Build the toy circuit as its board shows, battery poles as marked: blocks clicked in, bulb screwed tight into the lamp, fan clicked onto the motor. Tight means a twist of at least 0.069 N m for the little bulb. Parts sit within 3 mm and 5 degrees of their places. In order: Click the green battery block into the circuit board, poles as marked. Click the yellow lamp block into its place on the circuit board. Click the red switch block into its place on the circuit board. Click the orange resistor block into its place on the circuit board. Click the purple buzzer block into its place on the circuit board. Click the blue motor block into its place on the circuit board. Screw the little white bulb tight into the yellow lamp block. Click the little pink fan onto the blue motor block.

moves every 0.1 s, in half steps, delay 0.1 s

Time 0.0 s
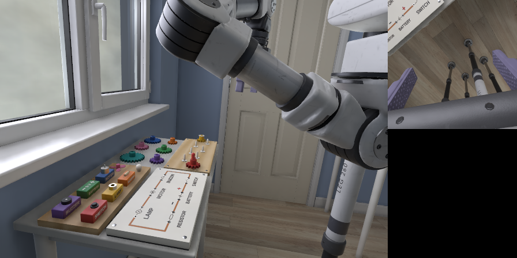C513 R539509414495600498555505584110e497479343

hold
B495498500
B483494500
B469490500
B462488500
B466489500
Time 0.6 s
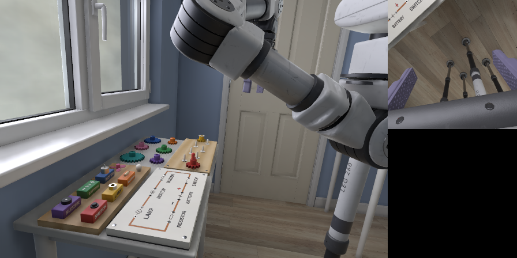C513 R547509417495600498555504584110e503480345

B481493500
hold
hold
hold
hold
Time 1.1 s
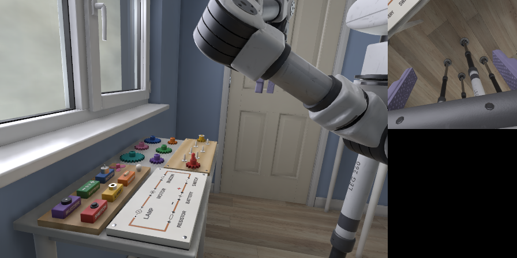C513 R554509419495600498555505584110e512479348

hold
hold
R474508489502496504464
R446516478504492509500
R415524467506490513500
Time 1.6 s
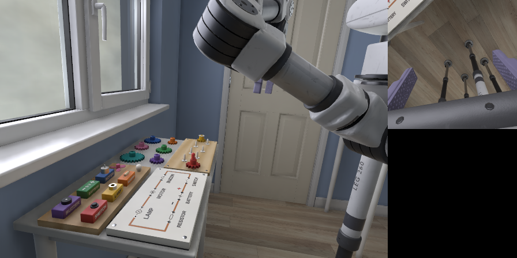C513 R551510418493600499553505585110e512480347

R402526461507488516500e510516408
R393528458508486518500e517516401
R392528455509486519500e526510400
R391530457509486519500e531510404
R391530457508486518500
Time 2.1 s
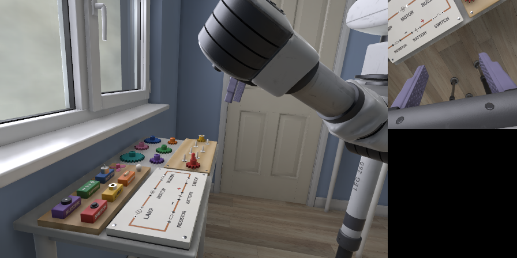C513 R526517408479598504543505590074e514485325

R394528456508486518500
R394530456508486518500
R392532455509486519500
R394534456509486519500
R395536457508486518500
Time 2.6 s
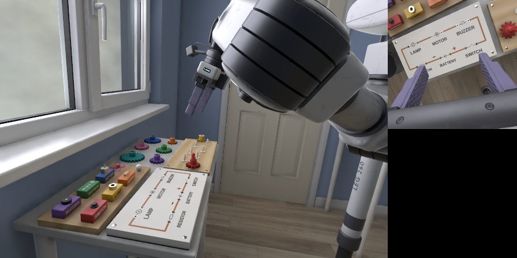C513 R499525397464593508531504595074e520493307

R395538457508488518500e514548460
R397540458507488516500
R399544459506490513500
R402546461506490513500
R410544464505492512500
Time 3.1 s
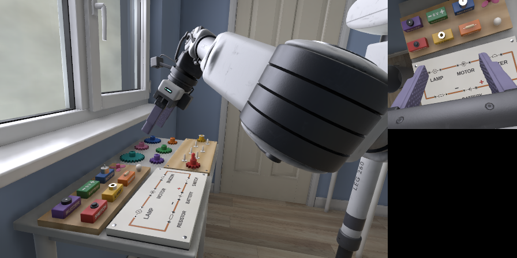C513 R473535386451587509521501598074e524504297

R433536472504494509500
R455524483503496506500
R477512491
hold
R499500502
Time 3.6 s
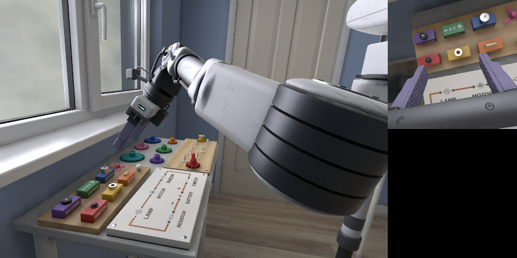C513 R460542381446583509517500599074e525511293

hold
hold
hold
R495476501
R481456505
R448456514500498500500
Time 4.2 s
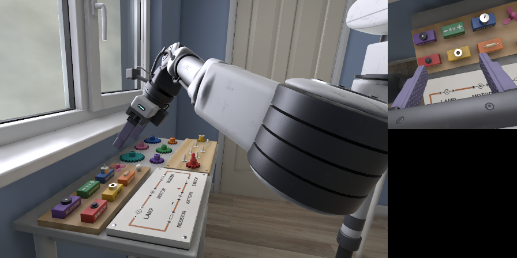C513 R460541381446583509517500599074e525510294

R416478520500496500500
R398502524
R399522522500498500500
R418554517
R440584511499498502500
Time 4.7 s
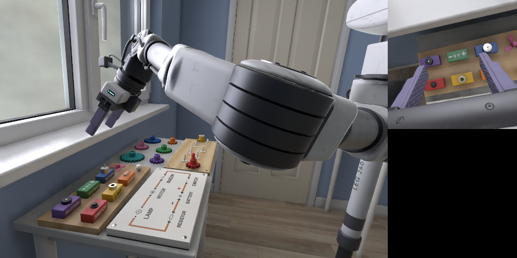C513 R440537385446584508515500599074e517507305

R466606506
R487612502
R497610501
R500606500
R500590500
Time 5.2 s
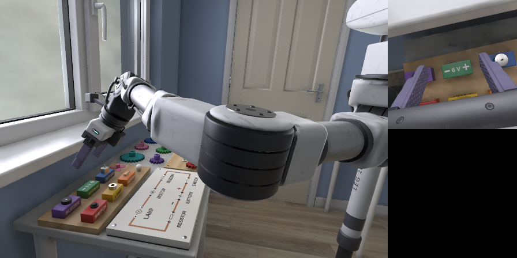C513 R432561387445583508514500599074e514519308

R501572498
R501552498
R500540500
R500520500
hold
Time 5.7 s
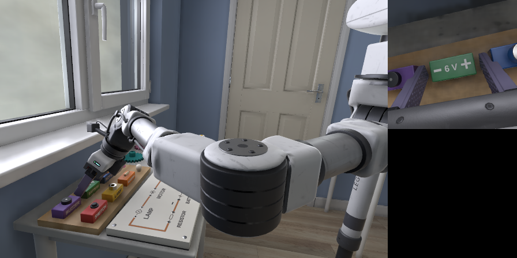C513 R432578387445583508514500599074e514528308

R500500500
hold
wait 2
R500500500498500499497
R497500501498500499476
hold
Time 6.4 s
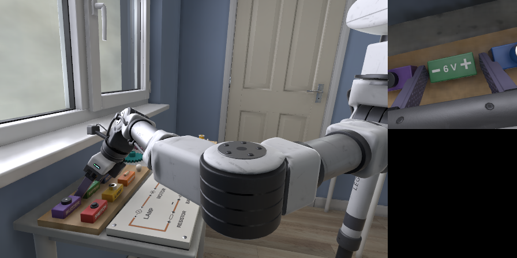C513 R432579387446584508514500599074e514529308

R498500499
hold
hold
hold
R500496500
R500478500
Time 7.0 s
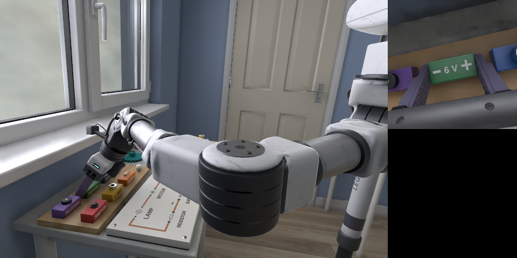C513 R432579387446584507514501599061e514529309

R504456500
R525438501
R550436502
R580452503500502500500
R602474504
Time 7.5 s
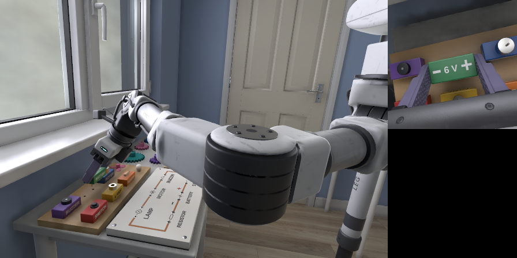C513 R438567387445583507514501599061e515523306

R614492504501502498500
R616498503
R616500503
R616502503500502500500
R614508504
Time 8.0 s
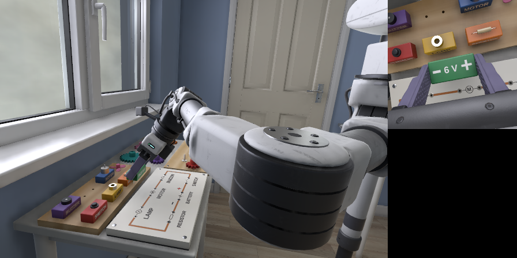C513 R467565388446584508515500599061e521521297

R603514502
R575522502
R546526501
R520518502
R508508502
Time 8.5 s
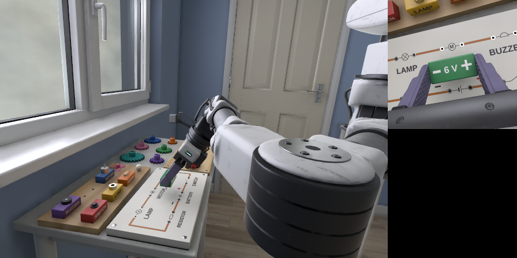C513 R486569388446584509516500599061e524523294

hold
R500500500
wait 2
R519502495500502500500
R536506491
R542514492
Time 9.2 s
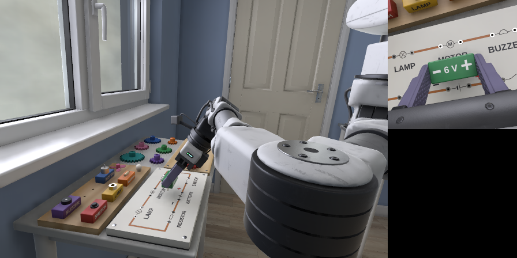C513 R488570388446584509516500599061e525524293

R532524493
R519530495
R508530498
R502526501
R500524500
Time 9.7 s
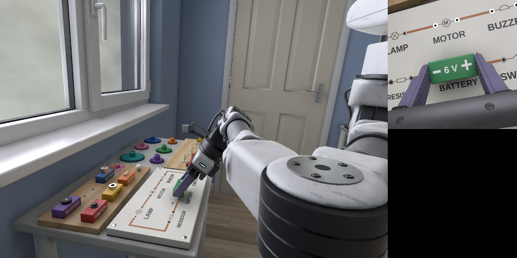C513 R495575387446584509517500599061e527527291

R500514500
R500506500
hold
hold
R500516500
R500526500
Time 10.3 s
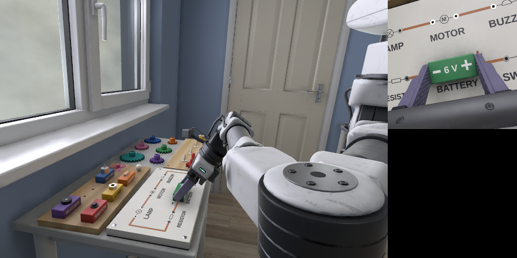C513 R495578387446583509517500599061e527528291

R500536500
R500544500
R501546498
R501542498
R501526498
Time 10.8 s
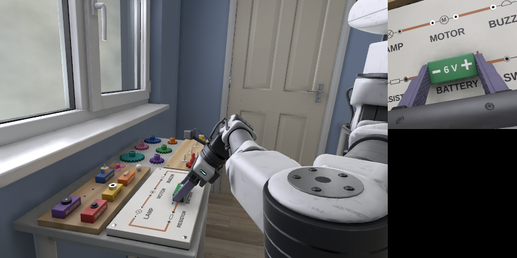C513 R494578387443581511517499598062e527529291

R500510500
R500500500
R500494500
R500492500
hold
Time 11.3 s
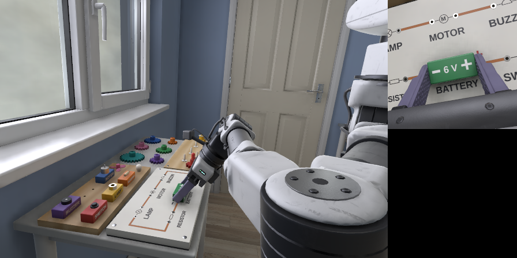C513 R495579387445583510517499598061e527529291

hold
R500498500500500500500
hold
hold
hold
R500500500
hold
hold
hold
R500500500500500500514
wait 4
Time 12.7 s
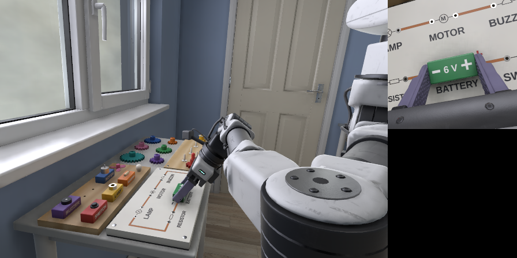C513 R495579387445583510517499598061e527529291

hold
R498494499
R494472499498500499500
R480452498497498498500
R448456497
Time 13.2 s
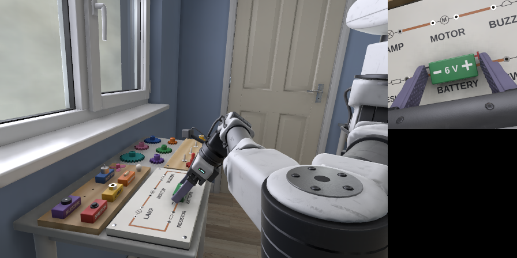C513 R494577387445583510517500598075e527528291

R416474497501498498500
R396490495
R394494496
R395498494499498502500
R396502495
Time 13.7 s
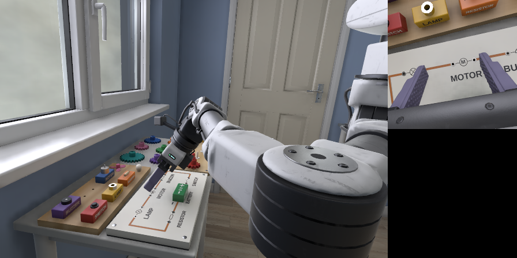C513 R474570386447584509516500599075e525524293

R399508494
R408514495
R433526496500498500500
R462538498
R484540500
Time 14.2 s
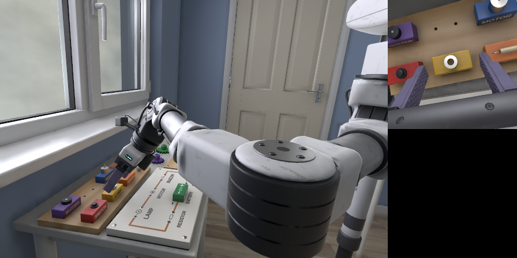C513 R451573385446584508515500599075e520526299

R496532500
R500518500
hold
hold
R500500500502500501496
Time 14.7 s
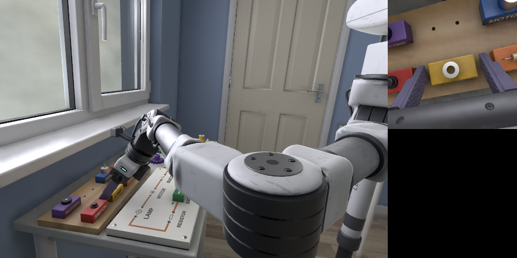C513 R449579385446584507514500599075e520529299

R500502500
R501502498
hold
hold
R502500501500500500479
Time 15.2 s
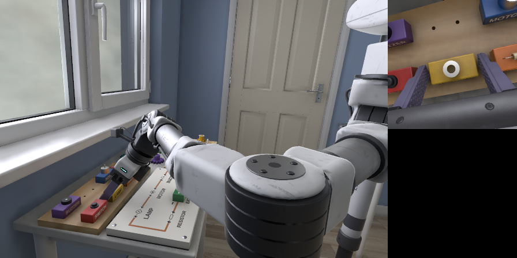C513 R449579384446584508514500599071e520529299

hold
hold
hold
R500496500
R500478500
R502458497
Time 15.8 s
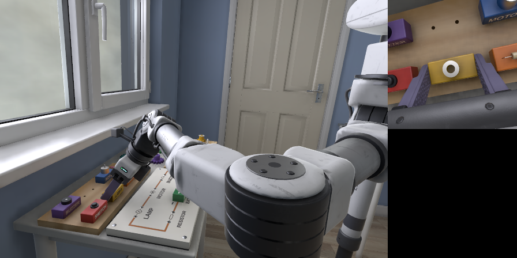C513 R449579385446584508514500599061e520529299

R518452478
R537458457500502500500
R553474438500504500500
R557490431
R548500442500502500500
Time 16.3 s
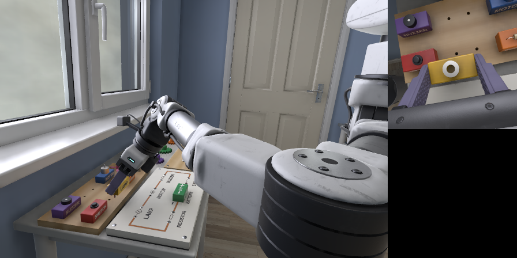C513 R457570375446583509516500599061e527525291

R533502459
R517502480
hold
R500502500
hold
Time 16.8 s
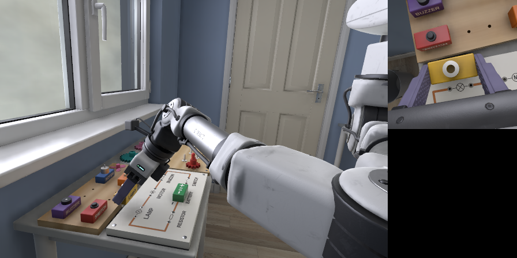C513 R463570368446583509517500599061e536525283

hold
R519502499
R537504496
R541514494
R533524496
R517530498498500499500
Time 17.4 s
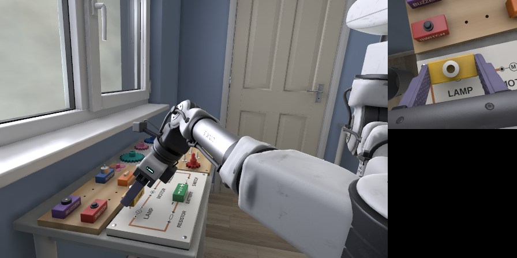C513 R468571368445583509517500599061e539526281

R507528500
R500526500
R500524500
R500516500
hold
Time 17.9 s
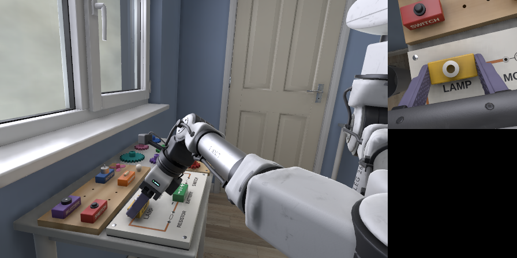C513 R471578367446584509517500599061e540530280

hold
R500516500
R500528500
R500538500
R500544500
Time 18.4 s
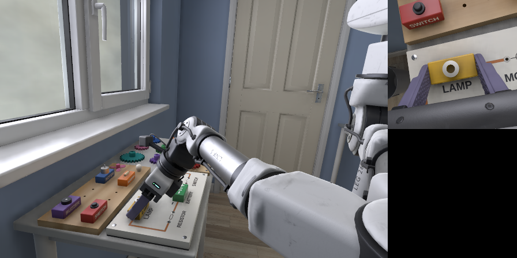C513 R471578367445583510517500599061e540531280

R500546500
R500544500
R500530500e494496503
R500514500e495492501
R500504500e494492503
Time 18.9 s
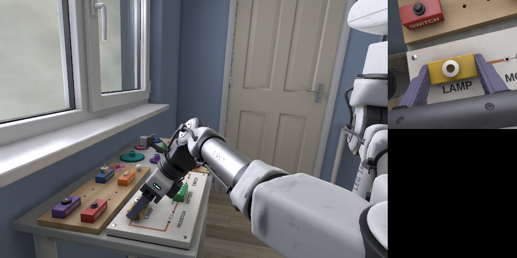C513 R471578367443582510517500599061e541531280

R500498500e494492503
R500496500e491486504
Re495492501
hold
hold
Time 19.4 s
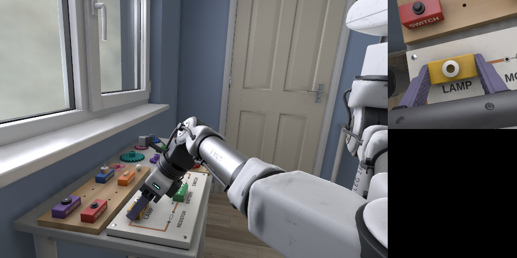C513 R471578367445583510517500599061e540530280

hold
R500500500500500500500
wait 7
R500500500500500500514
hold
hold
hold
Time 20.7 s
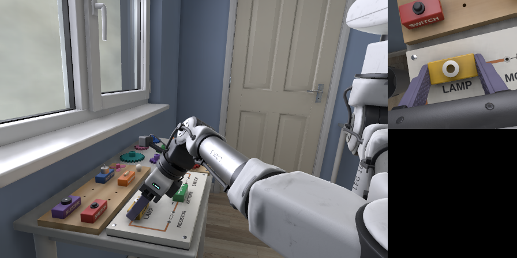C513 R471578367445583510517500599063e541530280

hold
hold
R500494500
R496470500499500497500
R482450499
R448452493499498497500
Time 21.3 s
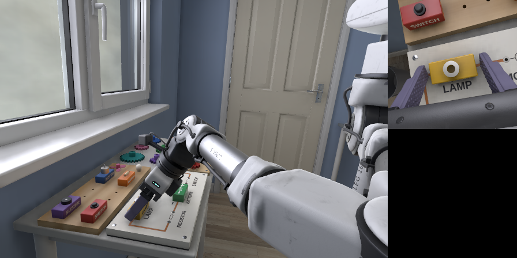C513 R470576367445583510517500599075e540529280

R417470488
R398492484498496499500
R402512485
R430530489500498500500
R462544494
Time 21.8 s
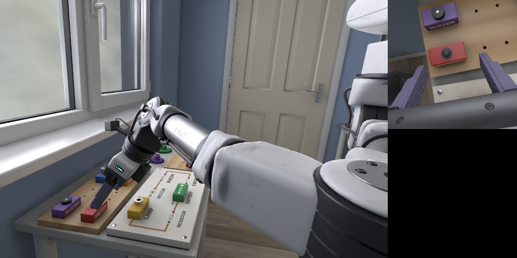C513 R451570364447584507515500599075e533525285

R486544496
R496536500
R500520500
hold
hold
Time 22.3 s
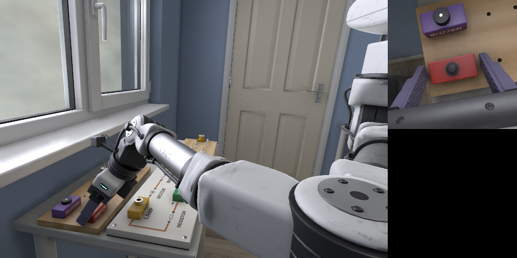C513 R446579364446584508514500599075e531530287

R500500500500500500475
hold
hold
hold
hold
hold
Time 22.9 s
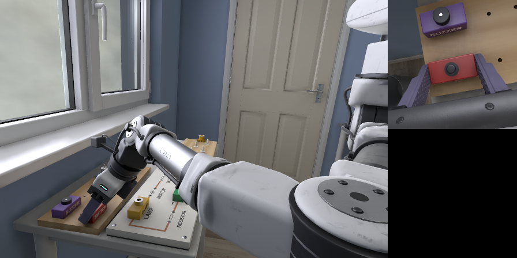C513 R446579364446584508514500599061e531530287

R500496500
R500476500
R504458505
R521450524
R541460545
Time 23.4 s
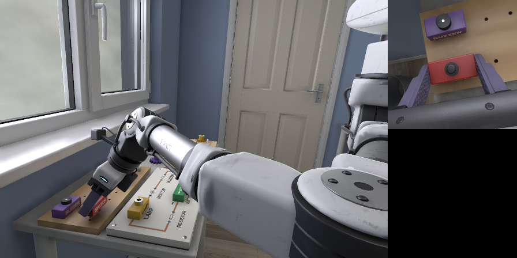C513 R446574364446584508514500599061e531528287

R557474566500502500500
R568490577
R574498583500502500500
R574500583
R574502583
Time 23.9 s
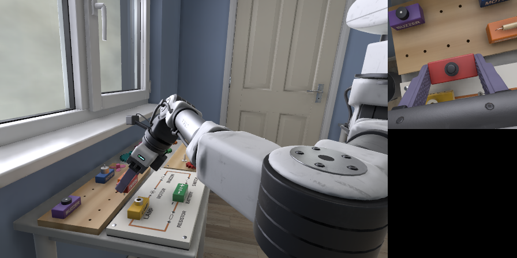C513 R462569382446584508515500599061e526524292

R574502583
R576502584500502500500
R574500583
R570502578
R563502570
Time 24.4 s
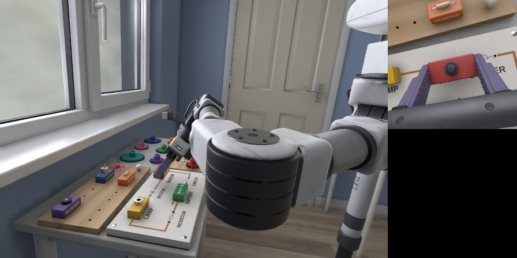C513 R481569402446584509516500599061e516524305

R549502554501502498500
R533500535
R516500516
R506500506
hold
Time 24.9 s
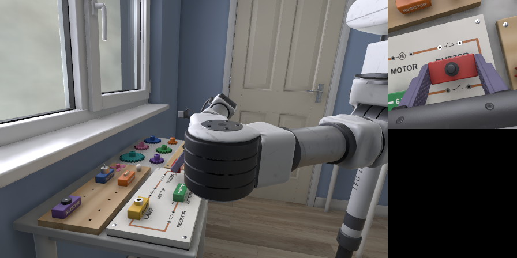C513 R490570412447584509517500599061e509524318

hold
R519502495
R536504491
R541514489
R534524490
R522530494
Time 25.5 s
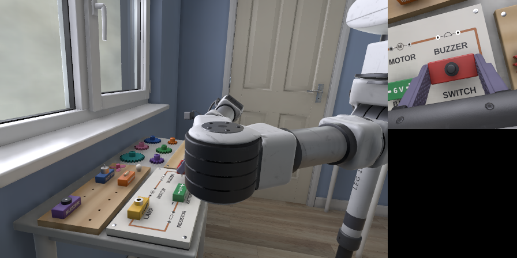C513 R496571411446584509517500599061e509525317

R508530498
R502528501
R500524500
R500514500
R500506500
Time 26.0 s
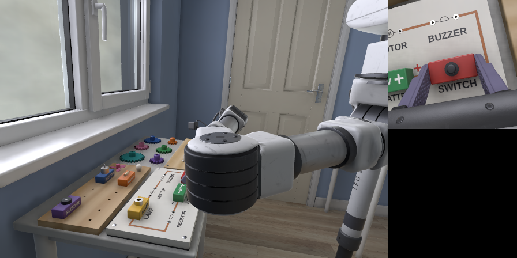C513 R498578410447584509517500599061e510529317

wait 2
R500516500
R500526500
R500538500
R500544500
R500546500
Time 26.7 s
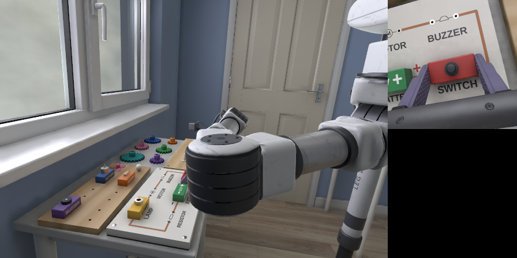C513 R498578410445583510517500599061e510529317

R500542500
R500528500
R500512500e499494506
R502502501
R502496501
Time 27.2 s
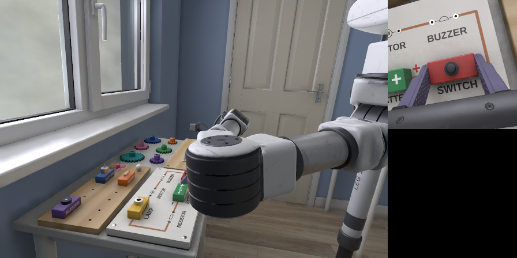C513 R498579410444582510517499598061e510529316

R502494501
hold
hold
R500500500500500500500
hold
hold
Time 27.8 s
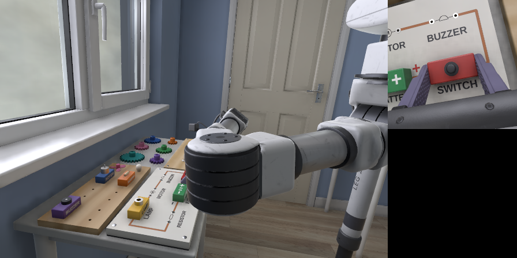C513 R498579410445583510517500598061e510528316

hold
R500500500500500500514
hold
hold
hold
hold
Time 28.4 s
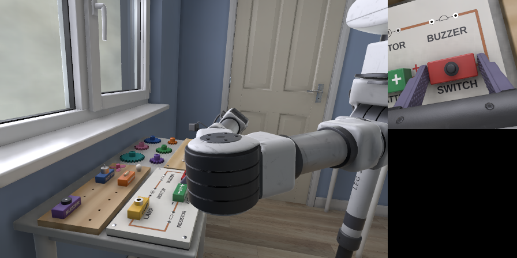C513 R498579410446583510517499598075e510528316

R500500500
R498490499
R496466500499498497500
R478448499498498496500
R440454495
R407472492500498500500
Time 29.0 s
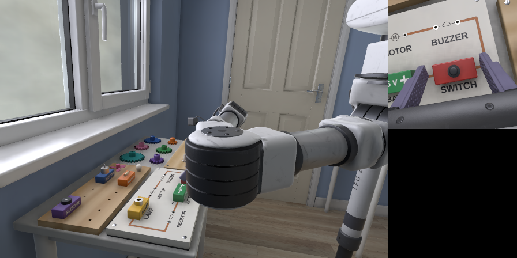C513 R497573410447584509517500599075e510525316

R393488488
R392494490500498500500
R392498490
R392504490
R395512489500498500500
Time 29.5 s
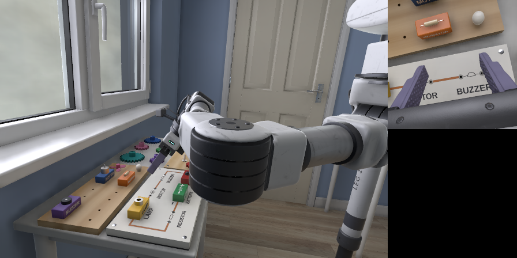C513 R471569408447584508515500599075e511523314

R410522491
R440534495
R469542498
R488542497
R497532498
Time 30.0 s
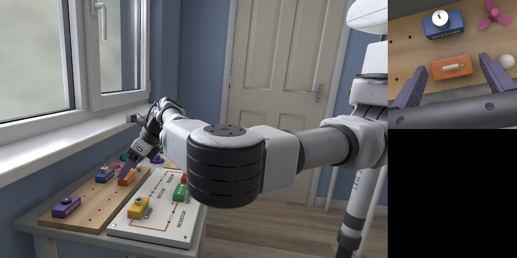C513 R452575406447585507514500599075e510526316

R500518500
hold
hold
hold
R501500498500498500496
R502500497500498500475
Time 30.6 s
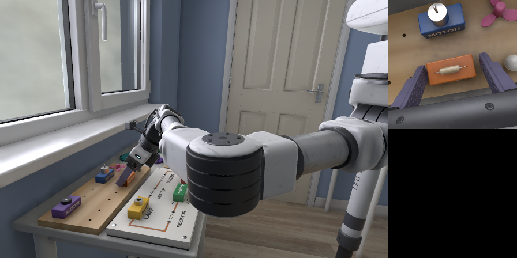C513 R452579406447584508514500599075e510528316

hold
hold
hold
R500498500
R500480500
R501458498
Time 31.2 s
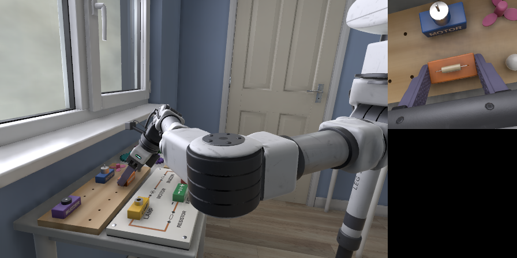C513 R452579405447584507513500599061e510528316

R510442487
R522444471
R540458444
R556478424500502500500
R563492412
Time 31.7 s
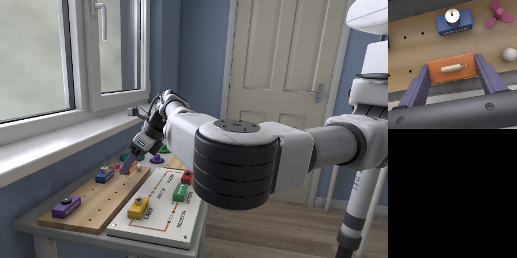C513 R456568400447584507513500599061e513523309

R566500411500502500500
R567502409
R567504409498502499500
R562506414
R557512422
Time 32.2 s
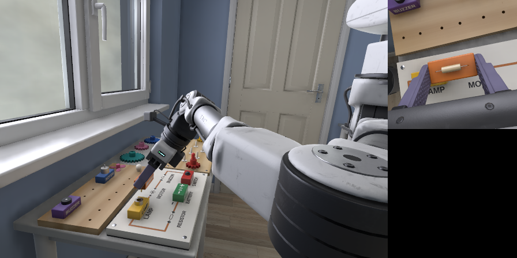C513 R473567378446584508515500599061e531523287

R542516441501502498500
R527518462
R512514484
hold
hold
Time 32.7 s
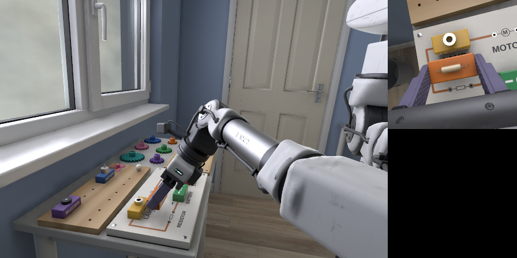C513 R482570365447584509516500599061e546526276

R500500500
hold
R510500499
R529502498
R541508496
R540518495
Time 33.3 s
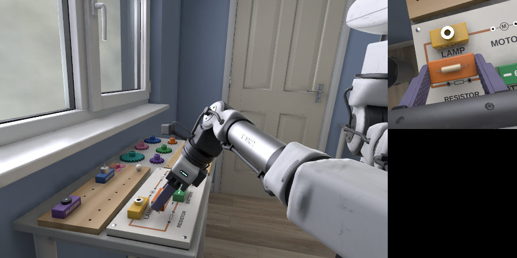C513 R486570365447584509516500599061e547526275

R528526496
R513528498
R503528499
R500526500
R500520500
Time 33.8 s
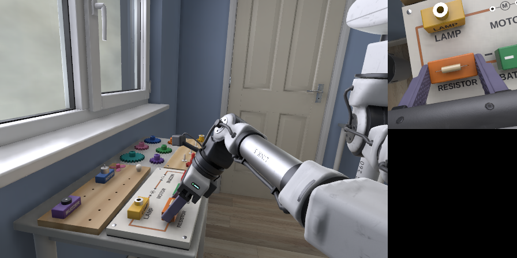C513 R491577364447584509516500599061e551529273

R500510500
hold
R500506500498502499500
hold
hold
R500516500
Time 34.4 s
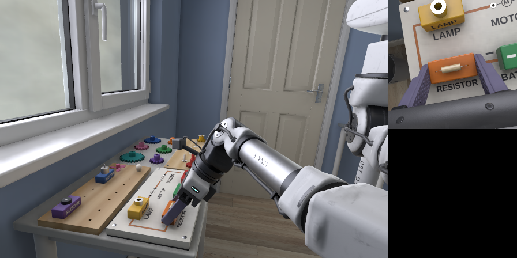C513 R491578364447584509517500599061e551531273

R500528500
R500538500
R500544500
R503546499
R503544499
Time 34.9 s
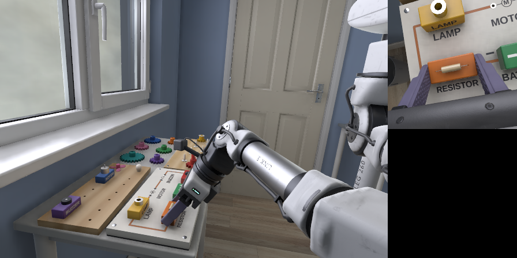C513 R491578364444582510518500598061e552532273

R502528501
R500510500
R502500501498498492500
R500494500
R500492500
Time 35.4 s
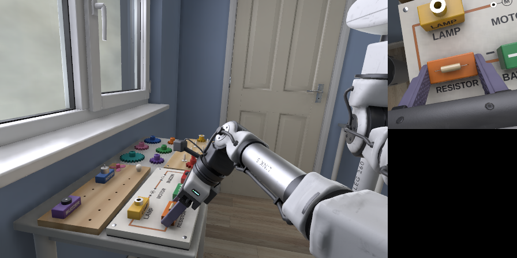C513 R491579364445583510518500598061e552532273

hold
hold
R500500500500500500500
hold
hold
hold
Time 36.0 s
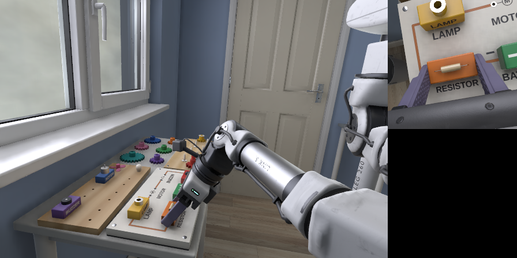C513 R491579364446584510517500598061e552532273

hold
hold
hold
hold
R500500500500500500514
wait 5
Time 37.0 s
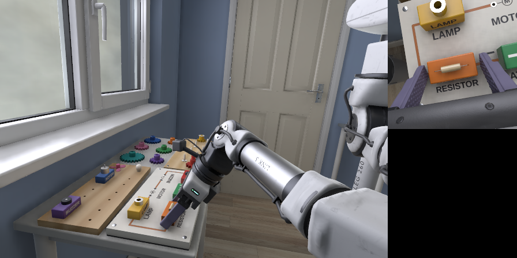C513 R491579364446584510517499598075e552532273

R498494499
R491470499498498499500
R477450500
R442456503500498500500
R407474504
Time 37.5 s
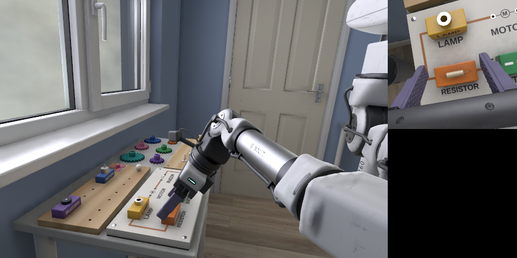C513 R488572364446584509517500599075e550528274

R389490504
R387496503499498502500
R390500502
R389500504501498503500
R388500501
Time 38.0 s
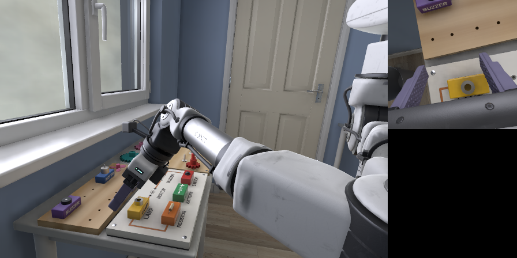C513 R460570365446584508515500599075e538526281

R388500501
R390504502500498504500
R398512503
R425528502
R453538500
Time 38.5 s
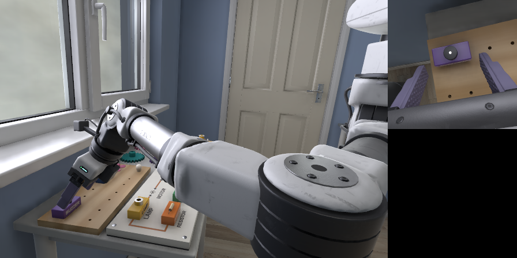C513 R433572365445583508514500599075e526527292

R479540500
R493534500
R500522500
hold
hold
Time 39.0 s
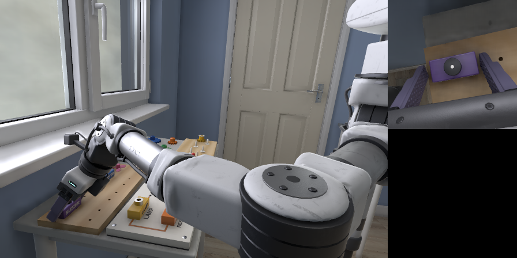C513 R429579366444583507514500599075e523531296

R500500500500500500496
R499500502
R497500505500500500475
hold
hold
hold
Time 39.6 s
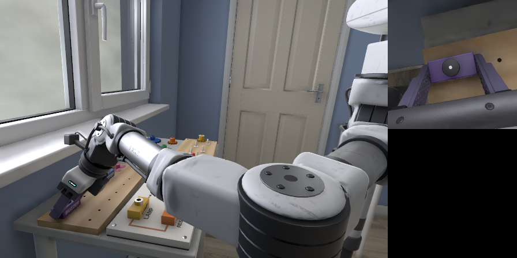C513 R429579366444583507514500599061e523531296

R500496500
R500480500
R502460504
R517452519
R536456542
R555472565500502500500
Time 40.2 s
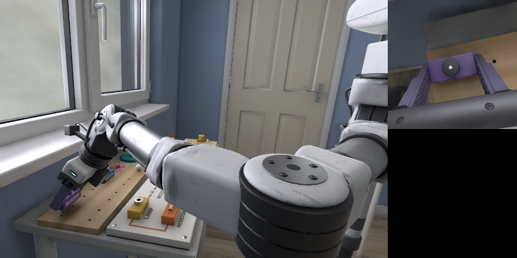C513 R430573367444583507514500599061e523528296

R566486578
R571498584500502500500
R571502584
R571502584
R570502585501502498500
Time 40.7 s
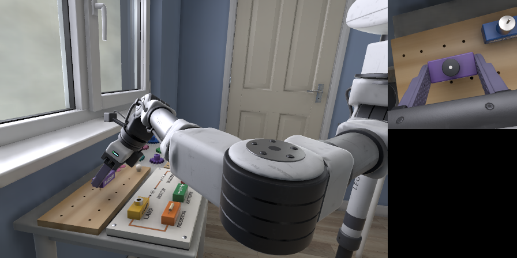C513 R446569386444582508515500599061e519526301

R570502585
R571502584
R569500580500502500500
R563500574
R548500556
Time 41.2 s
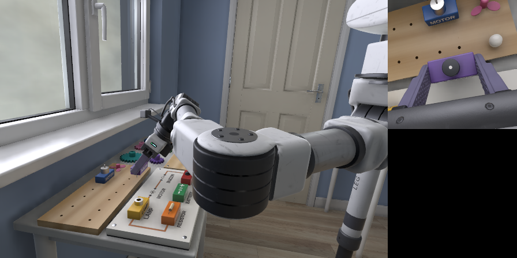C513 R464570407444583509516500599061e511526313

R533502538
R517500519
hold
hold
hold
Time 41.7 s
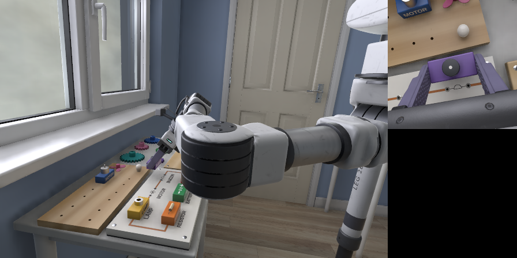C513 R471570416445583509516500599061e508526321

R516502496
R536506491
R541514489
R533524491
R517530494
R506530497
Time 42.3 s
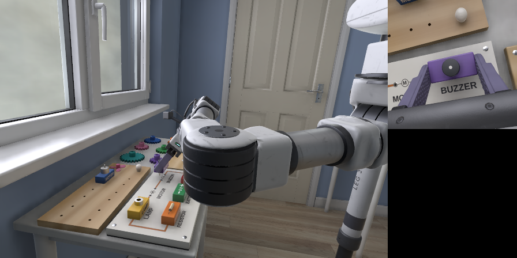C513 R478572414445583509516500599061e509527319

R500526500
R499522502
R500514500
hold
hold
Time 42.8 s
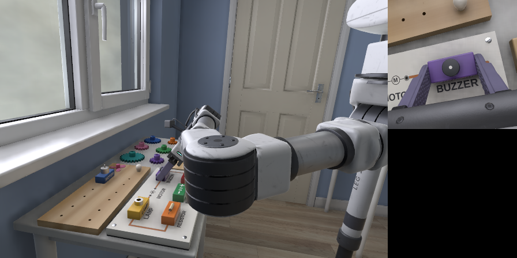C513 R479578413445583509516500599061e509530318

R500516500
R500526500
R498538499
R498546499
R500546500
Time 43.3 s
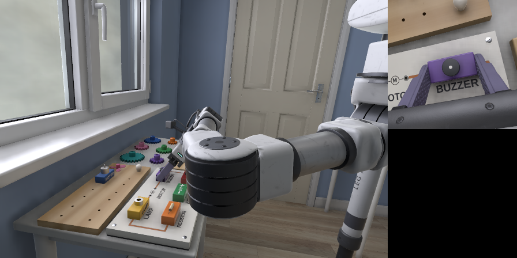C513 R479578413443582510517500599061e510531318

R500544500499500495500
R500528500
R500514500e498494503
R500504500
R500498500
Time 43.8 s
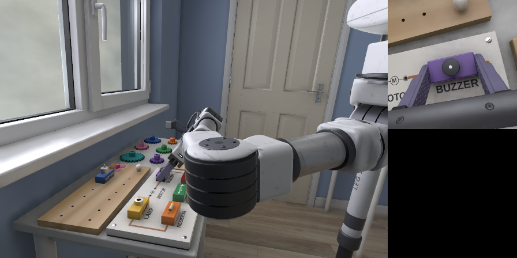C513 R479578413443581510517499599061e510531318

R500496500
hold
hold
R500500500500500500500
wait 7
R500500500500500500514
hold
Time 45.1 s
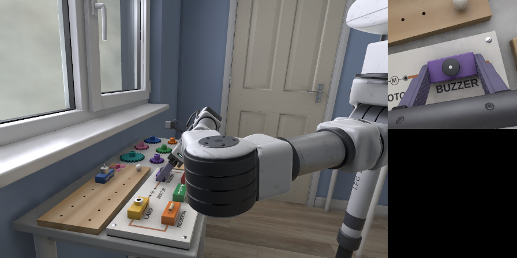C513 R479579413443582510517499599061e510530318

hold
hold
R500494500
R496472500499500497500
R482452499
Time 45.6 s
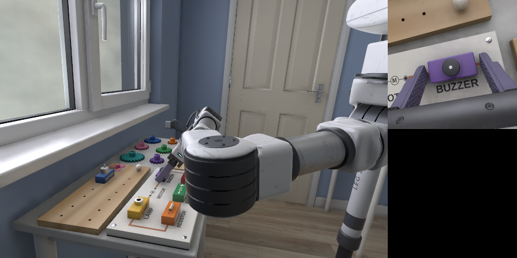C513 R479578413443582510517499599075e510530318

R450454494
R418468489500498500500
R399484487
R396494488500498500500
R394498487
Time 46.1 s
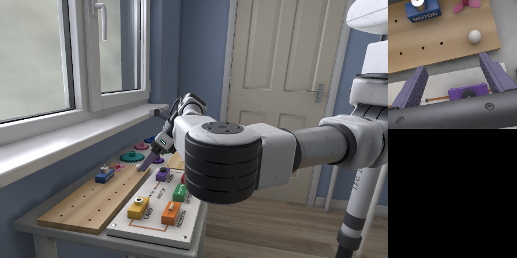C513 R464569412445583509516500599075e509525317

R394502487500498500500
R399510487
R409520489
R437532493499498502500
R465540496
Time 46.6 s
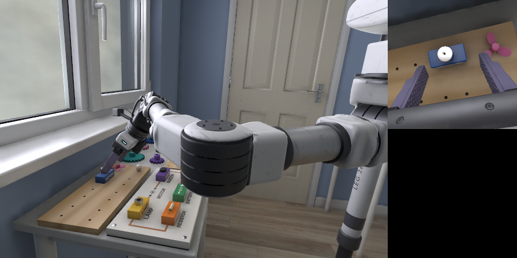C513 R439571409445583508514500599075e508525322

R488542500
R497534498
R500520500
hold
hold
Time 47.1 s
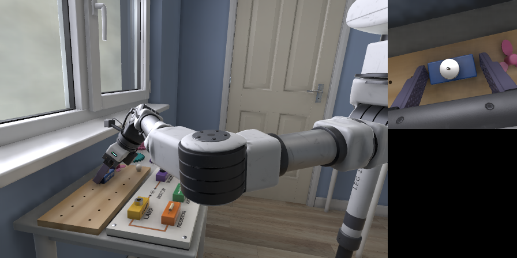C513 R434579408444583508514500599075e507530323

R500500500500500500475
hold
hold
hold
hold
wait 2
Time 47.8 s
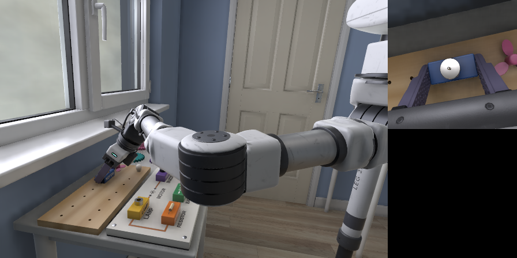C513 R434579408444583508513500599061e507530323

R500488500
R500470500
R510456494
R529454487
R550464474500502500500
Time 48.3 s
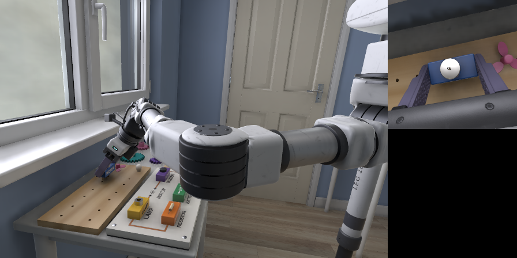C513 R436573408444583508514500599061e507527323

R571478463
R584492456500502500500
R589498455500502500500
R585502457501502498500
R577504459
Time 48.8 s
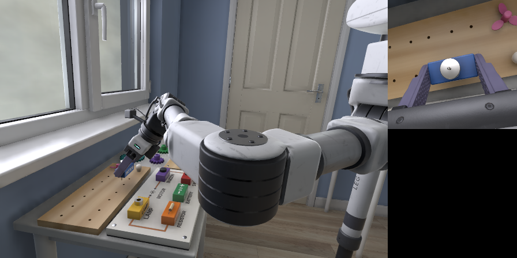C513 R455569398444582509516500599061e514525309

R563504467
R546504476498502499500
R526502487
R510500494
hold
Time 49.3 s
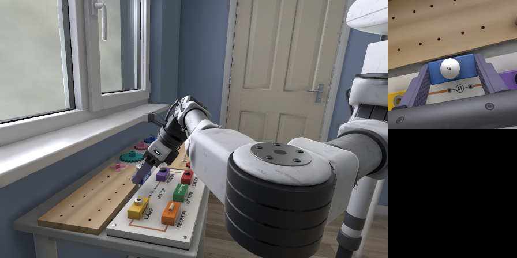C513 R467570392444583509517500599061e520526299

hold
R503500499
R517502498
R533506496
R538514494
R533524496
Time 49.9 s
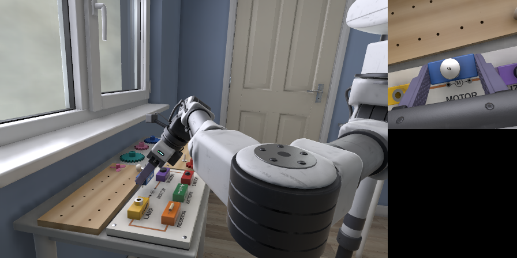C513 R470570391445583509517500599061e521526298

R518530497
R507530500
R501526498
R500522500
R500514500
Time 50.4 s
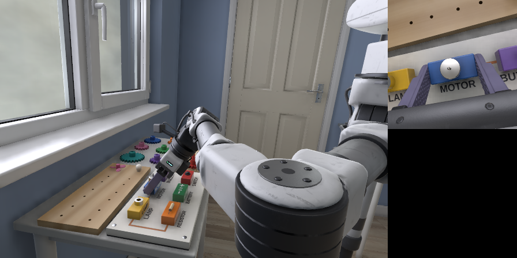C513 R475577390445583509517500599061e523530296

hold
hold
R500516500
R500528500
R500538500
R500546500
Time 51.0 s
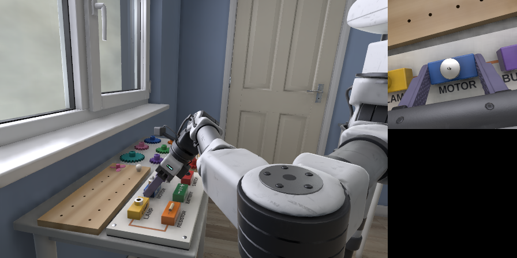C513 R475578390443582510517500599061e523531296

R500546500
R500544500
R500530500
R500514500
R500506500
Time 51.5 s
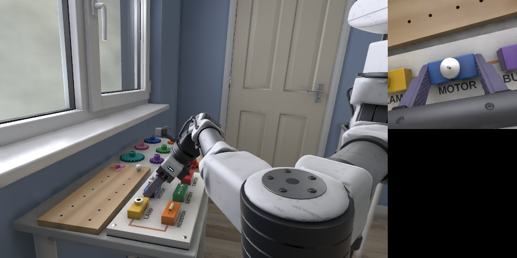C513 R474578390442581510517499599061e523532296

R500498500
hold
R500496500
hold
hold
R500500500500500500500
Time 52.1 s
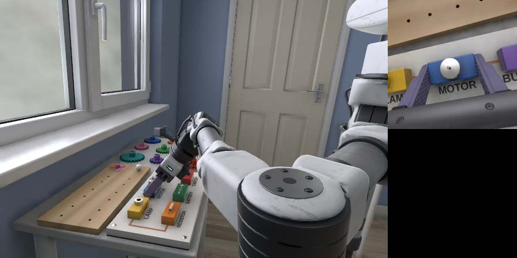C513 R475578390443582510517499599061e523532296

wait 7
R500500500500500500514
hold
hold
hold
hold
hold
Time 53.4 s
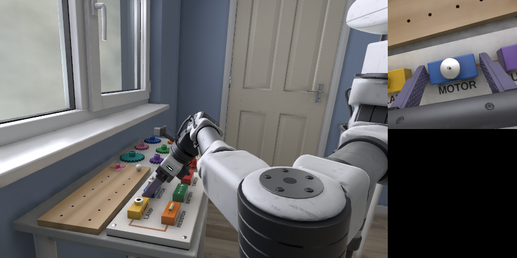C513 R474578390443582510517499599075e523532296

R500496500499500497500
R498476503498498492500
R495458513498498487467
R484460535496500479500
R473476558495500469500
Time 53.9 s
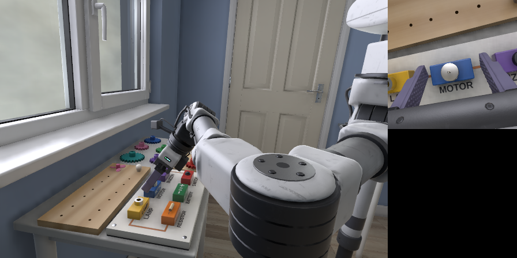C513 R474573392449585509516500599075e521529298

R463490578493500464500
R458496587495500465500
R456500590495500465500
R456504588495500465500
R461510579494500466500
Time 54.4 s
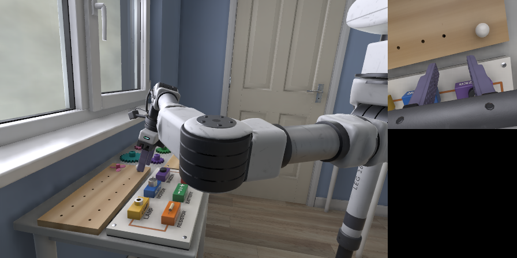C513 R464571412477597504516500599042e507524322

R469516565495500469500
R478524545496500475500
R487532527498500483500
R494536510498500492500
R497534501
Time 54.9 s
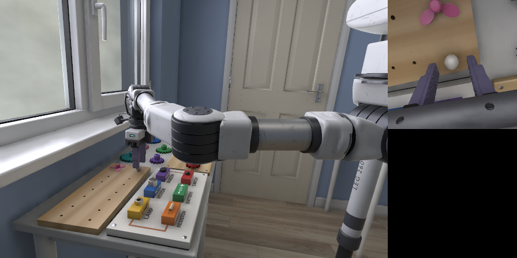C513 R458577425500600501516499599042e502525346

R498520499
hold
hold
R500500500502500501488
hold
R501500498500500500475
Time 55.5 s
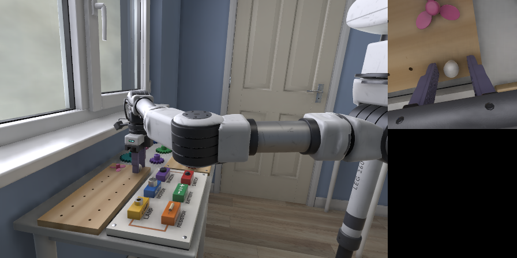C513 R457580425500600500516500599042e502527347

R501498498
hold
hold
R500496500
R500480500500500500497
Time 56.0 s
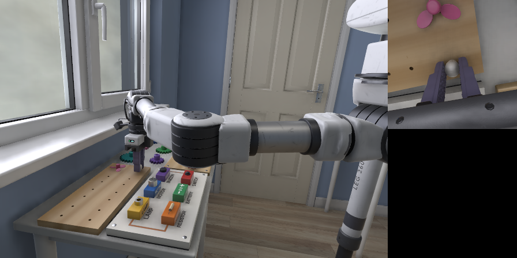C513 R457580425500600500516500599020e502527347

R501458498500500500497
R503436488500500500497
R507428472500494500497
R512436444500464500497
R520456419500432500497e513494419
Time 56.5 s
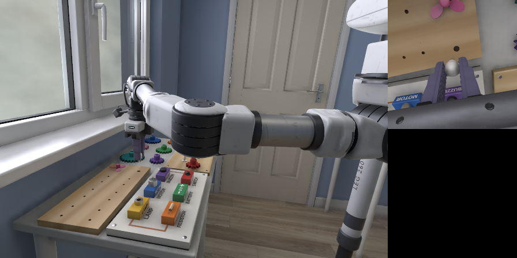C513 R458567421500600500513500599020e502521344

R524476400500414500497
R526492397501412498497
R527498395501410498497
R527502395501410498497
R525502394498410499497
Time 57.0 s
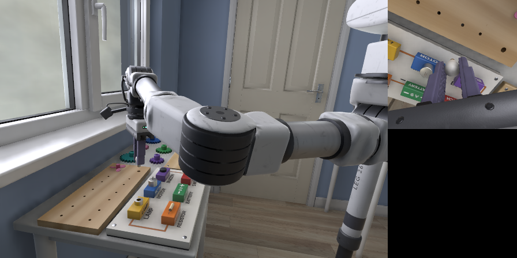C513 R465562396499600501442499582020e508521321

R525502394498410499500
R525500401500410500497
R523500409501410498500
R517500431501410498497
R512500452498416499497
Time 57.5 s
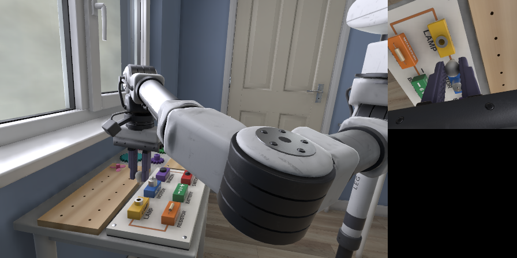C513 R471562371500600500401499517020e519523300

R507500476498446499497
hold
hold
hold
R498514499
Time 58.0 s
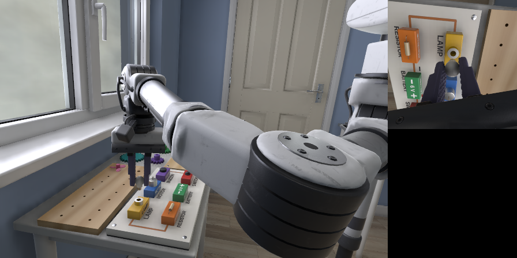C513 R472562367500600499401500485020e523523295

R497526498
R498530499502500501500e506474490
R500524500
R501518498
R500518500
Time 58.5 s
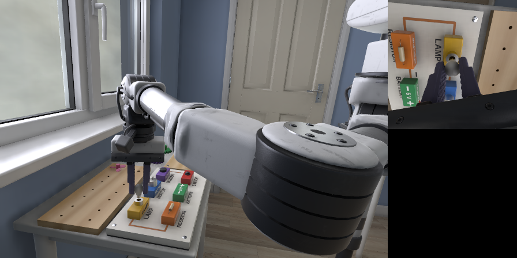C513 R472568367500600500401500485020e524520294

R500512500
R500504500
hold
hold
R500502500498544499500
R500502500498590499497
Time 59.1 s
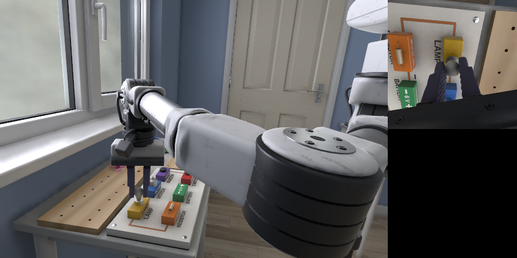C513 R472570367500600500401500485020e524521294

R500502500500614500500
R500502500500616500500
R500502500500618500500e500504500
R500502500500618500497
R500502500500618500497
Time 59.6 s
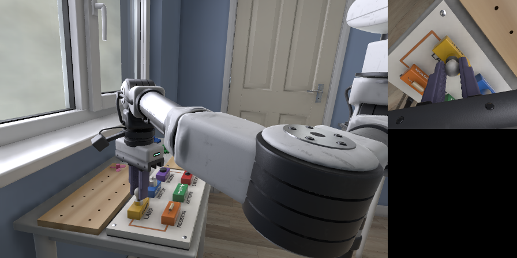C513 R472570367500600500426500568020e524521294

R500502500499618502497
R500502500497616501497e499506502
R500502500498616499500
R500502500498616499500
R500502500500618500500
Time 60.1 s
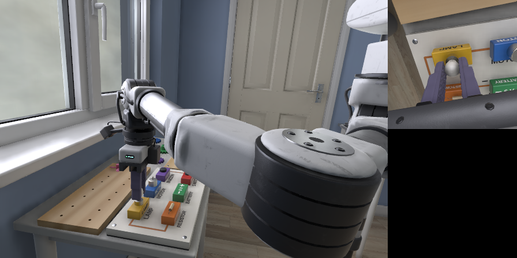C513 R472570367500600500519500598020e524521294

R500502500500618500500
R500502500498616499500
R500502500498616499497e500506500
R500502500500616500500
R500502500500616500500
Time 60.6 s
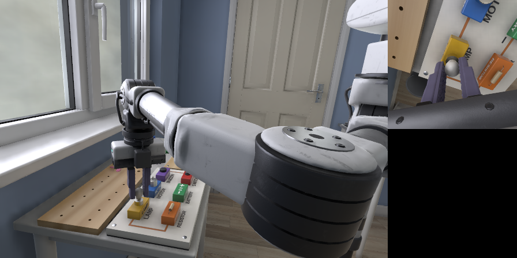C513 R472570367500600500594500535020e524521294

R500502500499616502500
R500502500497618501500
R500502500498618499500e500506500
R500502500498616499500
R500502500500616500500
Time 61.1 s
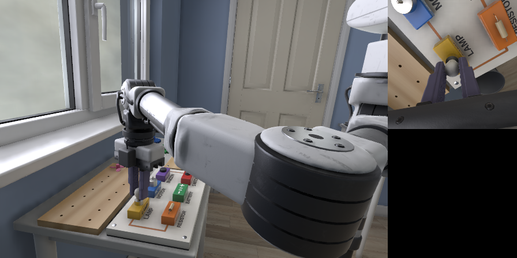C513 R472570367500600500579500439020e524521294

R500502500500616500497
R500502500498616499500
R500502500498616499497e500506500
R500502500498618499497
R500502500500618500500
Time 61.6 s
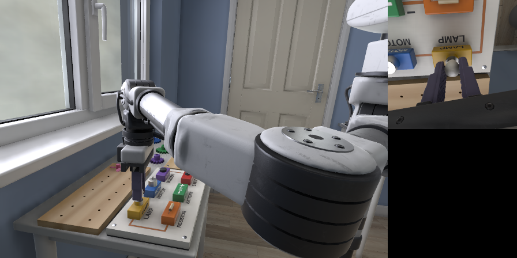C513 R472570367500600500490500400020e524521294

R500502500500610500500
R500502500500570500497
R500502500498530499497
R500502500497506501497
hold
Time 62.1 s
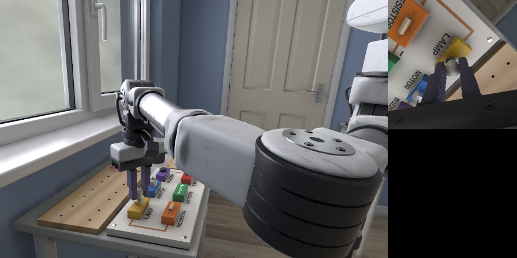C513 R472570367500600500426500432020e524521294

R500502500500498500500
R500502500500498500510
hold
hold
hold
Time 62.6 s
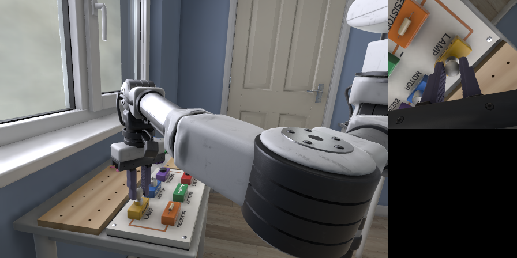C513 R472570367500600500426500433028e524521294

R500498500502474501500
R500498500502430501500
R500500500500396500500e500508500
R500500500500382500500
R500500500500380500500
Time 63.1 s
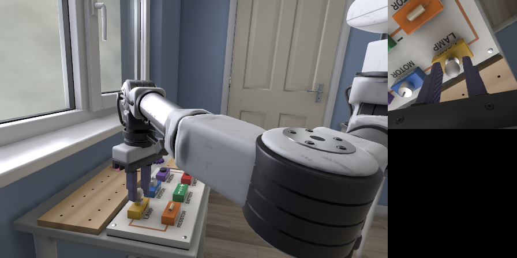C513 R472570367500600500459500409030e524521294

R500500500502380501500
R500500500502382501500
R500500500503382499500
R500500500501380498500
R500500500500380500500
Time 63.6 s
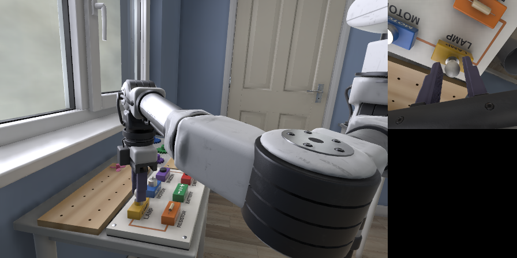C513 R472570367500600500558500418030e524521294

R500500500500380500500e500506500
R500500500502380501500
R500500500502380501500
R500500500500380500500
R500500500500380500500
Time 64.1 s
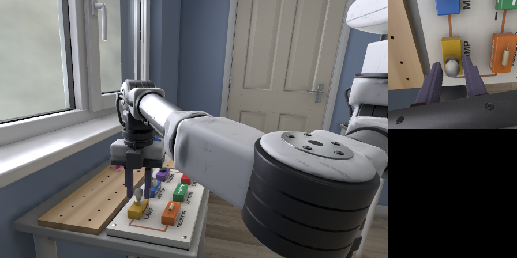C513 R472570367500600500600500509030e524522294

R500500500500382500500
R500500500502382501500
R500500500502380501500e499504502
R500500500502380501500
R500500500500380500500
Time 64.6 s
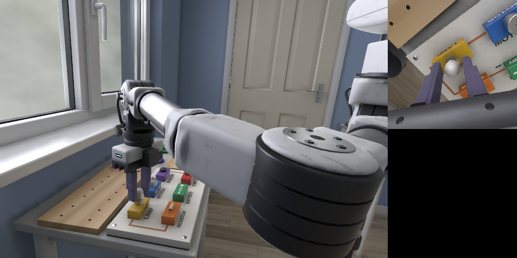C513 R472570367500600500543500591030e524521294

R500500500500380500500
R500500500500380500500
R500500500502382501500e499502502
R500500500502382501500
R500500500502380501500
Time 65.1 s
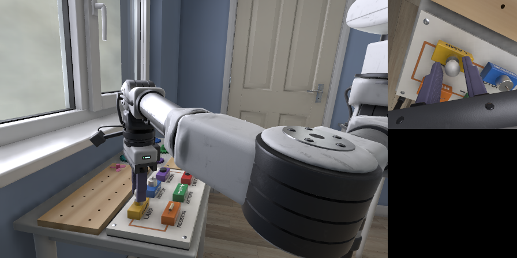C513 R472570367500600500443500582030e524521294

R500500500500380500500
R500500500501380498500e499500502
R500500500501380498500
R500500500500404500487
R500500500500448500500
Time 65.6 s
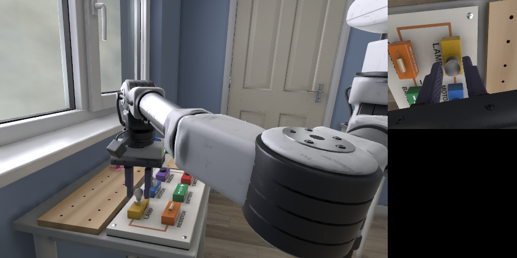C513 R472570367500600500400500492030e524521294

hold
R500500500500498500500
R500500500
hold
R500500500500500500497
R500500500500500500497
R500500500500500500497
R500500500500500500497
R500500500500500500497
R500500500499500502497
R500500500499500502497
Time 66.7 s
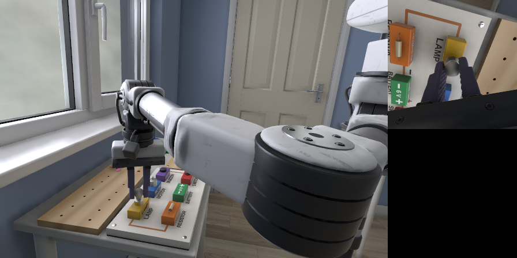C513 R472570367500600500405500470020e524520294

R500500500500500500497
R500500500500526500500
R500500500500570500500e500508500
R500500500500604500500
R500500500500616500500
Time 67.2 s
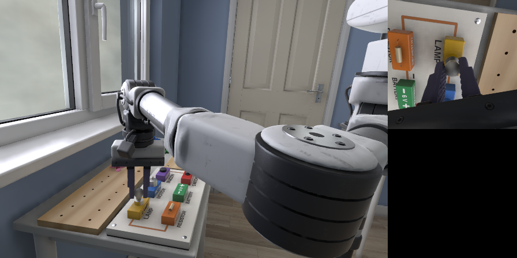C513 R472570367500600500401500490020e524521294

R500500500499620502500
R500500500500620500500
R500500500500620500500
R500500500500620500500e499506502
R500500500499620502500
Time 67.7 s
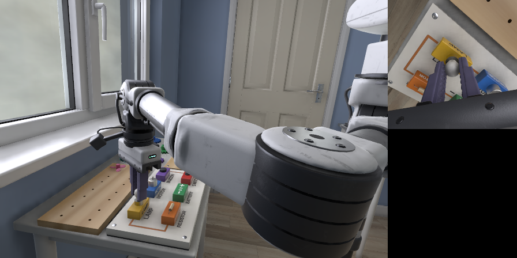C513 R472570367500600500440500580020e524521294

R500500500500620500497
R500500500500620500500
R500500500498620499500
R500500500497620501497e499506502
R500500500500620500500
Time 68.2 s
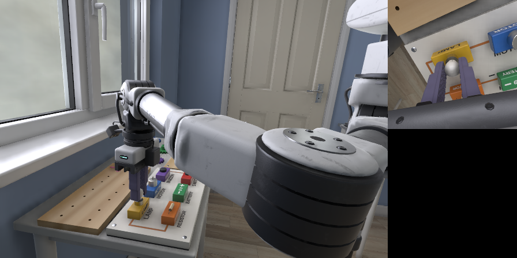C513 R472570367500600500539500592020e524521294

R500500500500620500500
R500500500500620500500
R500500500497620501497
R500500500498620499497
R500500500498620499500e500508500
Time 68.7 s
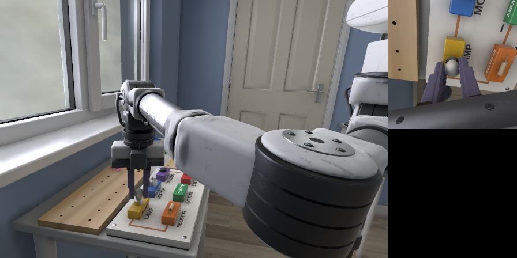C513 R472570367500600500599500512020e524521294

R500500500500620500500
R500500500500620500497
R500500500500618500497
R500500500498618499497
R500500500500620500497
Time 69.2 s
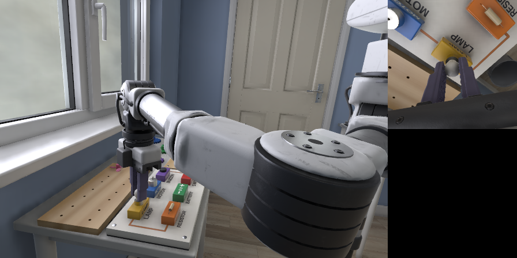C513 R472570367500600500560500420020e524522294

R500500500500620500497e500504500
R500500500500620500497
R500500500497620501497
R500500500497620501497
R500500500500596500500
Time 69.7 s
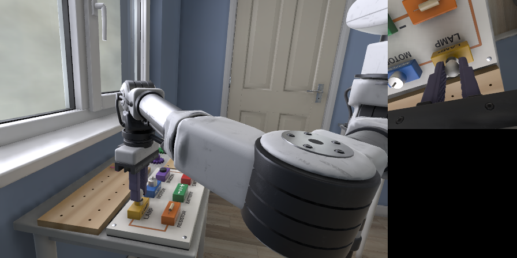C513 R472570367500600500462500408020e524522294

R500500500500550500500
R500500500500514500497
R500500500499502502497
R500500500500500500497
R500500500500500500510
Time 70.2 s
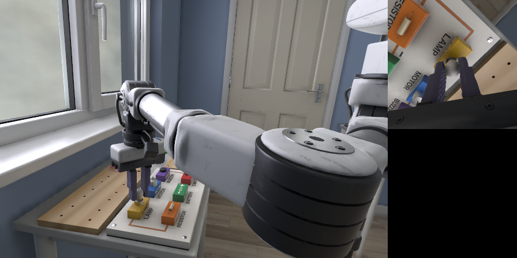C513 R472571367500600500426500432020e524521294

hold
hold
hold
hold
hold
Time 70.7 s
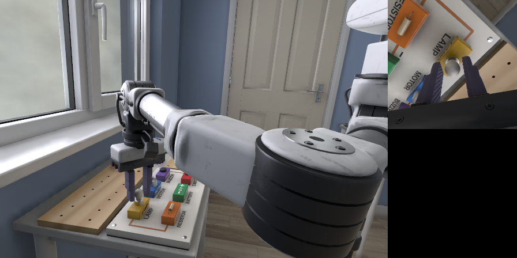C513 R472571367500600500426500432030e524521294

R500500500500492500500
R500500500500454500500e499508502
R500500500500410500500
R500500500500386500500
R500502500500382500500
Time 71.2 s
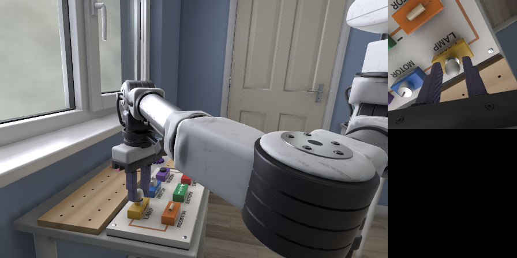C513 R472570367500600500459500409030e524522294

R500500500500380500500
R500500500500380500500
R500500500502380501500
R500500500502380501500e500504500
R500500500502380501500
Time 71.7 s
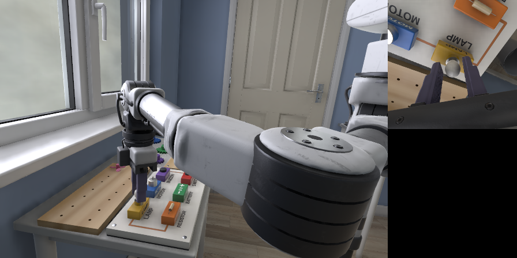C513 R472571367500600500558500419030e524521294

R500500500500382500500
R500498500500382500500e499502502
R500500500502380501500
R500500500502380501500
R501502498500380500500
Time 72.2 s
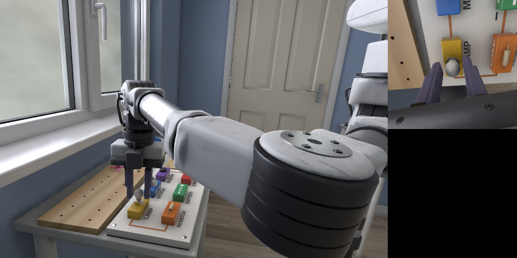C513 R472570367500600500600500509030e524522294

R500500500500380500500
R500500500502380501500
R500500500502382501500e500504500
R500500500502382501500
R499500502500380500500
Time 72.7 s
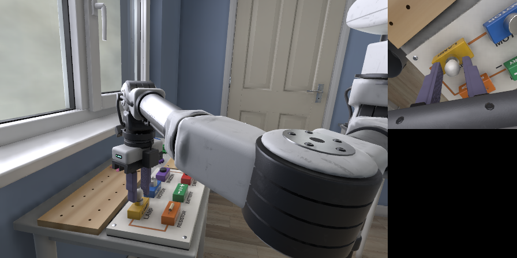C513 R472571367500600500543500590030e524521294

R500498500500380500500
R500500500502380501500e503504499
R500500500502380501500
R500500500502380501500
R500502500500382500500
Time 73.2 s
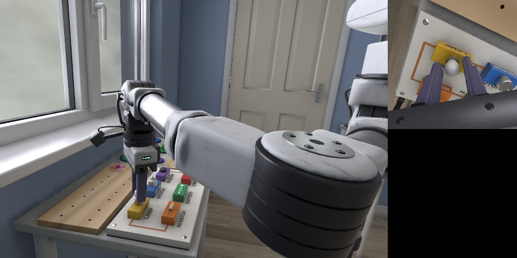C513 R472570367500600500443500582030e524522294

R500500500500382500500
R500500500501380498500e500504500
R500500500502380501500
R500500500502388501487
R500500500500426500500
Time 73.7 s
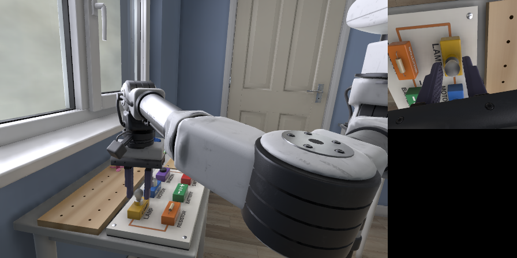C513 R472571367499600500400499493030e524522294

R500500500500468500500
R500500500500492500500
hold
hold
R500500500500502500497
hold
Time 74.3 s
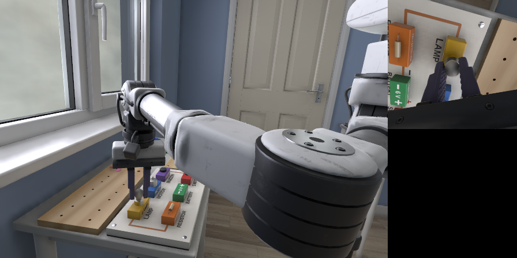C513 R472570367500600500405500469020e524521294

hold
R500500500500546500500
R500500500498592499500
R500500500498618499500e500506500
R500500500500620500500
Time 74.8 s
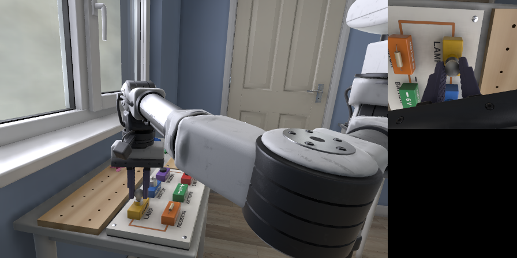C513 R472571367500600500400500500020e524521294

R500500500500620500500
R500500500500620500500
R500500500498620499500
R500500500500620500500
R500500500500620500500e499508502
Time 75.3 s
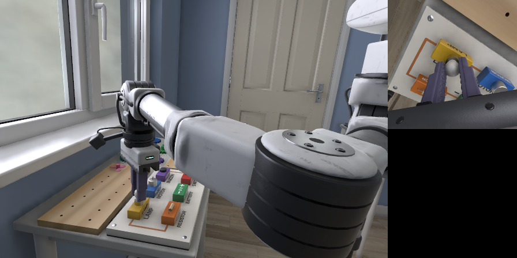C513 R472571367500600500449500586020e524521294

R500500500500620500500
R500500500497620501500
R500500500499620502500
R500500500500620500500
R500500500498618499500
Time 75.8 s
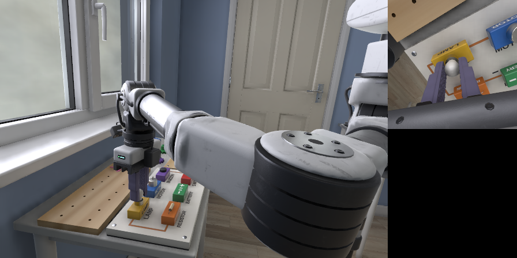C513 R472571367500600500549500587020e524522294

R500500500497618501500e499506502
R500500500499620502500
R500500500500620500500
R500500500498620499500
R500500500498620499500
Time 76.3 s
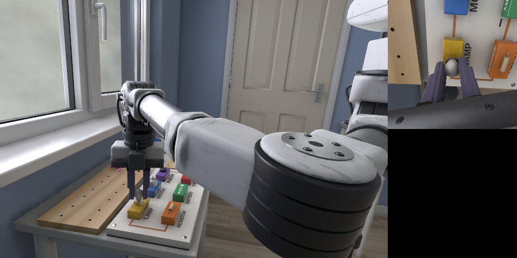C513 R472571367500600500600500502020e524522294

R500500500500620500500e500506500
R500500500500620500500
R500500500500620500500
R500500500498620499500
R500500500500620500500
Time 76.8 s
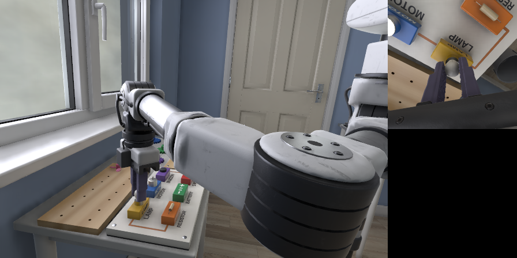C513 R472571367500600500552500414020e524522294

R500500500499620502500
R500500500499620502500e499504502
R500500500498620499500
R500500500498612499500
R500500500500574500500
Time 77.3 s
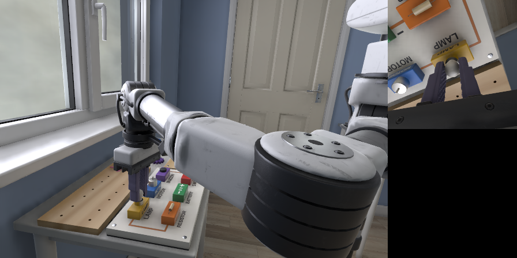C513 R472571367500600500452500412020e524522294

hold
hold
hold
R500500500499500502510
hold
hold
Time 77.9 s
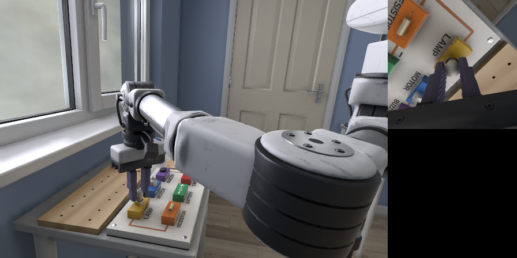C513 R472571367500600500426500432020e524522294

hold
hold
hold
R500500500500476500500
R500500500500436500500
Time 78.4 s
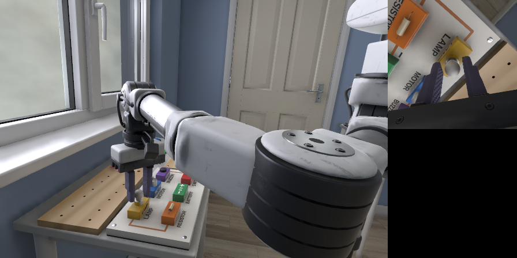C513 R472571367500600500426500432030e524522294

R500500500500404500500
R500500500500390500500e500508500
R500500500502388501500
R500500500503388499500
R500500500501390498500
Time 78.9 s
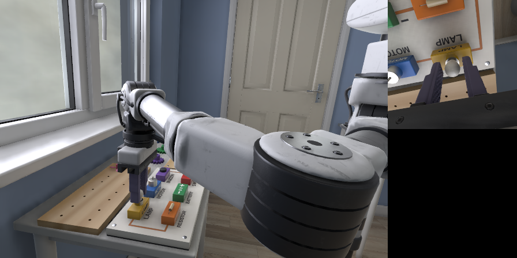C513 R472571367500600500494500400030e524522294

R500500500500390500500
R500500500500388500500
R500500500502388501500
R500500500502412501487
R500500500500452500500
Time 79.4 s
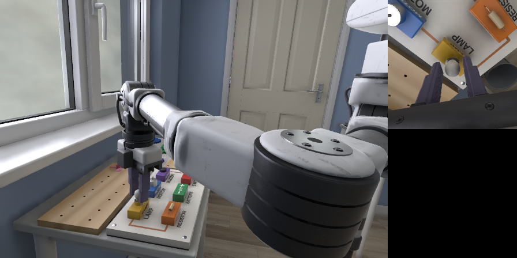C513 R472571367500600500579500438030e524521294

R500500500500484500500
hold
hold
hold
hold
R500500500500542500500
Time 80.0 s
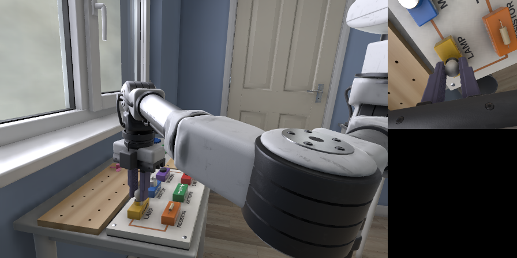C513 R472571367500600500590500457020e524521294

R500500500500584500500e499508502
R500500500498606499500
R500500500498608499500
R500500500500608500500
R500500500500608500500
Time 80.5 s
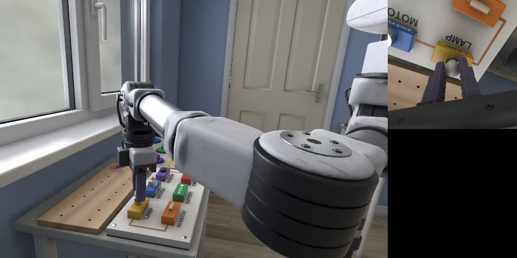C513 R472571367500600500537500407020e524522294

R500500500500610500500
R500500500498602499500e500506500
R500500500500566500500
R500500500499528502500
hold
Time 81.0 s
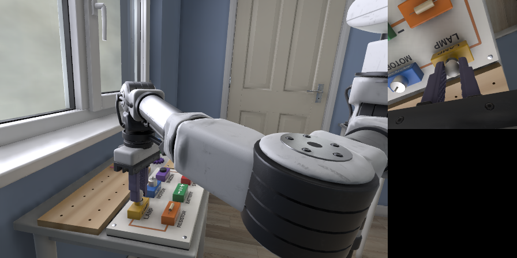C513 R472571367500600500463500407020e524522294

hold
R500500500500500500512
hold
hold
hold
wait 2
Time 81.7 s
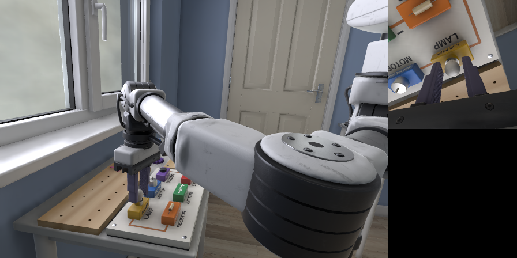C513 R472571367500600500462500407032e524522294

R500496500
R500472500
R500444500
R500414500
R497398505501494503500e500420507
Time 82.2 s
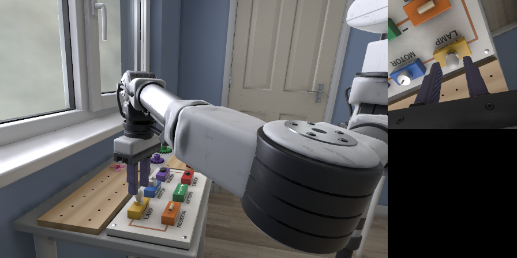C513 R472564367499600500462500408032e524519294

R486402524504460509500e497412517
R474418545507420516500e491426527
R463444567512398519500e476452544
R456466579517394519500e472462551
R451484587520394517500e468472558
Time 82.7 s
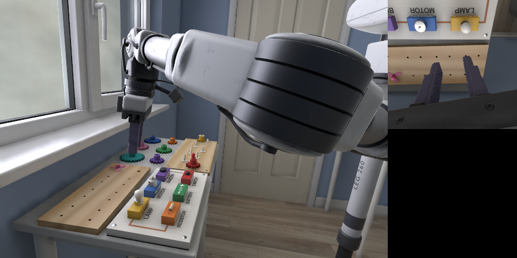C513 R466544377488599502515504401032e522502300

R449492591523394516500e464482565
R448496592527396513500e462498568
R449498591530396513500e461512570
R449500591534398513500
R451502592536398514500
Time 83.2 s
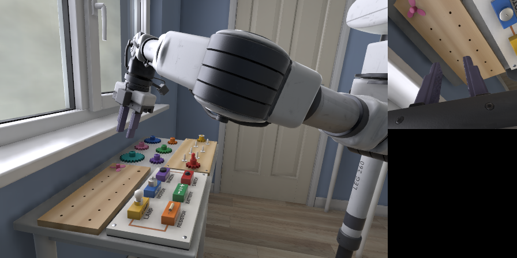C513 R453542399473596504585526455032e512499317

R452506590540400514500
R451512587543400514500
R453528579547402511500
R459546571549402510500
R469568553552404507500
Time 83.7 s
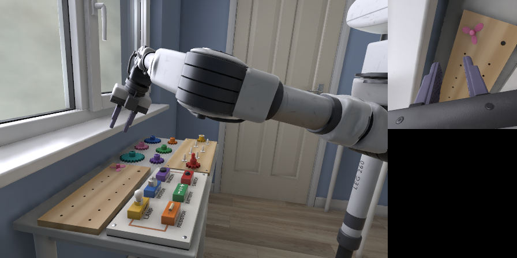C513 R441545421458590507582535545032e506501335

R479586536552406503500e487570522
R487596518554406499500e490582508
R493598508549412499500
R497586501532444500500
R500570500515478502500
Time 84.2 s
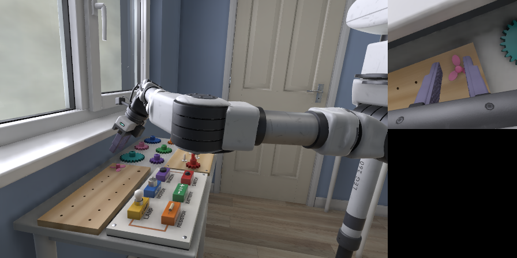C513 R437567428450586508521503598032e503518341

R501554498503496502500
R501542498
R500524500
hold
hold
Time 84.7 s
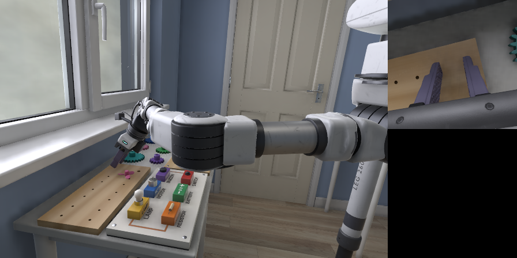C513 R437578428449585509517500599032e503525340

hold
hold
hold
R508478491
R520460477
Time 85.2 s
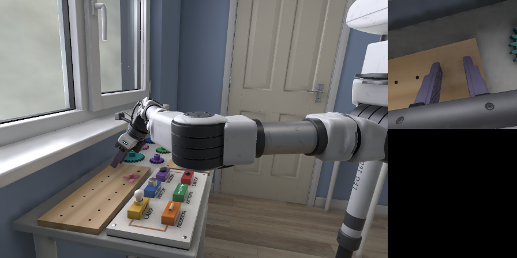C513 R437577428449586509517500599032e503525340

R544462452
R565482433
R568504428
R561518436
R539532461
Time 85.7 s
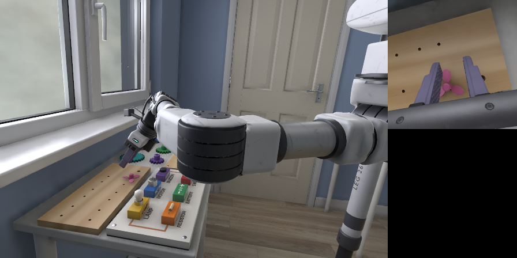C513 R450572414448585509517500599032e506523325

R517534482
R504524498
hold
hold
hold
R499502497500500500492
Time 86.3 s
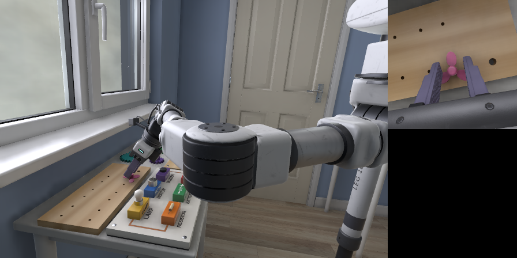C513 R454577410449586509517500599032e509526319

R500504496500500500475
hold
hold
hold
R500496500
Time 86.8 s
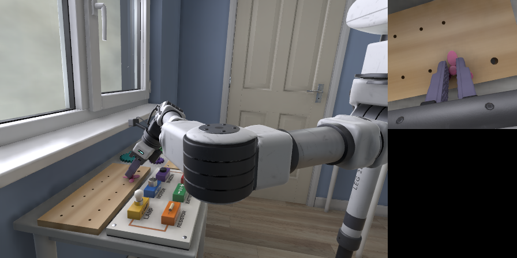C513 R454578410449586509517500599013e509526318

R500480500
R504458498
R514434488
R528424472
R546436457
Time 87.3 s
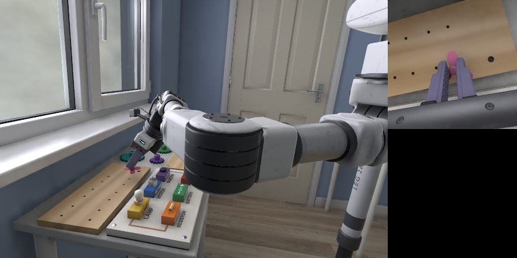C513 R456568408449585509517500599013e509522317

R558458444
R562480441
R558494444500500500500
R546500457
R531502472
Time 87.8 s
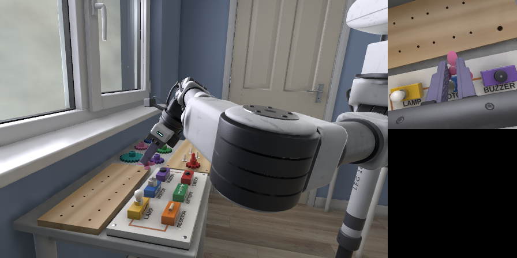C513 R470560395448585509517500599013e517517303

R515500486
hold
hold
hold
R507510492
R511518485
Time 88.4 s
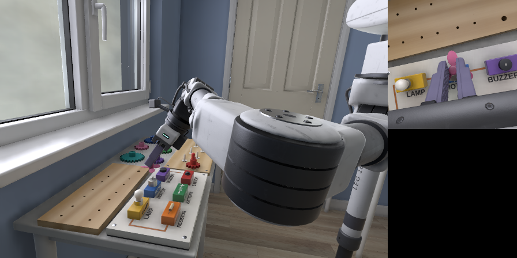C513 R473560392449585509517500599013e520518299

R510524487
R503526495
R502528501
R500524500
hold
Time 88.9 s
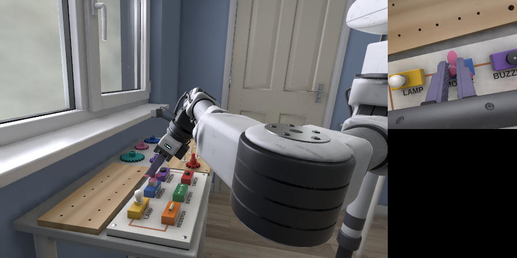C513 R474567390449585509517500599013e522521297

R500506500
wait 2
R500516500
R498524499
R498532499
R500538500
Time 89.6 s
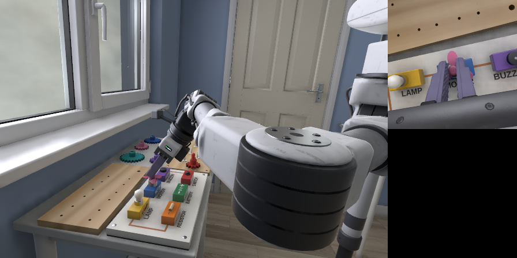C513 R474567390447585509517500599013e522522297

R500540500
hold
R498528499
R500516500
R500506500
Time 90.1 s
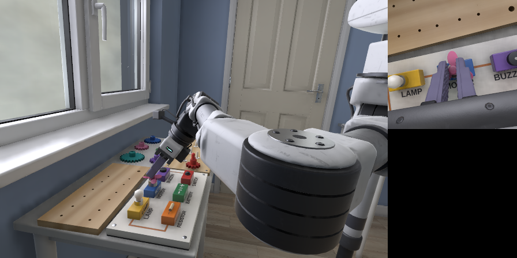C513 R474567390446584510517499599013e522522296

R500500500
R500498500
hold
hold
R500498500500500500520
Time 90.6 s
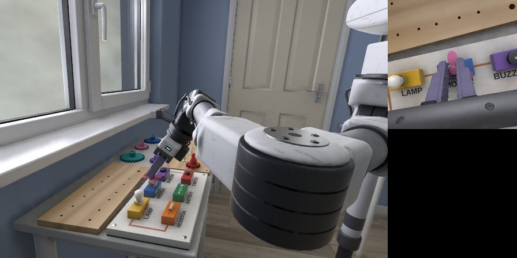C513 R474567390449585509517500599013e522521297

hold
hold
hold
hold
hold
R500488500
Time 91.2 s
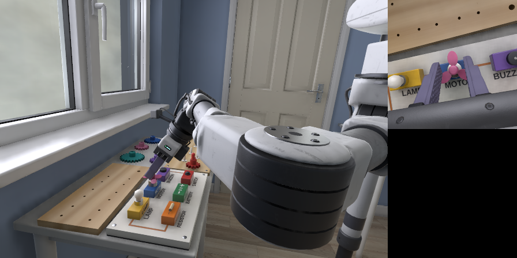C513 R474567390449585509517500599033e522521297

R503466499
R513440498
R531424495
R551418493
R566424490
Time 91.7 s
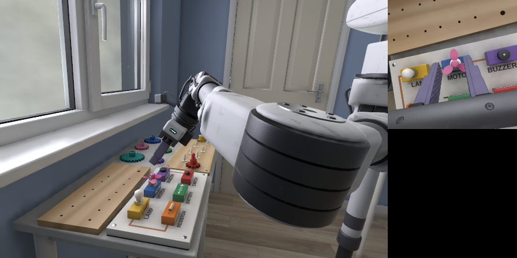C513 R478554390449585509517500599033e522516296

R572432489
R569440489
R557450489
R541462494
R524478495
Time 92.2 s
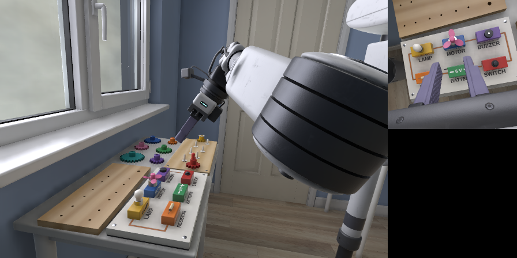C513 R495539387448585509517500599033e526506293

R510492499
hold
hold
hold
hold
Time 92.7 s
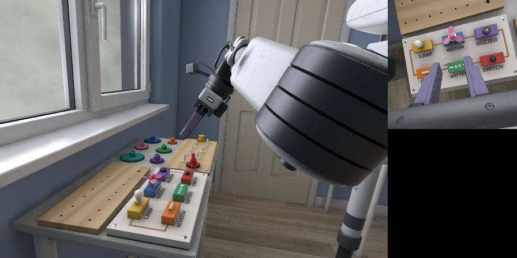C513 R496537387449585508517500599033e526505293

hold
hold
hold
hold
hold
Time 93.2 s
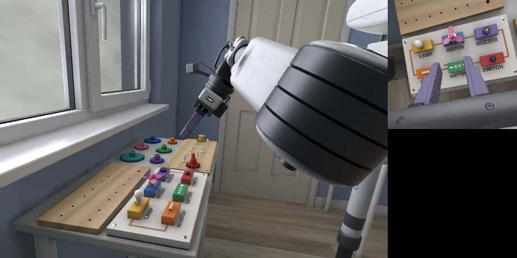C513 R496537387449585508517500599033e526505293

done
